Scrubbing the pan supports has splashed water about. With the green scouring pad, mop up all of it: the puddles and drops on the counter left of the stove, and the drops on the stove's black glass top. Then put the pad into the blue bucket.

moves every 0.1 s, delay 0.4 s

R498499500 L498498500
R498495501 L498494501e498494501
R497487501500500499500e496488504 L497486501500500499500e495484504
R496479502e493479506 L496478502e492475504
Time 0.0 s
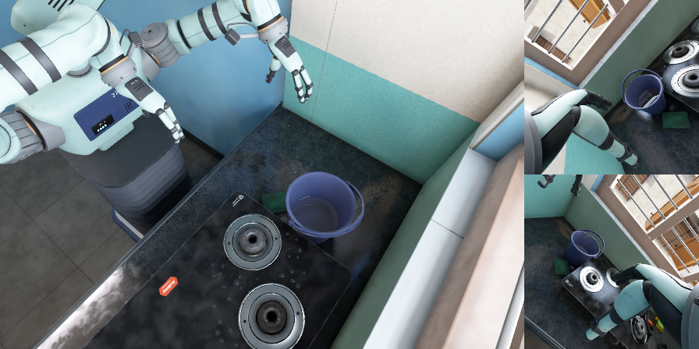C560 R447626353500600500580500440081t513490603i518589604m503590605e376587313 L513626381500600500420500560080t513510603i518411604m503410605e492621459

R496474502e494476507 L495472502e491471503
R497473501e495477507 L497472501e492472500
R499479499e497480505 L499479499e494477500
R501483498e498481503 L501483498e495480500
R501482498e498480504 L501483498e495479500
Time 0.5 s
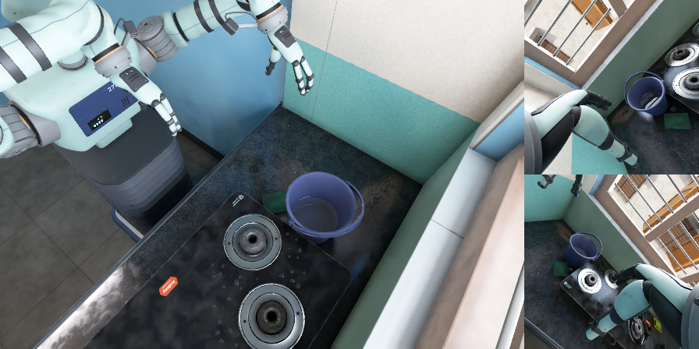C560 R447619353501600500580499440081t513490603i518589604m503590605e373582315 L513619382500600500420501560080t513510603i518411604m503410605e490614461

R500485498500500500500e499481503 L500486499e496481501
R499492499e501488500 L499493499500500500500e498488501
R499498499500500500500e502497499 L499498499
hold
hold
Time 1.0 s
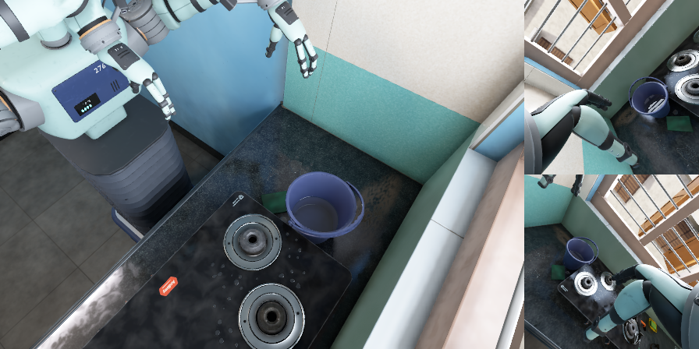C560 R447608353500600500580500439081t513490603i518589604m503590605e371569319 L513608381500600500420500560080t513510603i518411604m503410605e486599461

hold
L495507493499501500500t500499500i500501500m500501500
L492519486499502499500t500494501i500506501m500507500
L490528479499503499500t500489501i500511501m500512500
L490534474499504499500t500485501i500514501m500512500
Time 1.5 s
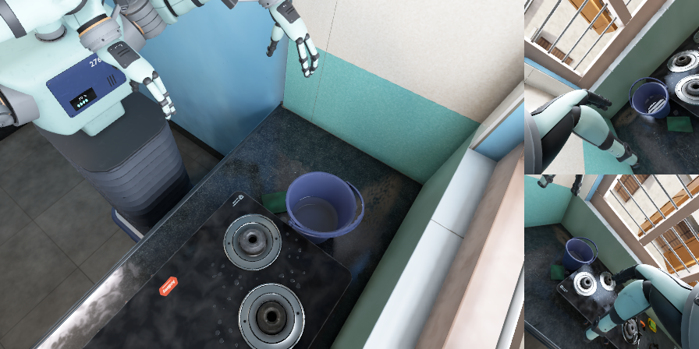C560 R448607352500600500580500439081t513490603i518589604m503590605e371566319 L513608381500600500420500560080t513510603i518411604m503410605e485596462

L490537472499504499500t500487500i500512500m500512500
L489537471499505499500t500489500i500511500m500512500
L489537472498505498500t500494500i500506500
L489537473498504498500t500491500i500504500m500503500
L489538474499504499500t500499500m500502500
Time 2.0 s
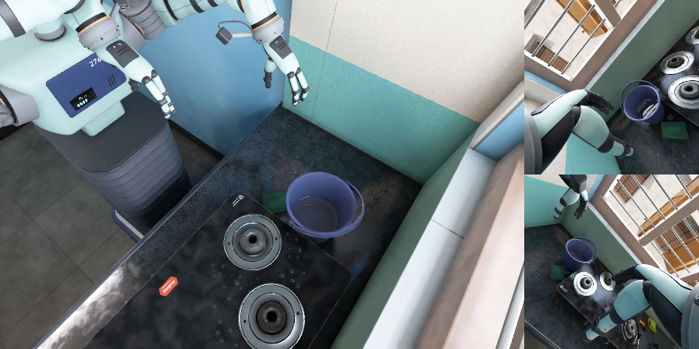C560 R447607353500600500580500439081t513490603i518589604m503590605e371566319 L510622370501600499424502564061t513497605i518424606m504423605e488602458

L490539476499504499500t500499500
L492542482498503499500t501488498i500510499m500506499
L493544490498502499500t500499500i500502500m500502500
L495546499t500493499i500505499m500503499
L497546507t499504500i500498500m500500501
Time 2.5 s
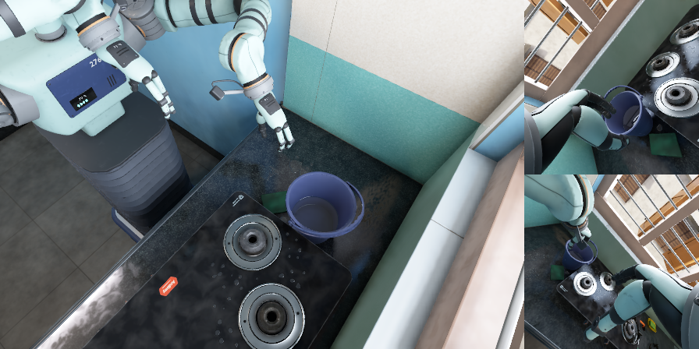C560 R447607353500600500580500439081t513490603i518589604m503590605e371566319 L505645355503600497429505571042t513487605i518433606m504432605e491613448

L497545512i500498500
L498545514500499500500
L498545514
L499545514500499500500
L501544511501499500500m500500499
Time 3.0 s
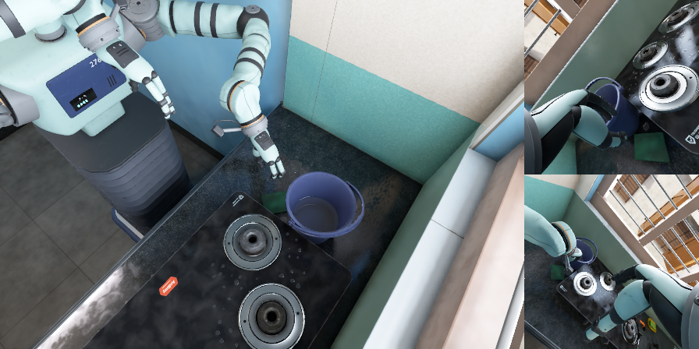C560 R447607352500600500580500439081t513490603i518589604m503590605e370566319 L503671352504600495431507572033t513483604i518438605m504436605e492628446

L504541506501499500500e496520500
L508535498502499502500
L511528493503500502500
L511522491502500502500
L509516491502500502500
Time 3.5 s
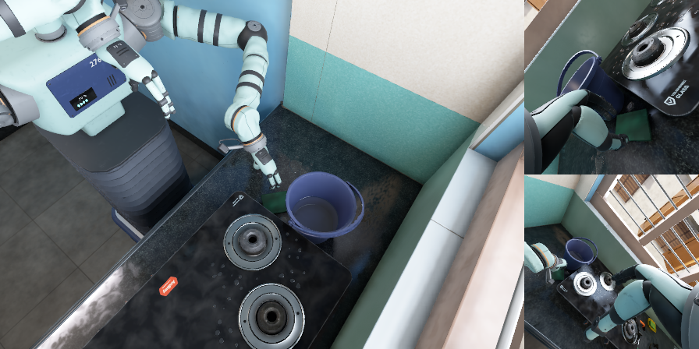C560 R447607353500600500580500439081t513490603i518589604m503590605e371566319 L503697359504600496430506571036t512485604i518436605m504436605e491642452

L505508495
hold
hold
hold
hold
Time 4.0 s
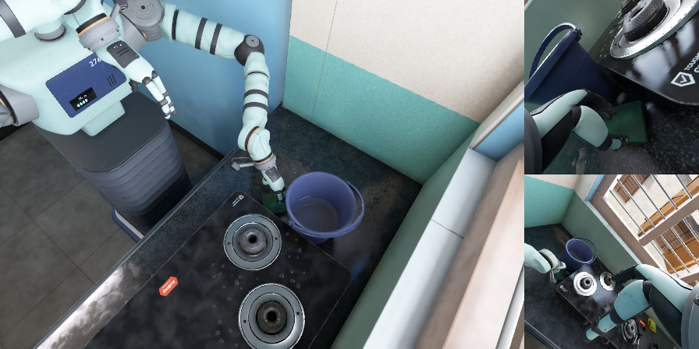C560 R447607352500600500580500439081t513490603i518589604m503590605e371566319 L509711356500600500429500571037t512485604i518436605m504436605e489649445

R499499500
L499497500
L498496500
hold
hold
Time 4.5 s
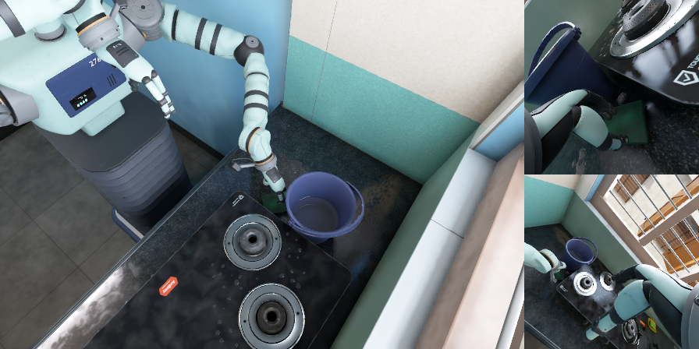C560 R447607353500600500580500439081t513490603i518589604m503590605e370566319 L510711356500600500429500571037t512485604i518436605m504436605e488649445

hold
L499500500
L499502500
L499503500
L499503500
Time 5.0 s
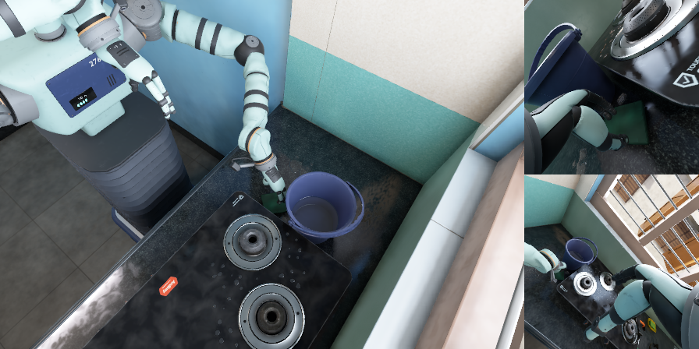C560 R447607353500600500580500439081t513490603i518589604m503590605e371566319 L509710356500600500429500571037t512485604i518436605m504436605e489649445

L499503500
L499503500
L498503501
L498503501
L499503500
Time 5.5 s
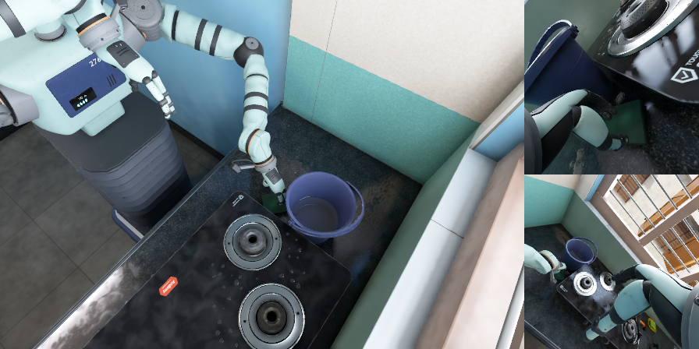C560 R447607353500600500580500439081t513490603i518589604m503590605e371566319 L509713355500600500430500571037t512485604i518436605m504436605e488650444

L499503500
L499502500
L499498500
Lt500500501m500500501
hold
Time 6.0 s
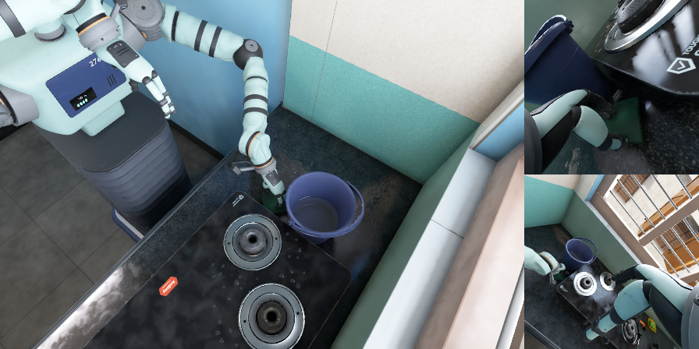C560 R447607353500600500580500439081t513490603i518589604m503590605e371566319 L509715355500600500429500571037t512485604i518436605m504436605e488651444

hold
hold
hold
L497498500500506500500t501500499
L496499499500513500500
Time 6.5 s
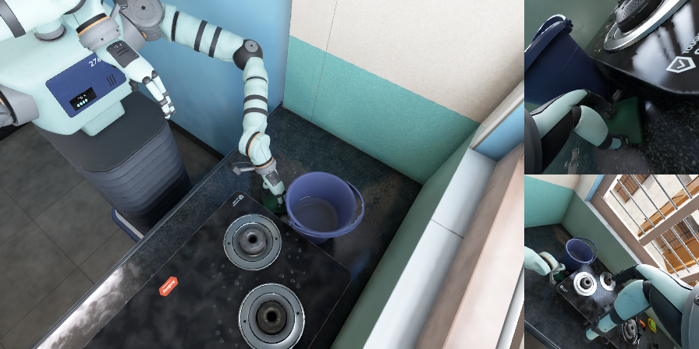C560 R447607353500600500580500439081t513490603i518589604m503590605e371566319 L509715355500600500429500571037t512486605i518436605m504436605e488652444

L496499499500516500500m500499499
L496499499500517500500
L496499499500515500500
L496499498500513500500
L498499496500514500500t500500501i500500501
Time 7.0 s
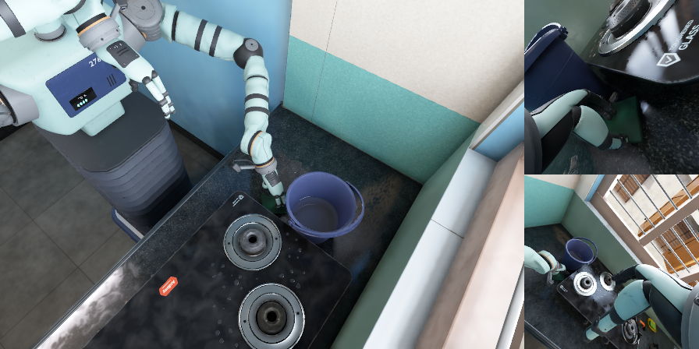C560 R447607353500600500580500439081t513490603i518589604m503590605e371566319 L508715355500600500439500579036t513485604i518436605m504436606e488651445

L501499495500516500500m500500501
L503499493501517500500
L503499493500516500500t499500500
L501499496500511500500
L499499499500504500500i500499499
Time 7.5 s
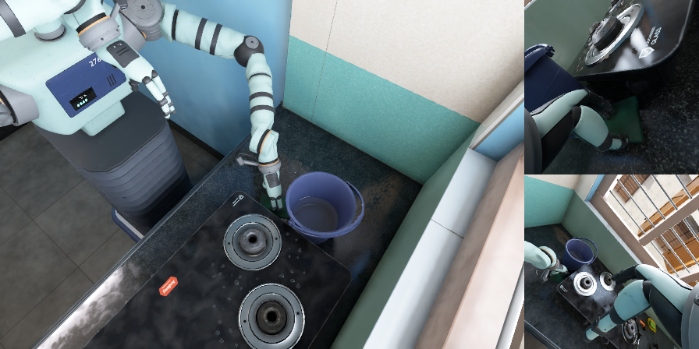C560 R447607353500600500580500439081t513490603i518589604m503590605e371566319 L508715353500600500465500594037t513486604i518436606m504436605e488649445

Lm499499500
hold
Lt500499500
L500499499500503500500
L501498499500505500500m500499500
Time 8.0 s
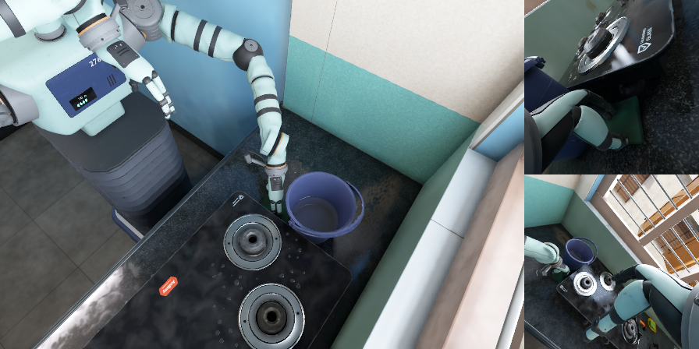C560 R447607353500600500580500439081t513490603i518589604m503590605e371566319 L509715351500600500483500599037t512486605i518437605m504436605e488649441

L499499506500500500500i501499500
L497499513500493500500m501499500
L498499519500488500500
L501499521500485500500e505491516
L506498518500483500500i500501501
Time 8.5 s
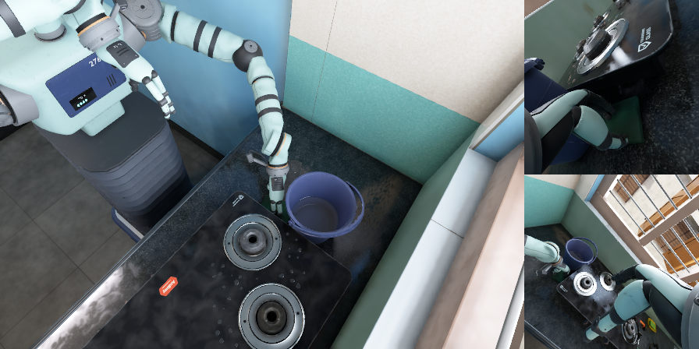C560 R447607353500600500580500439081t513490603i518589604m503590605e371566319 L509715351500600500487500599037t513485605i518436605m503436605e488650441

L510498514500482500500m500501501
L512499513501482500500
L512499513501482500500t500501500i499501500
L512499514500482500500m500501500
L512499514500482500500
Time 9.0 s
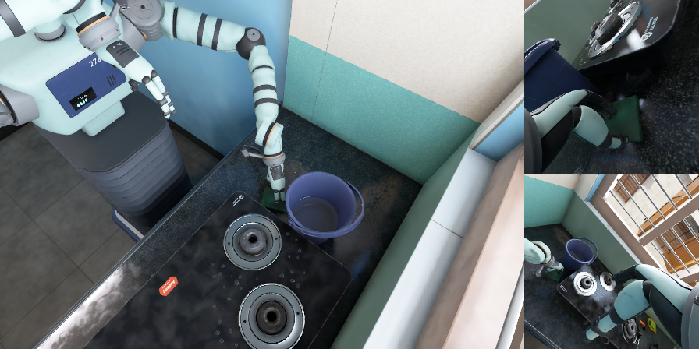C560 R447607353500600500580500439081t513490603i518589604m503590605e371566319 L511715361500600500461500592037t513485605i518435606m504435605e490646450

L514499513500482499500
L516499511500482499500m500501499
L518499510501482500500i500500499
L519499509501482500500
L519499509500482500500m499499500
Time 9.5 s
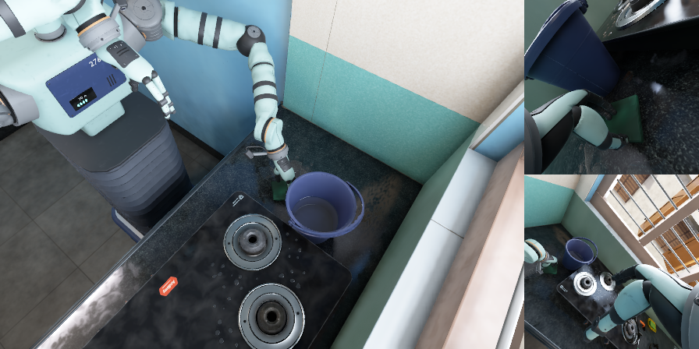C560 R447607353500600500580500439081t513490603i518589604m503590605e371566319 L518715368500600500432500573037t513485605i518436606m504436606e490647455

L520499509500482499500
L519498510500482499500
L517498510500482500500
L512499508500485500500m500499500
L505499508500487499500
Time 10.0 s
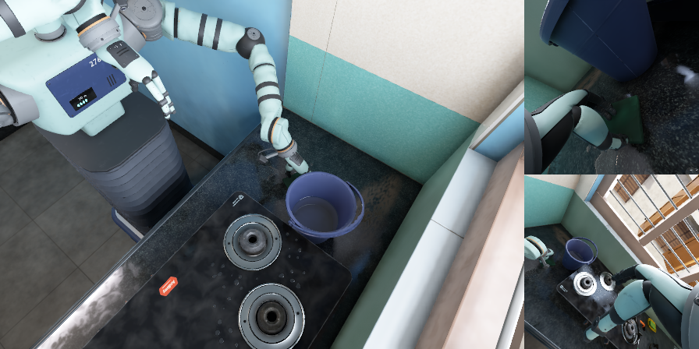C560 R447607353500600500580500439081t513490603i518589604m503590605e371566319 L529715374499600500411499545036t513486605i518436605m503437605e489648454

L494498512500488499500i500499501e501498503
L483498517501490500500m501499501e501496510
L476499522501490500500e500498516
L471499521500491500500
L469499512500493500500i500501500
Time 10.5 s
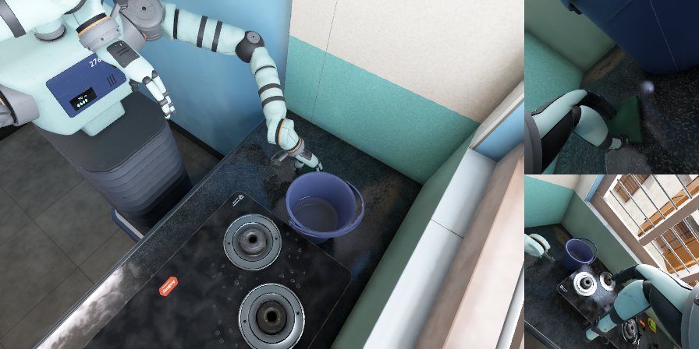C560 R447607353500600500580500439081t513490603i518589604m503590605e371566319 L536715379500600499401500517037t513486605i518436605m503436605e489650451

L468499501m500501500
L466499491501498501500
L465499488i500502500
L464499493500501500500
L464499500500503500500i500502499m499501499
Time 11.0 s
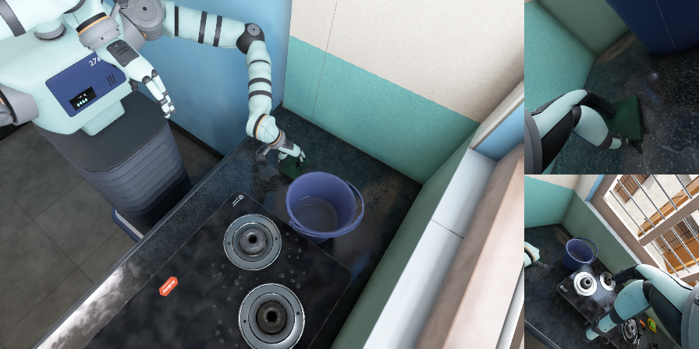C560 R447607353500600500580500439081t513490603i518589604m503590605e371566319 L521715388501600499400501501038t513486605i518435606m504435606e489649459

L467499504500503501500e500501499
L471499501500503501500
L477498488501503500500
L484499475501503500500
L493499467500503500500i500499500
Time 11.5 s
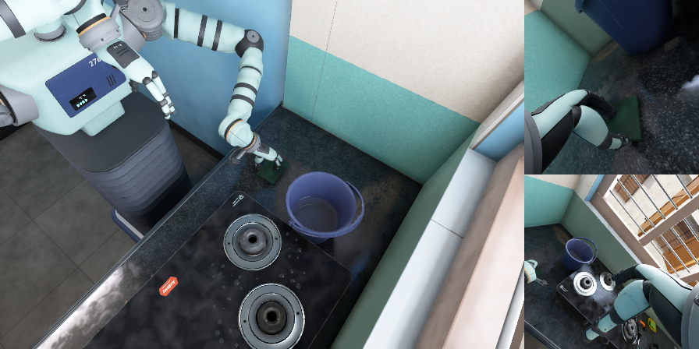C560 R447607353500600500580500439081t513490603i518589604m503590605e371566319 L502715384500600500400500502037t513486605i518437605m503436605e488652457

L500498465500503500500
L503499469500503500500m501500501
L503498475i500500501
L502498486499501500500
Lt500499500m500499500
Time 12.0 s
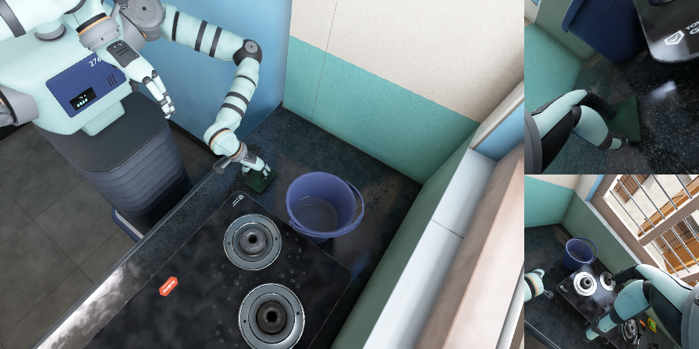C560 R447607353500600500580500439081t513490603i518589604m503590605e371566319 L494715373500600500400500508037t512486605i518437605m503436605e487654447

hold
Li500499500
hold
hold
hold
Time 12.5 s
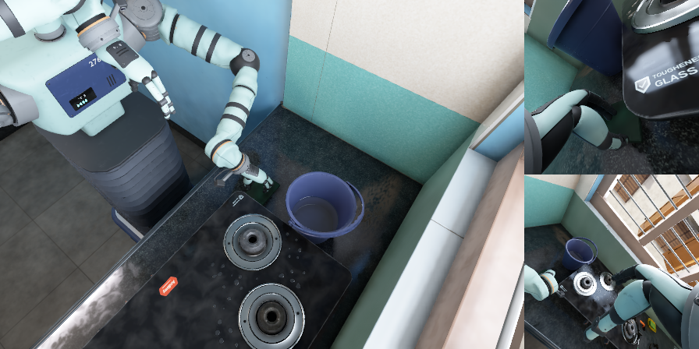C560 R447607353500600500580500439081t513490603i518589604m503590605e371566319 L496715364500600500401500510037t512486605i518436606m504436605e485655438

hold
L499500501
hold
L499499500
Li501500500
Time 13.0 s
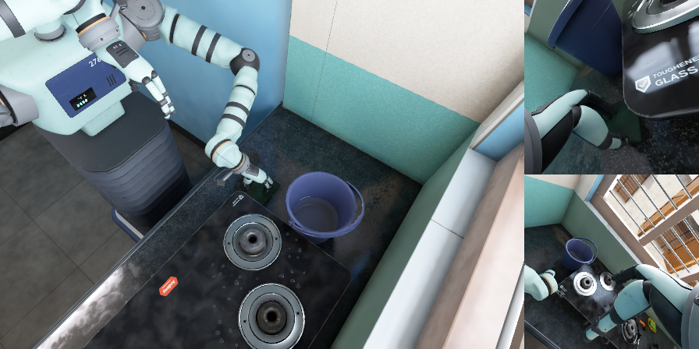C560 R447607353500600500580500439081t513490603i518589604m503590605e371566319 L496715364500600500401500510037t512485605i518436606m504436605e485655439

R499504500t500505501i500495501m500494500 L499492501t501500499i501500499
R500512499500499499500t500511501i500489501m500489500 L499479503
R501518497499498499500t500511501i500488501m500488500 L503466505500501500500
R501520497499498499500t500509500i500492500m500493500 L507458505500502500500t500500501e509475508
R501521498500498499500t500508501m500498500 L514454504500504499500i499500501e509472510
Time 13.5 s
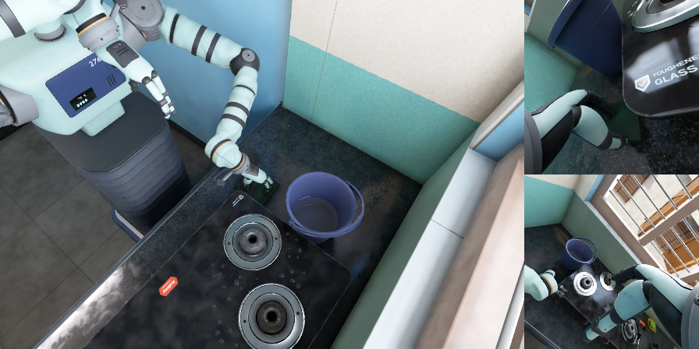C560 R447607353500600500580500439081t513490603i518589604m503589605e371566319 L496715364500600500401500510037t512485605i518436606m504436605e485655439

R501521498500498500500t500501500i500499500m500498500 L522454503500506498500
R503521497499498499500t500503500i500499500m500499500 L525456502499507498500
R504522498t501514499i500491500m500495500 L526457502499507498500
R506523500500499499500t500500499i500499500m500498500 L526456502499507498500
R510523501500498499500t500504500i500496500m500496500 L526457502499507498500
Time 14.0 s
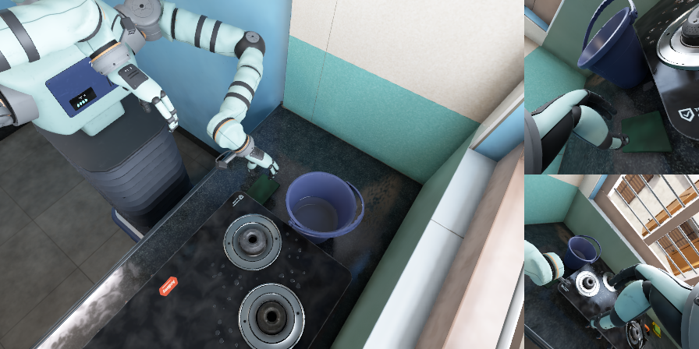C560 R449619351502600499581498442059t513504605i518575606m503577605e373570315 L501695366501600499401501515037t513485605i518436605m504435605e489644443

R514523503t499494500i500502500m500499500 L526457502499507497500
R518522505 L526456503499507497500
R523520507 L526456503499507498500
R527518510 L525457502499507498500
R528517512 L526457502499507497500
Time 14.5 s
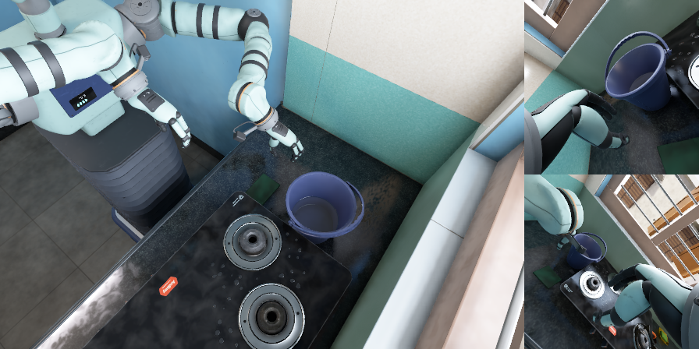C560 R453632351503600499583497445050t513509605i518571606m504573605e378575313 L517671367505600497404505529037t513485605i517436606m504435605e492633450

R529516512499500499500 L526457502499507497500
R529516511499501499500 L525456502499507497500
R529515511 L525456502499507497500
R530515512 L525456501499507497500
R530516511 L524457501499507497500
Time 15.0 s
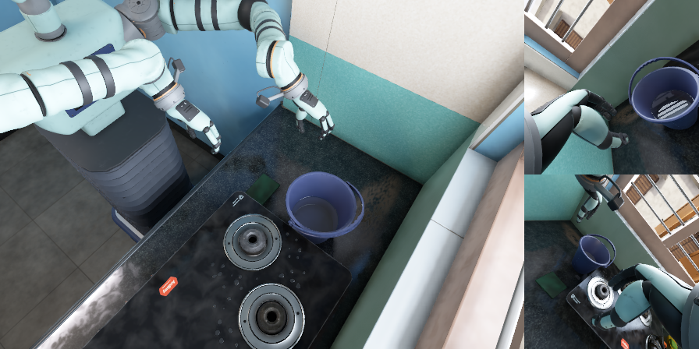C560 R468644356502600498583497445054t512506605i518572606m504573605e392582319 L532648369508600495410510542037t513485605i517436606m504435605e492624453

R529516511500501499500 L524457502499507497500
R529515511 L524457502499507497500
R525513510 L520463501499506498500
R519510508 L515471501499504498500
R512505505 L508481500500502498500
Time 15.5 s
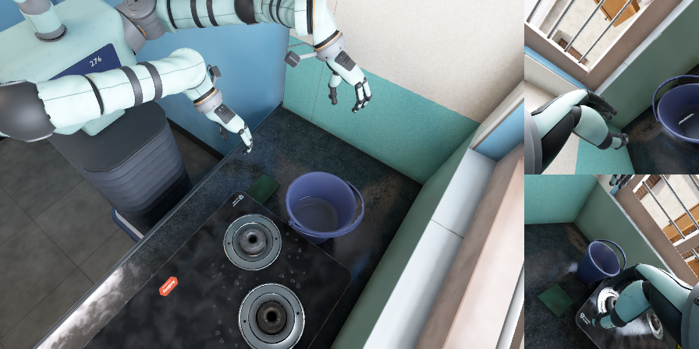C560 R485654363502600498582497443054t512506605i518572606m504573605e406591330 L547624370511599492417514554037t513485605i517436606m504435605e491615447

R504501502
L498497500
L498498501500500499500
hold
hold
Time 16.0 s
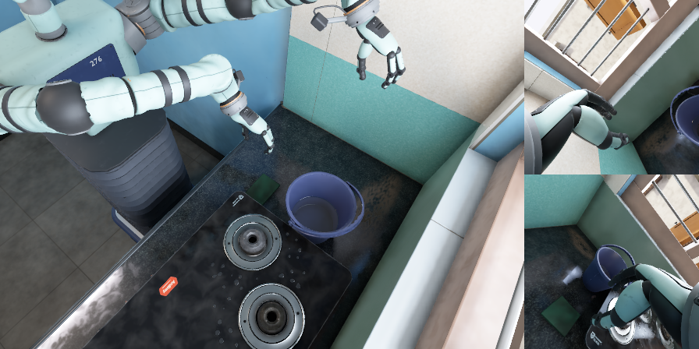C560 R497660368502600498582497443054t512506605i518572606m504573605e414600341 L557609371513599489422516560037t513485605i517436606m504435605e486604435

L497499500
hold
R497497500
hold
hold
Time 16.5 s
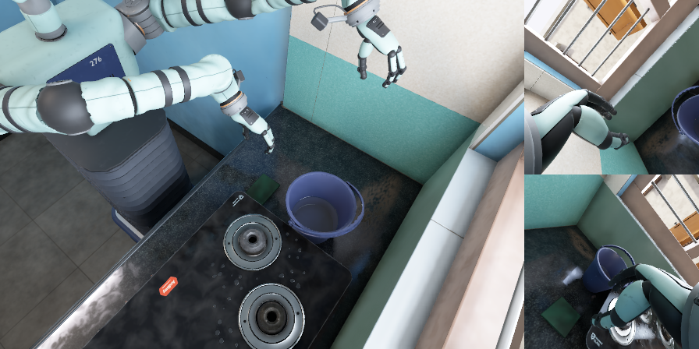C560 R497660368503600498582496443054t512506605i518572606m504573605e415601341 L557609371513599489422517560037t513485605i517436606m504435605e486604435

R498498499
R498500499 L498501500
R498506499e503508500 L498506499e502509497
R499512500501501500500e503511500 L498513499e505519496
R500517499e504514501 L499518500e507526497
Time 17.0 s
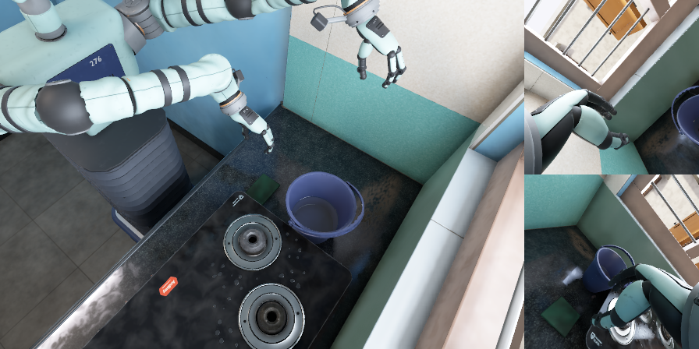C560 R497660368503600498582496443054t512506605i518572606m504573605e414600341 L557609371513599490422517560037t513485605i517436606m504435605e486604435

R500518499500500500500e504513500 L499519499500500500500e507525500
R498519500e504516499 L499520500e507525499
R498514500e504515498 L498514500e506521497
R498512500e504514498 L497512500e506520498
R497517500e505517497 L497517500e508525498
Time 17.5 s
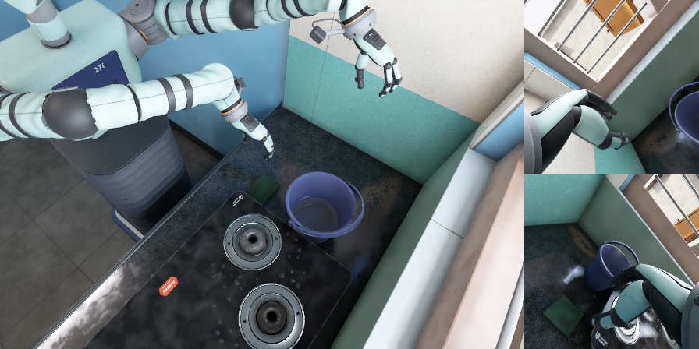C560 R497667367503600498582497442054t512506605i518572606m504573605e415604341 L558616370513599490422517560037t513485605i517436606m504435605e489612435

R498518500e505518497 L498518500500500501500e507525497
R499516499e505517497 L498516500e507522497
R499516500e505518496 L498517500e507524498
R498515500e505517497 L498515500e507523497
R498516500501500501500e505517497 L497516500e508524498
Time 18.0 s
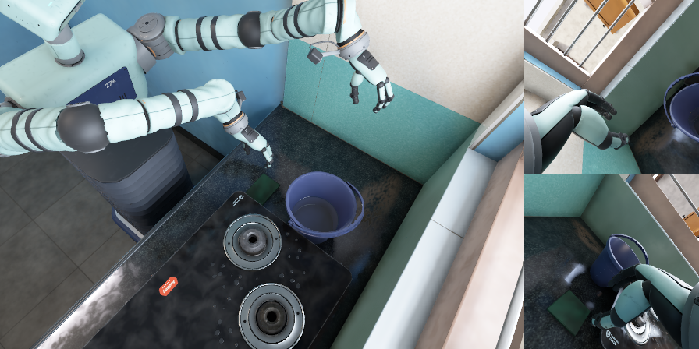C560 R497677367503600498582497443054t512506605i518572606m504573605e417612339 L558627370513599490422517560037t513485605i517436606m504435605e493626436

R498519500e506520496 L497518500e508527497
R499516500500500500500e506518496 L499515500e507523497
R499513500e505517496 L498514500e507520497
R498514500e505517496 L497515500e507522497
R498515500e505517496 L498514500e507521497
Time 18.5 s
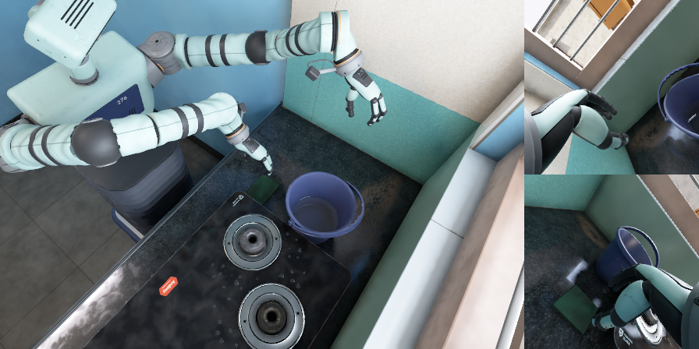C560 R497688367502600499582498443054t512506605i518572606m504573605e420620337 L558638370512599490422516560037t513485605i517436606m504435605e497639437

R498516500e505518496 L498515501e508522497
R498517499e506519496 L497516500e508525497
R499516500e506519496 L498516500e508524497
R498515500e505519496 L498514501e508523497
R497514501e505519496 L496513501e508524497
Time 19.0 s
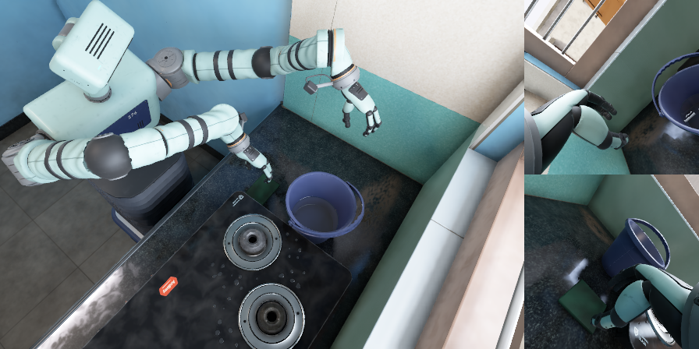C560 R497697367502600499582498443054t512506605i518572606m504573605e422629335 L558648370512599490422516560037t513485605i517436606m504435605e501652437

R498511501499500499500e504518496 L496511502500500499500e508523496
R498506500e503514497 L496505502e506517496
R497501501e501507499 L496499502
R497498501e501502502 L496496501
hold
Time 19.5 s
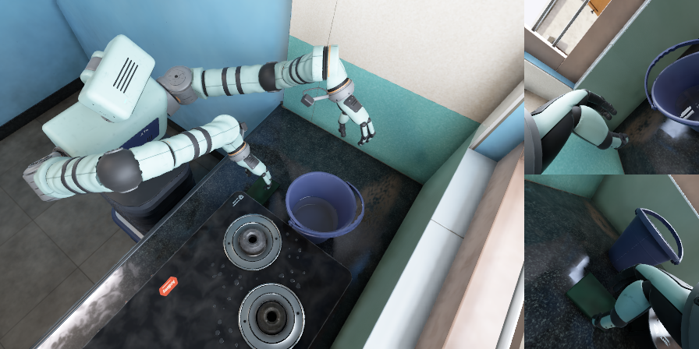C560 R497707367502600499582497443054t512506605i518572606m504573605e425638332 L558657370513599490422516560037t513485605i517436606m504435605e506665437

hold
L499502499500500500500
L499501499
R500504500500499500500
R500512501500497500500
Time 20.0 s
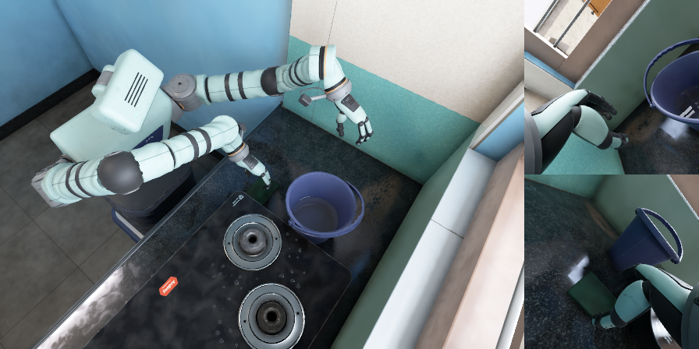C560 R496708368503600498582496442054t512506605i518572606m504573605e424640332 L557657371513599489422517560037t513485605i517436606m504435605e508669436

R500516500500497500500
R500515500
R499512500
R499510499
R499507499
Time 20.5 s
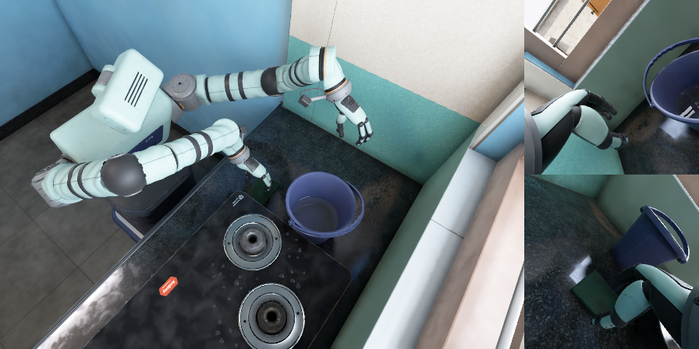C560 R497712368503600498583497445054t512506605i518572606m504573605e425641332 L557657371513599489422517560037t513485605i517436606m504435605e508669436

Ri500501500
hold
R499502500
hold
Rt501500500
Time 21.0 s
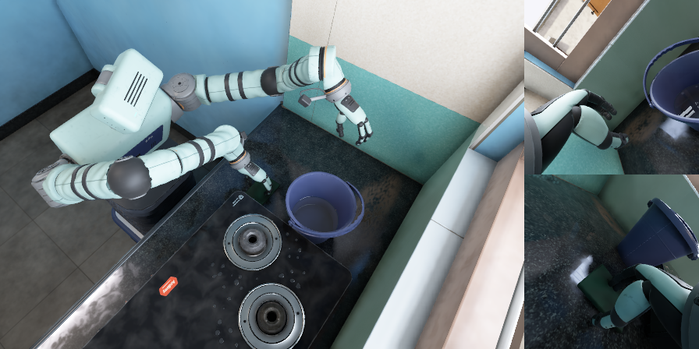C560 R497717368503600498584496445054t512506605i518572606m504573605e427644332 L557657371514599489422517560037t513485605i517436606m504435605e508669437

R498504500
hold
Ri500501499
hold
R499504500
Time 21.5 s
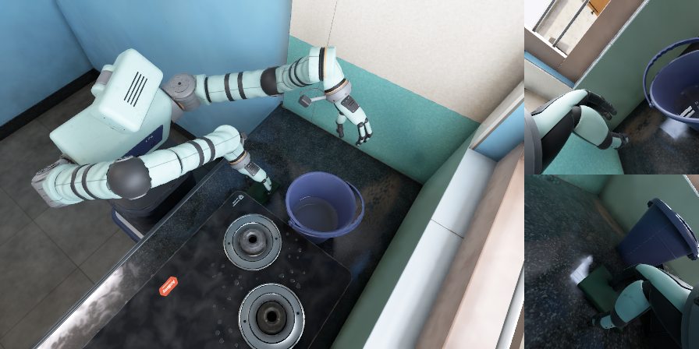C560 R497717368503600498584496445054t512506605i518573606m504573605e427645332 L557658371513599489422517560037t513485605i517436606m504435605e508669436

hold
hold
Rt501505500i500493501m500495500
Rt500505500
Rm500495500
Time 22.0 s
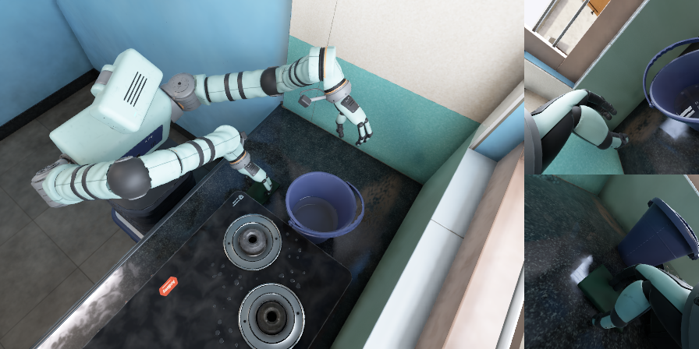C560 R497717368503600498584496445055t512506604i518573605m504573605e427645332 L557658371513599489422517560037t513485605i517436606m504435605e508669436

Ri500495500m500495500
Rt501505500i500495500
Rt501501500i500495500m500495500
Ri500495500
Ri500495500m500495500
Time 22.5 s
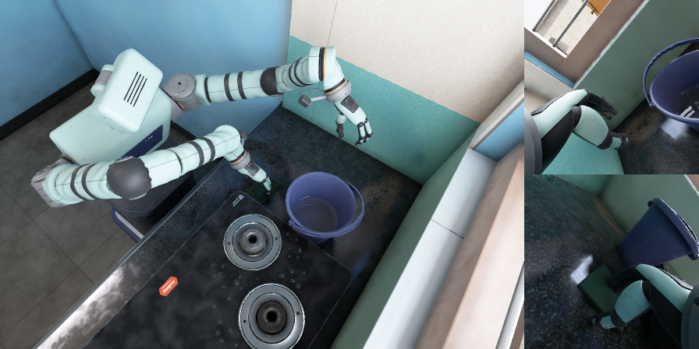C560 R497717368503600498584496445050t512506604i518569605m504570605e427645332 L557658371513599489422517560037t513485605i517436606m504435605e508669436

Ri500495500
Ri500495500m500496500
Ri500495500m500496500
Ri500494499m500496500
Ri500494499m500496500
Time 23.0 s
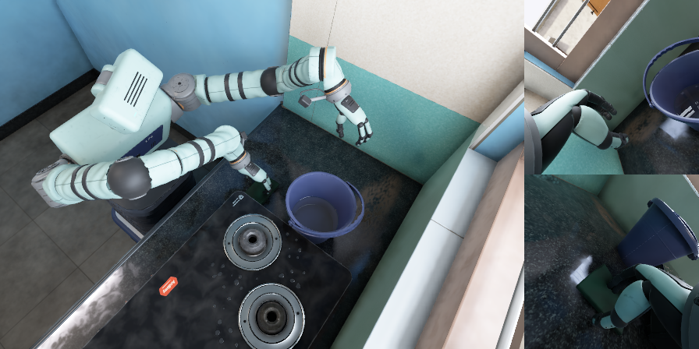C560 R497717368503600498584496445047t512506604i517566605m504566605e427645332 L557658371513599489422517560037t513485605i517436606m504435605e508669436

Ri500497500m500496500
Ri500501500m500496500
Rm500496500
Rt501506500i500497500m500499500
Rt501514499i500491499m500497499
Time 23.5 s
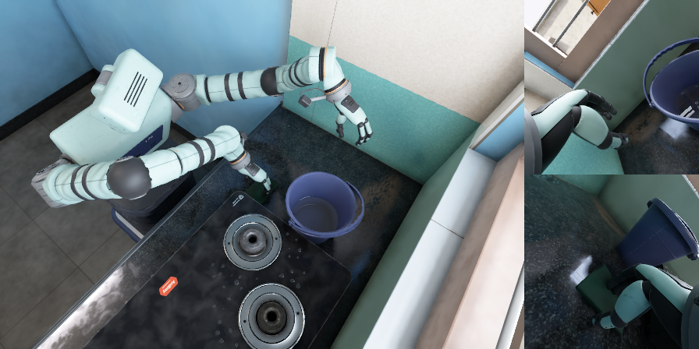C560 R497717368504600498584496445045t512506604i517564605m504564605e427645332 L557658371513599489422517560037t513485605i517436606m504435605e508669436

Rt502524497i500484497m500493498
Rt502528494i500480495m500490498
Rt502523494i499481495m500489498
Rt501516495i499484496m500489499
Rt501511497i499487497m500491499
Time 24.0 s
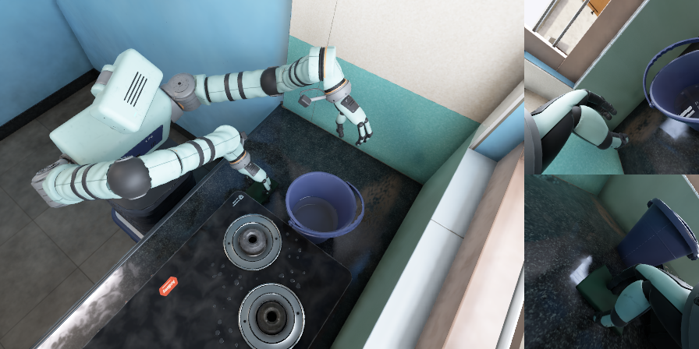C560 R497717368504600498584496445038t513513604i518563605m504564604e427645332 L557658371513599489422517560037t513485605i517436606m504435605e508669436

Rt501509497i500487497m500491499
Rt501510497i500486496m500491499
Rt501510496i500486495m500491499
Rt501511495i500485494m500491498
Rt502512495i499484494
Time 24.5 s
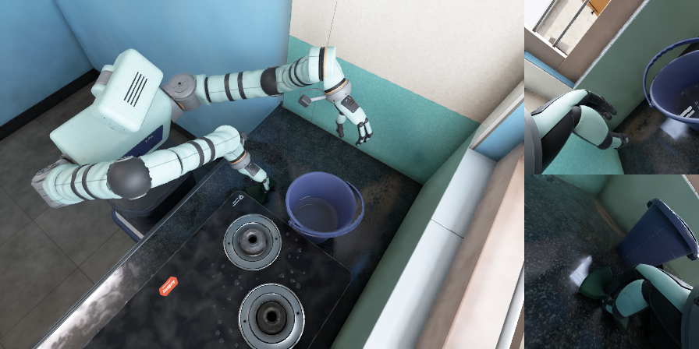C560 R497717368504600497583495445004t514535600i517550603m504553603e427645332 L557658371513599489422517560037t513485605i517436606m504435605e508669436

Rt502513495m501491498
Rt502514494i499484493m501491497
Rt502515494i502483493m501491497
hold
Rm500492497
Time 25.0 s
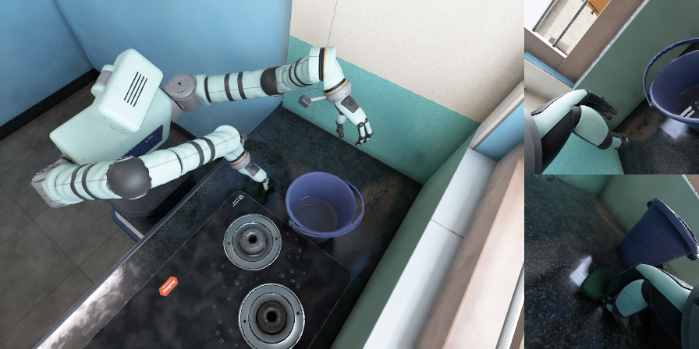C560 R497717368504600498584496445000t514535601i516547604m503549604e427645332 L557658371513599489422517560037t513485605i517436606m504435605e508669436

R498502501t501517492i498483492m500491497
R498492501
R498479501500499500500t502518492
R497464501499496497500i497483492m500491496
R496454501498494495500t503519492
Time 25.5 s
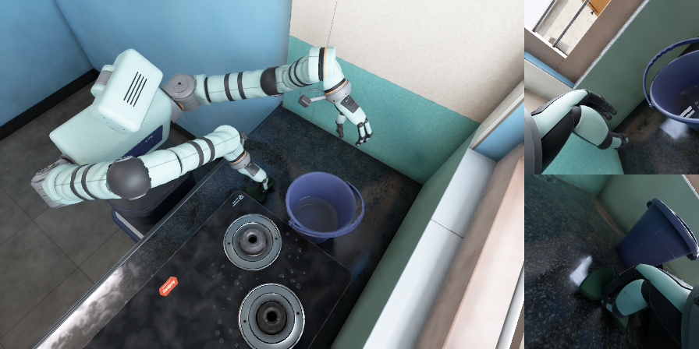C560 R497717367504600498583496445000t514534602i520545605m504547604e427644332 L557658371513599489422517560037t513485605i517436606m504435605e508669436

R495451500497492494500i497482492m501491496
R495453497496492494500
R495459489496493493500t502519491i497482492m502491496
R495466479496494492500i497482491e484494475
R493475467496496491500i497481491m500490495e483501465
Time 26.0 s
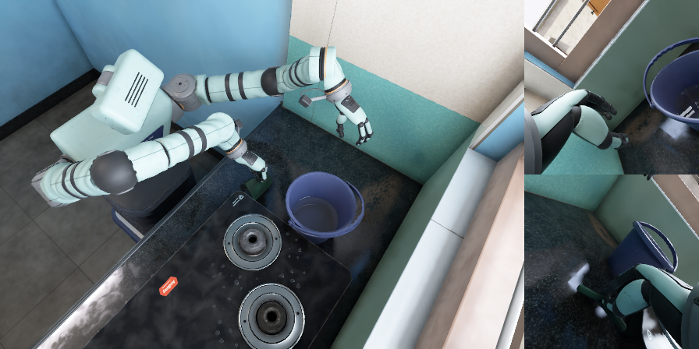C560 R497700368509600496587490451000t513535602i519544605m502544605e422637331 L557657371513599489422517560037t513485605i517436606m504435605e508669436

R492482458496497491500e479502464
R492485454496498491500t504521490
R493486454496498491500
R493486455496498491500m501490495
R492487458496498491500i497481491
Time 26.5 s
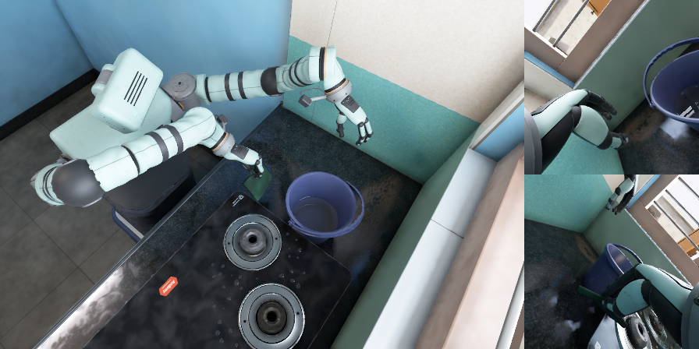C560 R495682356525596490589473463000t512534602i518543606m504544606e411629320 L557658371513599489422517560037t513485605i517436606m504435605e508669437

R493490467497499493500
R496493477498499496500t503522490
R498496489498500498500m500490494
Ri497481490m500489494
Rt504523489i497480490
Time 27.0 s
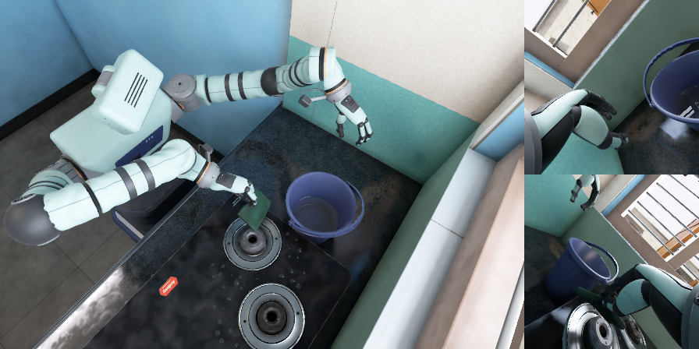C560 R493674331542590485584456469000t512534603i518543606m504543606e396631302 L557658371513599489422517560037t513485605i517436606m504435605e508669437

hold
hold
hold
R499499500
hold
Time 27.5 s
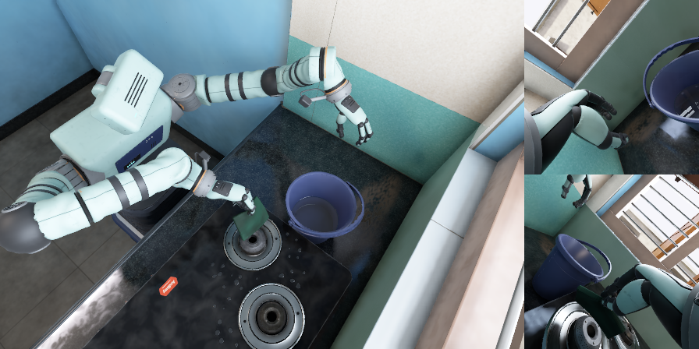C560 R492673327544588484583453470000t513535603i519543606m502542605e393632298 L557658371513599489422517560037t513485605i517436606m504435605e508669437

hold
hold
hold
hold
R509500490500500498500
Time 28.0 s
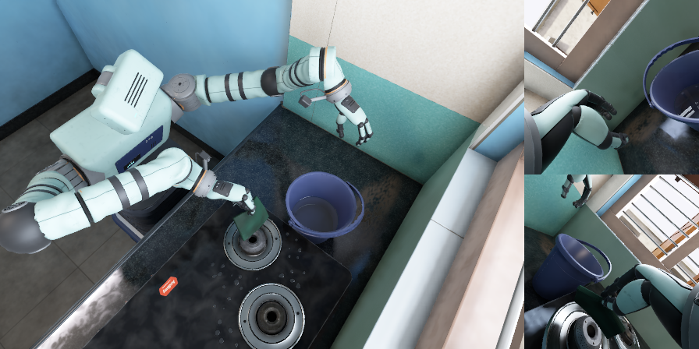C560 R492673327544588484583453470000t513535603i519543606m503542605e393632298 L557658371513599489422517560037t513485605i517436606m504435605e508669437

R519501479499500496500
R527503470498500495500
R533503465498500495500
R535503463498500494500
R534503462497500493500
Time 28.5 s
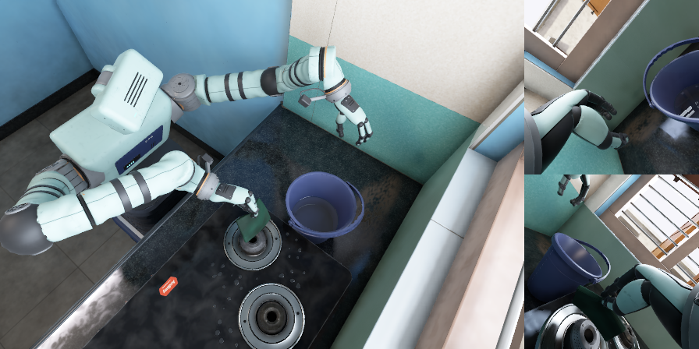C560 R496673324546587483582451470000t513535603i519543606m503542605e394633298 L557658371513599489422517560037t513485605i517436606m504435605e508669437

R534502462497500493500
R534503463498500493500
R529505468498500494500
R522507475498500495500
R513514485
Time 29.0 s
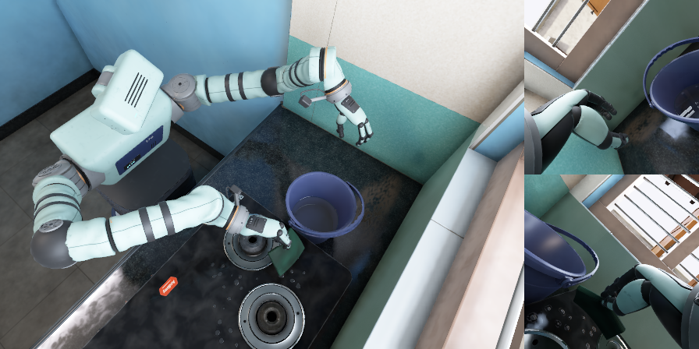C560 R516676305554582480577443472000t513535603i519543606m503542605e402644295 L557658371513599489422517560037t513485605i517436606m504435605e508669437

R503523494
R493524501501500503500
R486521505503500507500
R484518506504500509500
R486516507504500509500
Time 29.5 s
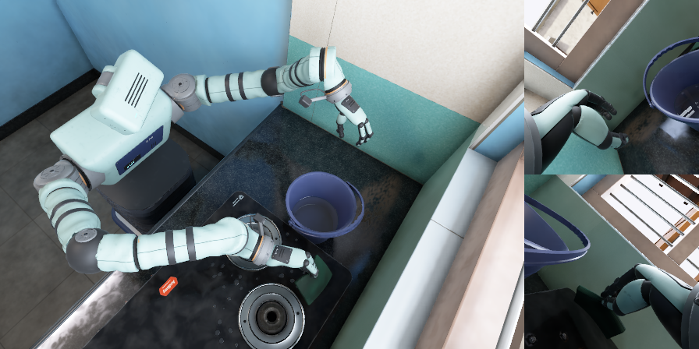C560 R529682292560577478573437474000t513534603i519543606m503542605e412656295 L557658371513599489422517560037t513485605i517436606m504435605e508669437

R489510512503500507500
R492504518502501505500
R492500525501502504500
R490497528500502503500
R487495527498503502500
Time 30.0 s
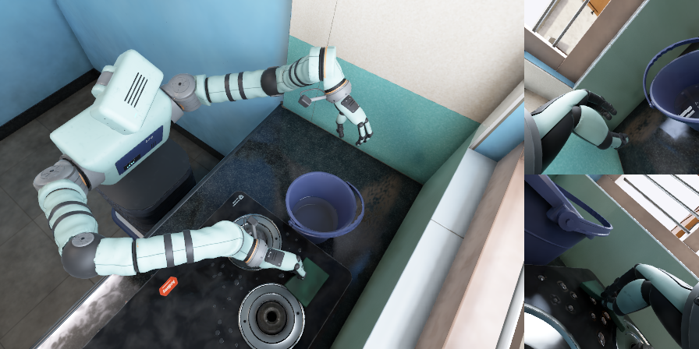C560 R523694294549586483581448471000t513535603i519543606m503542605e410657293 L557658371513599489422517560037t513485605i517436606m504435605e508669437

R485494525496505502500
R483493524495506503500e506481518
R481492523494506504500
R480491521494506505500
R479493520495505504500
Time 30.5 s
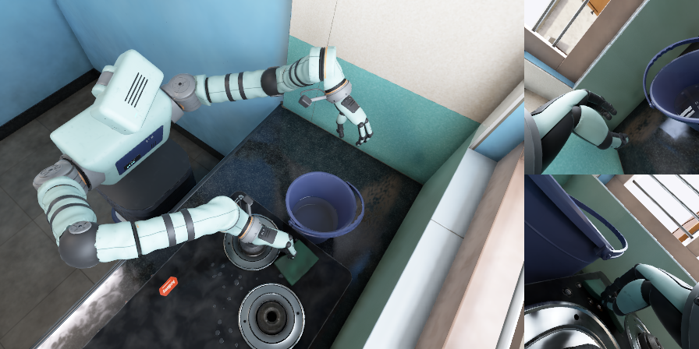C560 R517694308543588479582453468000t513535603i519543606m503542605e410651297 L557658371513599489422517560037t513485605i517436606m504435605e508669437

R479493520497502502500
R479493519
R483488513502497499500
R488481506504494498500
R492474500506490497500
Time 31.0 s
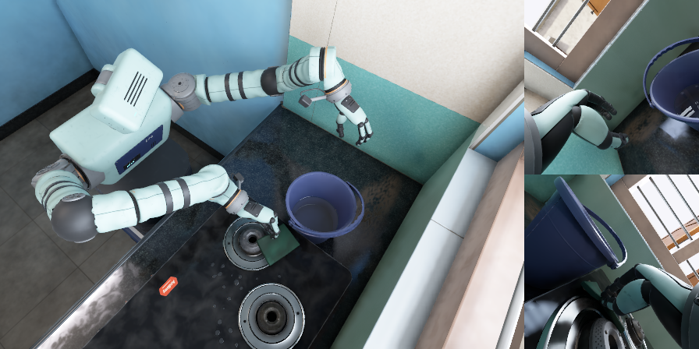C560 R506691319535587466581454464000t513535603i519543606m503542605e410639306 L557658371513599489422517560037t513485605i517436606m504435605e508669437

R494470497508488496500
R495472496507489495500
R496478496505492496500
R498488498502496498500
hold
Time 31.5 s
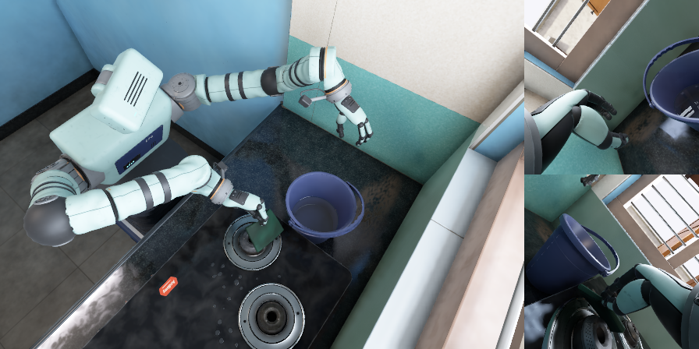C560 R500681324541588477583453471000t513535603i519543606m503542605e402635303 L557658371513599489422517560037t513485605i517436606m504435605e508669437

hold
hold
hold
R505499487500496498500
R514501474500493497500
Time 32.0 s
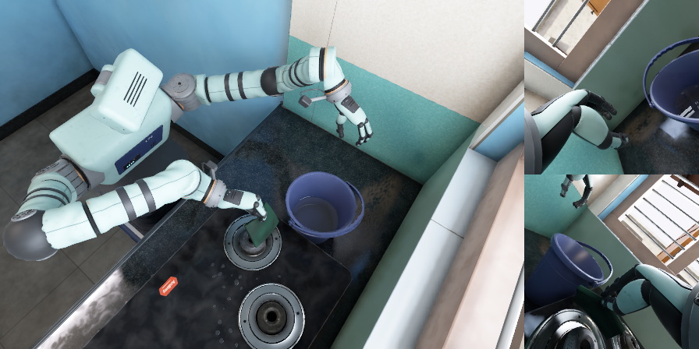C560 R499674323547587486584451476000t513535603i519543606m503542605e395636296 L557658371513599489422517560037t513485605i517436606m504435605e508669437

R520503463500491496500
R523503457499489494500
R524503456499488494500
R523503458499489494500m502490495
R518506467499491494500
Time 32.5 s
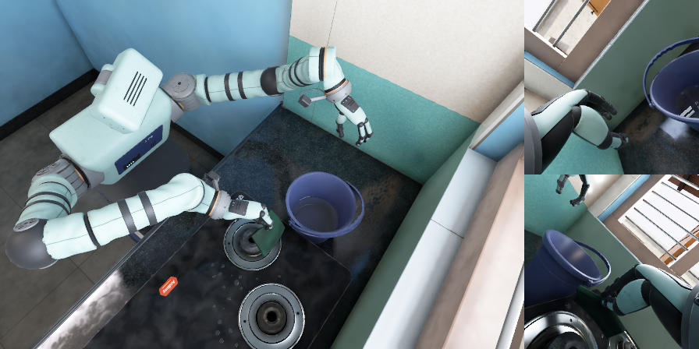C560 R504675316550586490584449482000t513535603i519543606m503542605e395639293 L557658371513599489422517560037t513485605i517436606m504435605e508669437

R512511477500494496500t504523489
R504518488t504524489i496480490
R496524497500499500500
R487523500500500504500t504524488i496479489m503490494
R480520501500500508500t504525488e493495498 Le500501497
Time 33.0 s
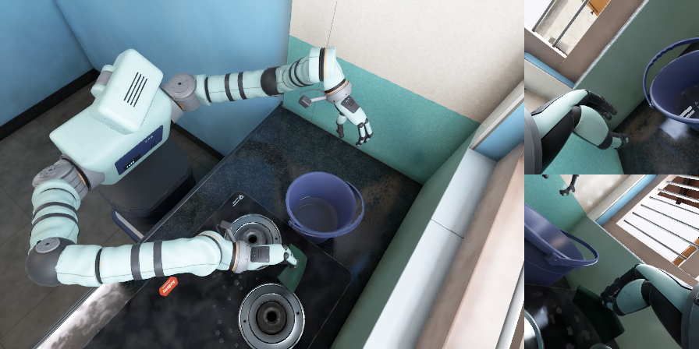C560 R517679295559581500581441499000t512535603i519542606m502540605e399650288 L557658371513599489422517560037t513485605i517436606m504435605e508669437

R479519502500500509500e495490502
R481517503500500509500
R480513502500499508500
R477507501500497506500
R473503500500495504500
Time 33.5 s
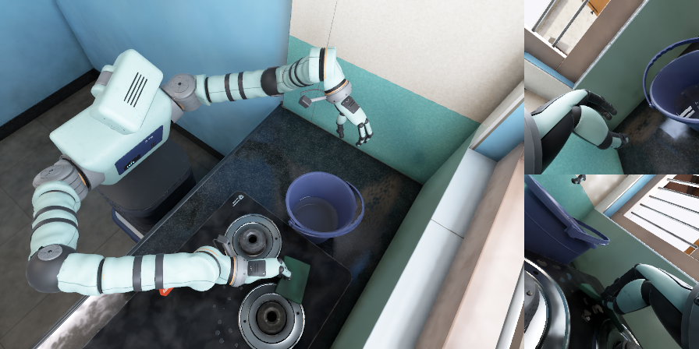C560 R513691292553585500585447500000t512535604i519543606m502541606e398654286 L557658371513599489422517560037t513485605i517436606m504435605e508669437

R470501499500495502500
R470500497
R470500496500499501500
R470500496500500501500
R470499498500501501500
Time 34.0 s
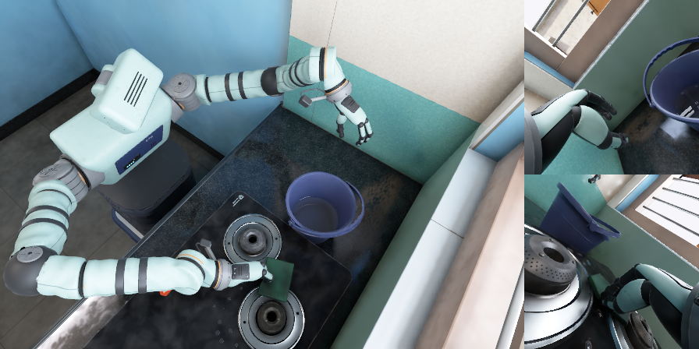C560 R501696292543590502590457505000t512535604i519543606m502541606e390651284 L557658371513599489422517560037t513485605i517436606m504435605e508669437

R471499503500505501500
R471500508501509501500
R472500513501512501500
R474500514500514500500
R476499516499514500500
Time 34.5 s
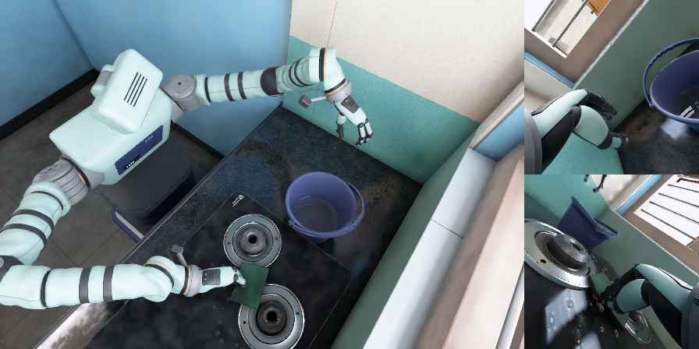C560 R485696289542591502590457505000t512536604i519543606m502541606e374651279 L557658371513599489422517560037t513485605i517436606m504435605e508669437

R477499518500513500500
R478499520500511500500
R479498520500509501500e498493503
R482492517500508501500
R486484512500506500500
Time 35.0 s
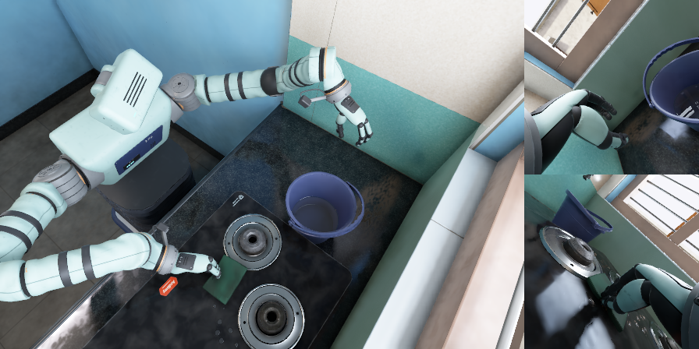C560 R470696295542590492589457483000t513536604i519543606m502541606e362651278 L557658371513599489422517560037t513485605i517436606m504435605e508669437

R490471504500503499500
R493461497499501498500
R495463496
R497470497500500499500
R498483499
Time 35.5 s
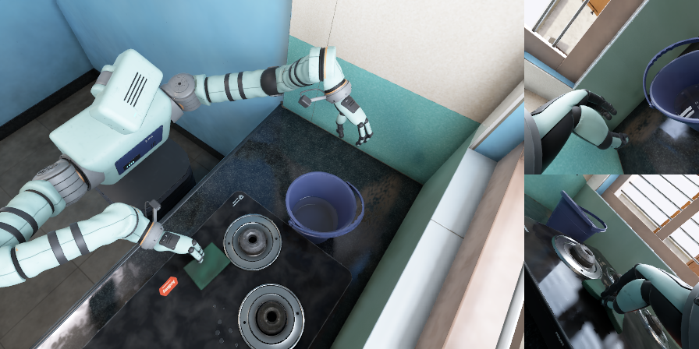C560 R460692303541590486585457470000t513536604i519543606m502541606e359648280 L557658371513599489422517560037t513485605i517436606m504435605e508669437

R499494500
hold
hold
hold
hold
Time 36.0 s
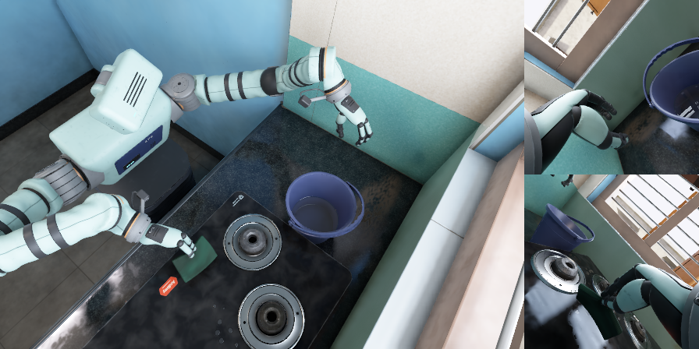C560 R459677302542589485584455469000t513536604i519543606m502541606e353646282 L557658371513599489422517560037t513485605i517436606m504435605e508669437

hold
R506499489499500499500
R514499476499501498500
R520499466499501498500
R525499459499501497500
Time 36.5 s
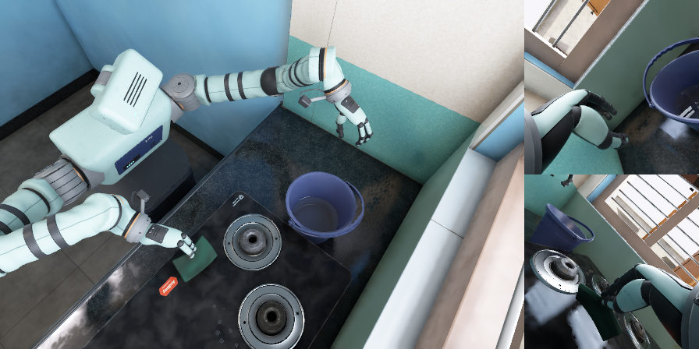C560 R459677302542589485584455469000t513536604i519543606m502541606e353646282 L557658371513599489422517560037t513485605i517436606m504435605e508669437

R526499457499501497500
R526499457498501497500
R526499457498502497500e524504497
R526499456498502497500e526504498
R526498456498502496500e529504499
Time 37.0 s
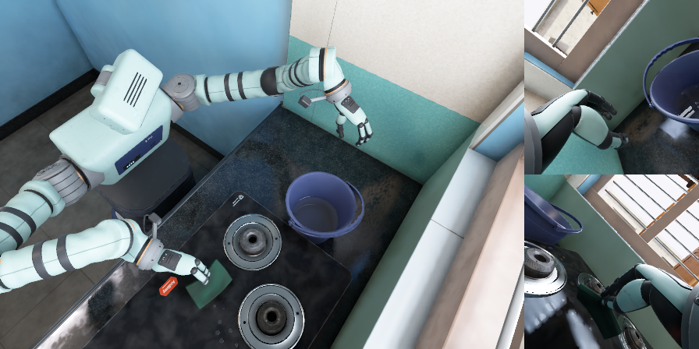C560 R470677285545588483582452469000t513535604i519543606m502541606e357648280 L557658371513599489422517560037t513485605i517436606m504435605e508669437

R525499457499502496500e531507499
R523499462499501497500
R519502468498501497500
R512510480
R504518491
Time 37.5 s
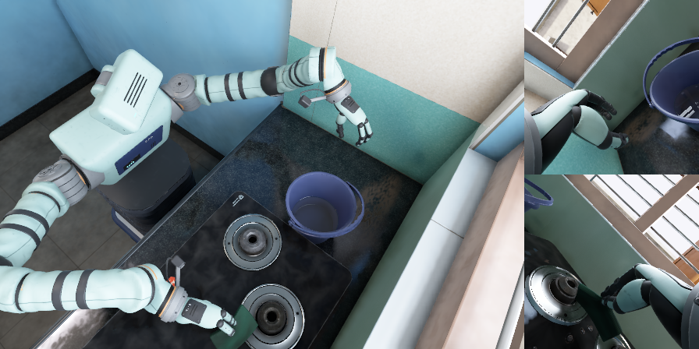C560 R486678260549585480579447468000t513535604i519543606m502541606e370650279 L557658371513599489422517560037t513485605i517436606m504435605e508669437

R495521499501501502500
R488521504502501504500
R485519507503500506500
R484519509504500508500
R486516509503500508500
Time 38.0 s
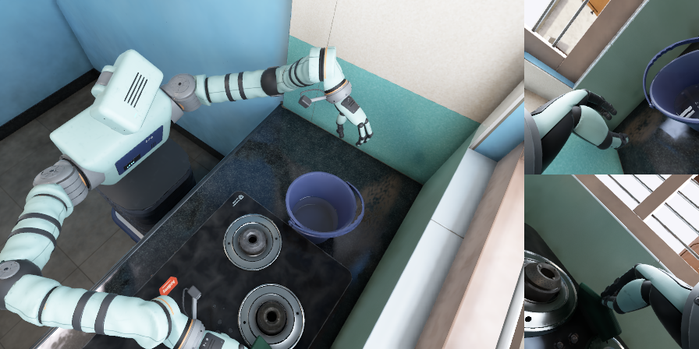C560 R493684248551584479577445468000t513535604i519543606m502541606e380655279 L557658371513599489422517560037t513485605i517436606m504435605e508669437

R487513509503500507500
R485507514502501504500
R482502520
R481499522500502500500
R481499523500502500500
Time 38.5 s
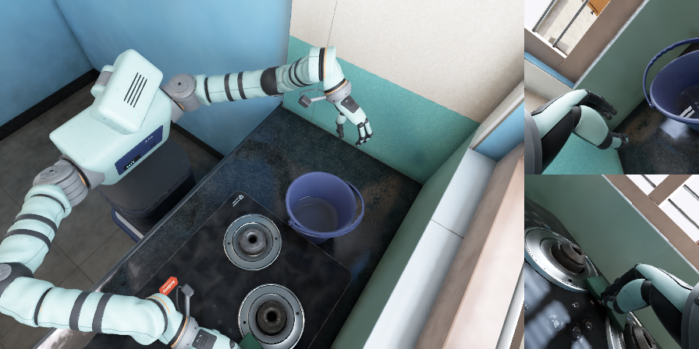C560 R486695252540590483583457465000t513536604i519543606m502541606e376655277 L557658371513599489422517560037t513485605i517436606m504435605e508669437

R481499523501502501500e489497501
R482499523501502501500e489495502
R484499524500503500500
R486499526500503500500
R488499527501503500500
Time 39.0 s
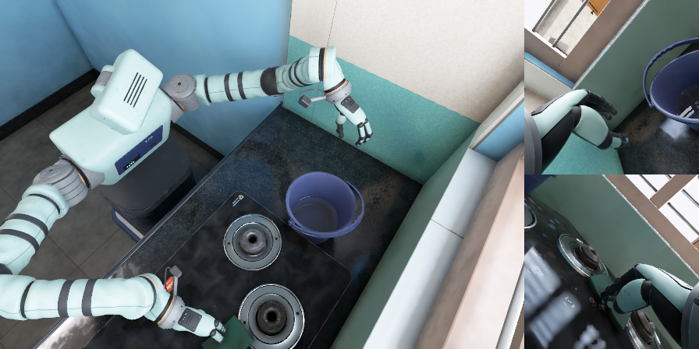C560 R476696262537591482583459462000t513536604i519543606m502541606e367654277 L557658371513599489422517560037t513485605i517436606m504435605e508669437

R489498527501503501500
R489496526500502501500
R490491525500501500500
R491478520500498499500
R493465517500495499500
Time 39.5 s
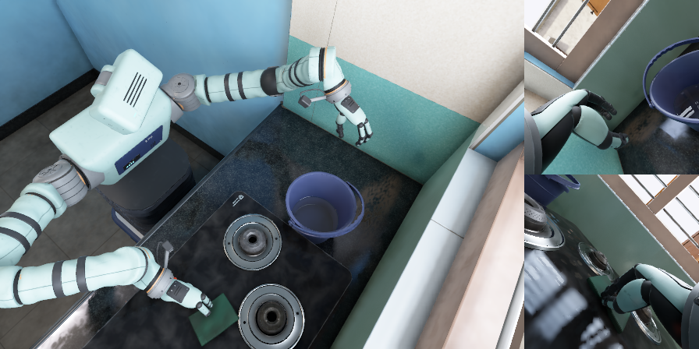C560 R468696276536591481580459457000t513536604i519543606m502541606e361653278 L557658371513599489422517560037t513485605i517436606m504435605e508669437

R495459520500493500500
R497457526500492500500e498485508
R501462533500492500500
R503469538500493500500e512490504
R503477533500494500500
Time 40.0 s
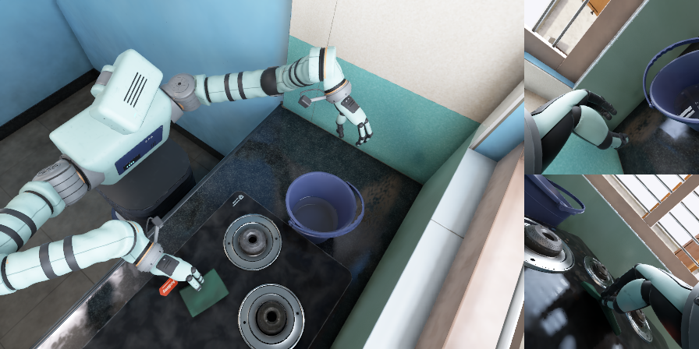C560 R463685287538591482582458460000t513536604i519543606m502541606e357650279 L557658371513599489422517560037t513485605i517436606m504435605e508669437

R502484523500496499500
R501491512500498499500
R499496504
R499498501
hold
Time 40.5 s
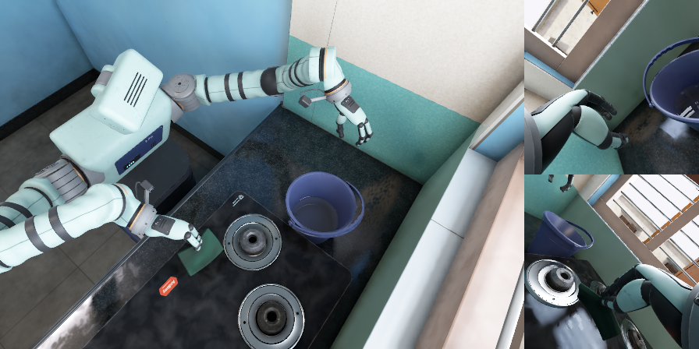C560 R464669305540591486586458471000t513536604i519543606m502541606e359643283 L557658371513599489422517560037t513485605i517436606m504435605e508669437

hold
hold
R510495506500498500500
R522491512500497500500
R532489518500496500500
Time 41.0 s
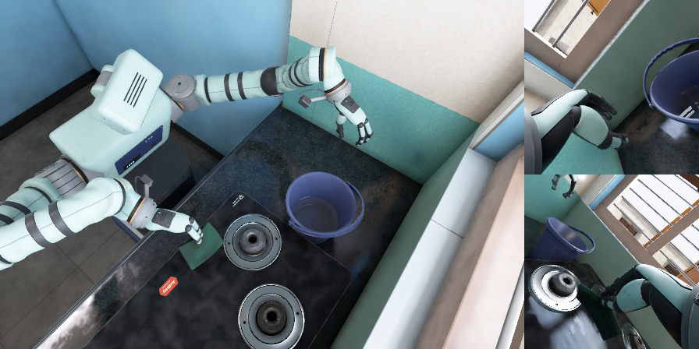C560 R464668307540591487586458472000t513536604i519543606m502541606e360642283 L557658371513599489422517560037t513485605i517436606m504435605e508669437

R538487521500495499500
R541486522500494498500
R541486522500494498500
R542487521499495499500
R543489519500496499500e542497520
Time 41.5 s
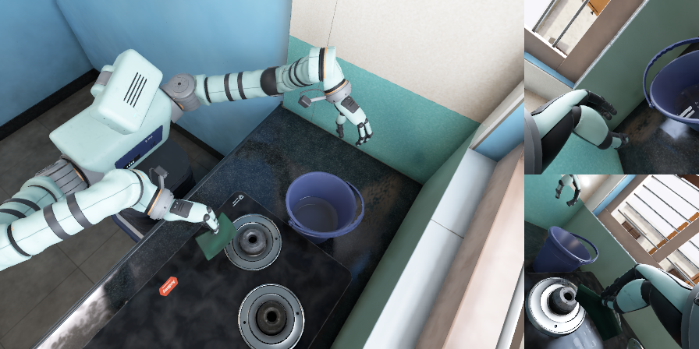C560 R475664313541591489588458477000t512536604i519543606m502541606e369639286 L557658371513599489422517560037t513485605i517436606m504435605e508669437

R544492518500497498500
R545494516499497498500
R546496515500498498500
R546498514500499498500
R546499513500499498500
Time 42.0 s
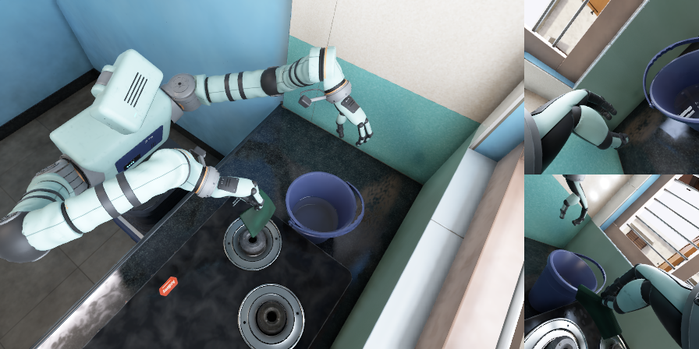C560 R499658325542590493589457485000t512536604i519543606m502541606e391635295 L557658371513599489422517560037t513485605i517436606m504435605e508669437

R545499512500499498500
R540501510
R533507508499499499500
R521518504500499502500
R512529500501500504500
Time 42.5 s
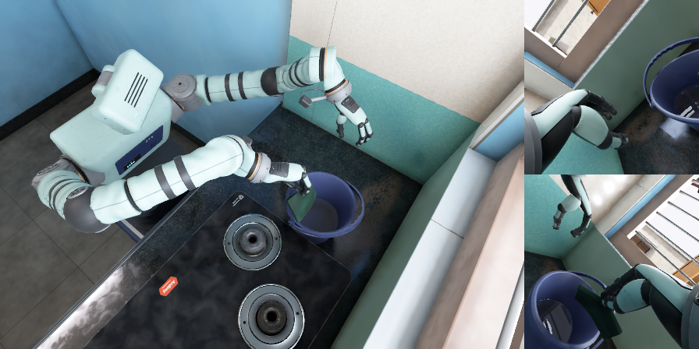C560 R525657334543590494589456488000t512536604i519543606m502541606e414639311 L557658371513599489422517560037t513485605i517436606m504435605e508669437

R506534499500500503500
R503535499500500503500
R500535499
R498532500
R497527500
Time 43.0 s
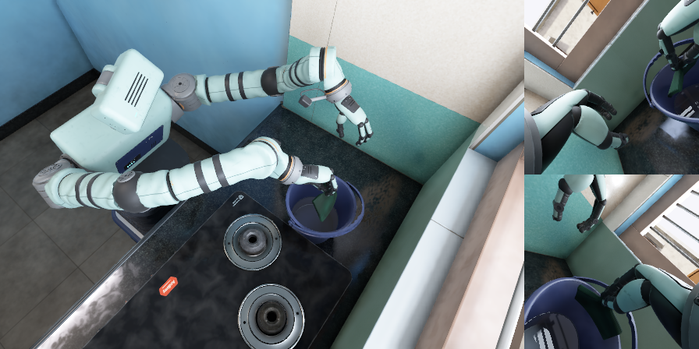C560 R540668337539592495591460489000t512536604i519543606m502541606e429651327 L557658371513599489422517560037t513485605i517436606m504435605e508669437

R497522500
R497511500
R497502500
hold
hold
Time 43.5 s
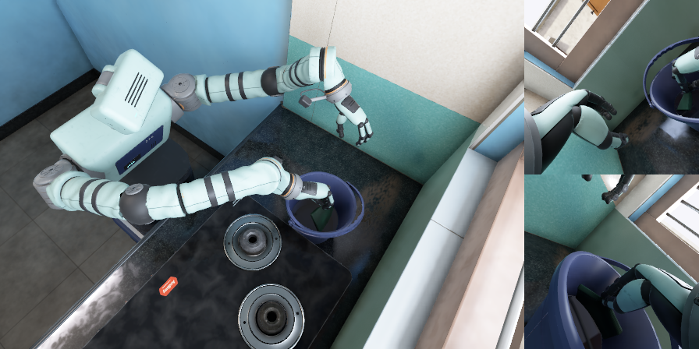C560 R541686337537593495592462489000t512536604i519543606m502541606e431657323 L557658371513599489422517560037t513485605i517436606m504435605e508669437

hold
hold
R497499500
R496498500
hold
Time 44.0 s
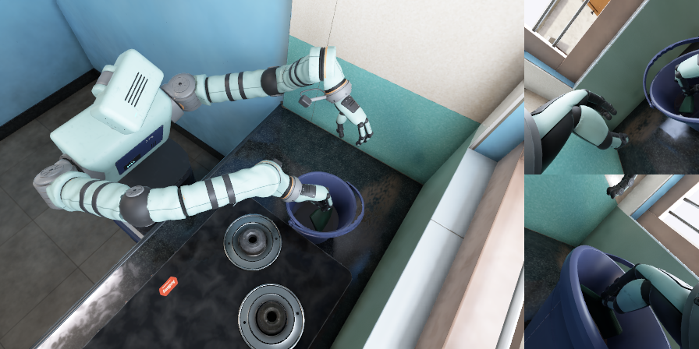C560 R541688337537593495592462489000t512536604i519543606m502541606e431659322 L557658371513599489422517560037t513485605i517436606m504435605e508669437

L498498500
hold
hold
Rt503521490i497482491m502492495
Rt502506496i498496497m501502498
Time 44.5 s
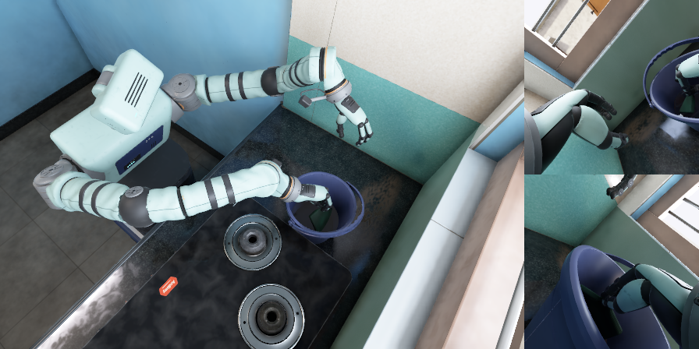C560 R540688337537593495592462489000t512536604i519543606m502541606e430658321 L557658371513599489422517560037t513485605i517436606m504435605e508669437

Rt501489500i499512500m501512500
Rt501482501i500517500m500517500
Rt501481501i500518499m501516499
Rt500489501i500510499m501510499
Rt500496501i500503500m501503500
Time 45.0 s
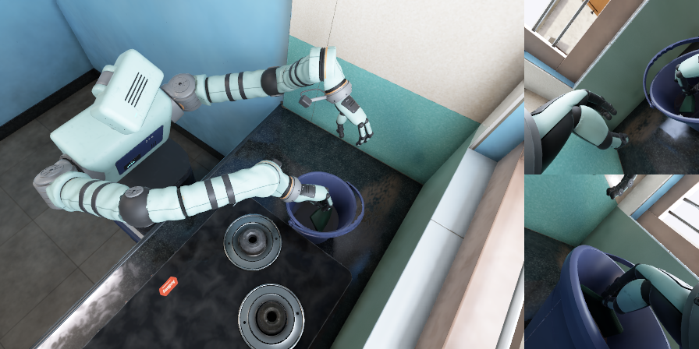C560 R540688337537593495592462489000t511536603i518544606m502545606e430658321 L557658371513599489422517560037t513485605i517436606m504435605e508669437

hold
Rt500501500
Ri500499500
hold
hold
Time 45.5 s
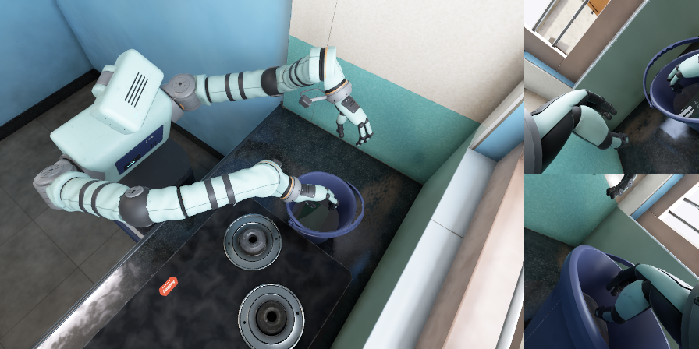C560 R540688337537593495592463489032t513517605i518562605m504561605e430658321 L557658371513599489422517560037t513485605i517436606m504435605e508669437

R496486500500500499500
R494472501500500497500
R492463501499500496500
R490460501499500496500
R485464500500501497500
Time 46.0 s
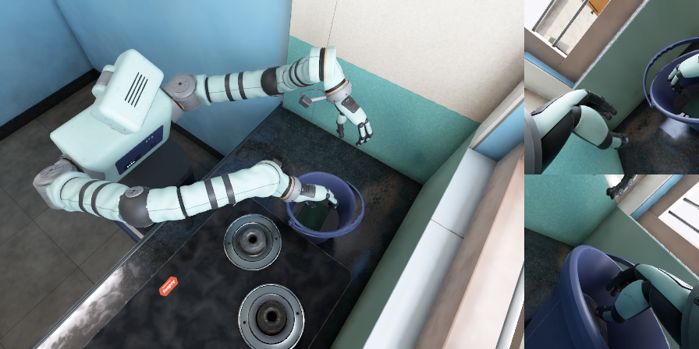C560 R540687337537593495592462489030t513518605i518561605m504560606e430658321 L557658371513599489422517560037t513485605i517436606m504435605e508669437

R477472499500501498500
R465481498500502499500
R455489496500503501500
R450492496500503502500
R449494496501503502500
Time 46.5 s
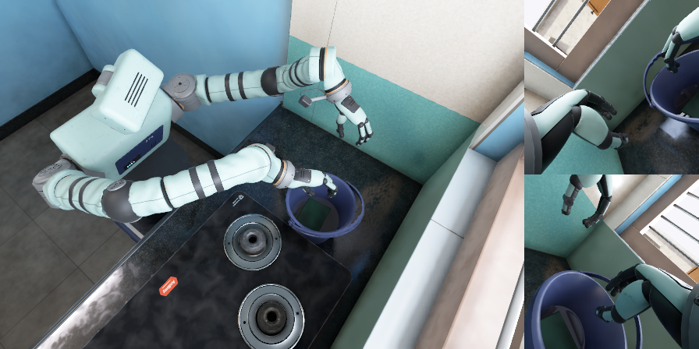C560 R535669337543590494589457488030t513518605i518561605m504560606e426649320 L557658371513599489422517560037t513485605i517436606m504435605e508669437

R449494496501504503500
R449494496501504503500
R449494496501503503500
R449495496500503503500
R450495496500504503500e470501483
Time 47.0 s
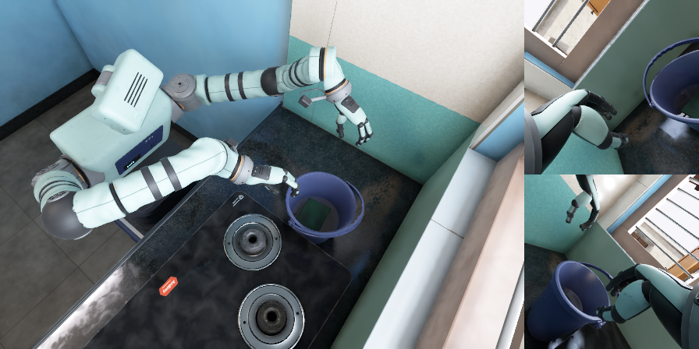C560 R511664334542590492589457483030t513518605i518561605m504560606e408636306 L557658371513599489422517560037t513485605i517436606m504435605e508669437

R453494496501503503500e474507482
R463496496501502503500e480508485
R473497498500502502500e486505491
R485498499
R495498500
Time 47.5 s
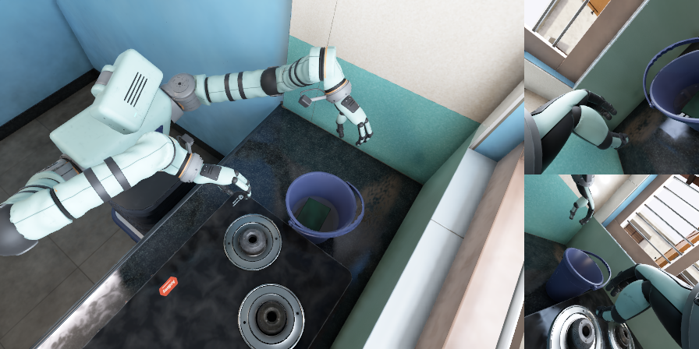C560 R483661331539592490589460477030t513518605i518561605m504560606e387631297 L557658371513599489422517560037t513485605i517436606m504435605e508669437

hold
hold
hold
hold
hold
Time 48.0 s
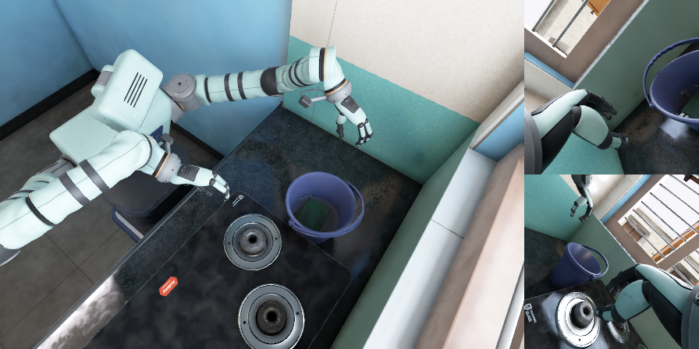C560 R474660330537592490589462475030t513518605i518561605m504560606e379632292 L557658371513599489422517560037t513485605i517436606m504435605e508669437

hold
hold
hold
hold
hold
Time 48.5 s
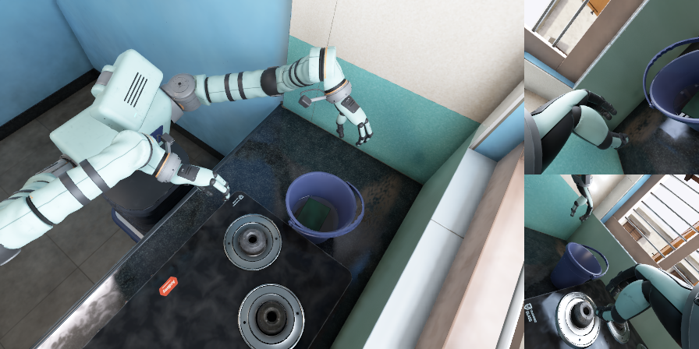C560 R474660330536593490589462475030t513518605i518561605m504560606e379632292 L557658371513599489422517560037t513485605i517436606m504435605e508669437

hold
hold
hold
hold
hold
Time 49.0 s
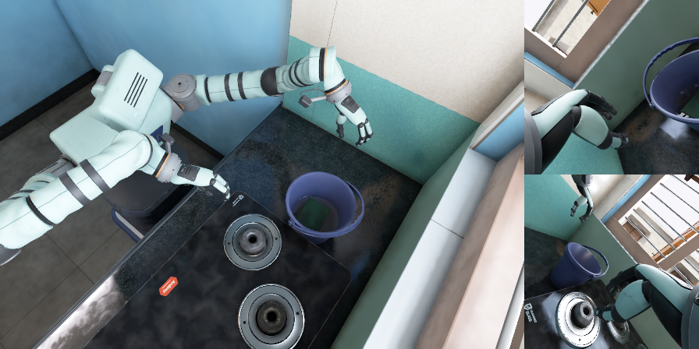C560 R474660330536593490589462475030t513518605i518561605m504560606e379632292 L557658371513599489422517560037t513485605i517436606m504435605e508669437

hold
hold
hold
hold
hold
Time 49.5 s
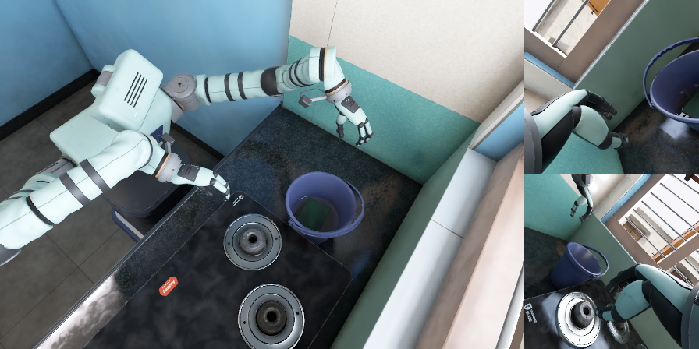C560 R474660330536593490589462475030t513518605i518561605m504560606e379632292 L557658371513599489422517560037t513485605i517436606m504435605e508669437

hold
hold
hold
hold
hold
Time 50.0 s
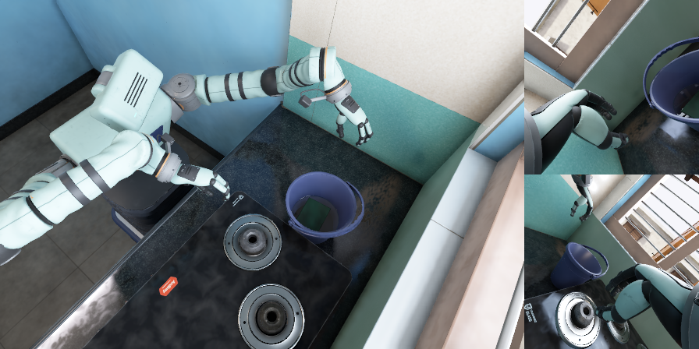C560 R474660330536593490589462475030t513518605i518561605m504560606e379632292 L557658371513599489422517560037t513485605i517436606m504435605e508669437

done
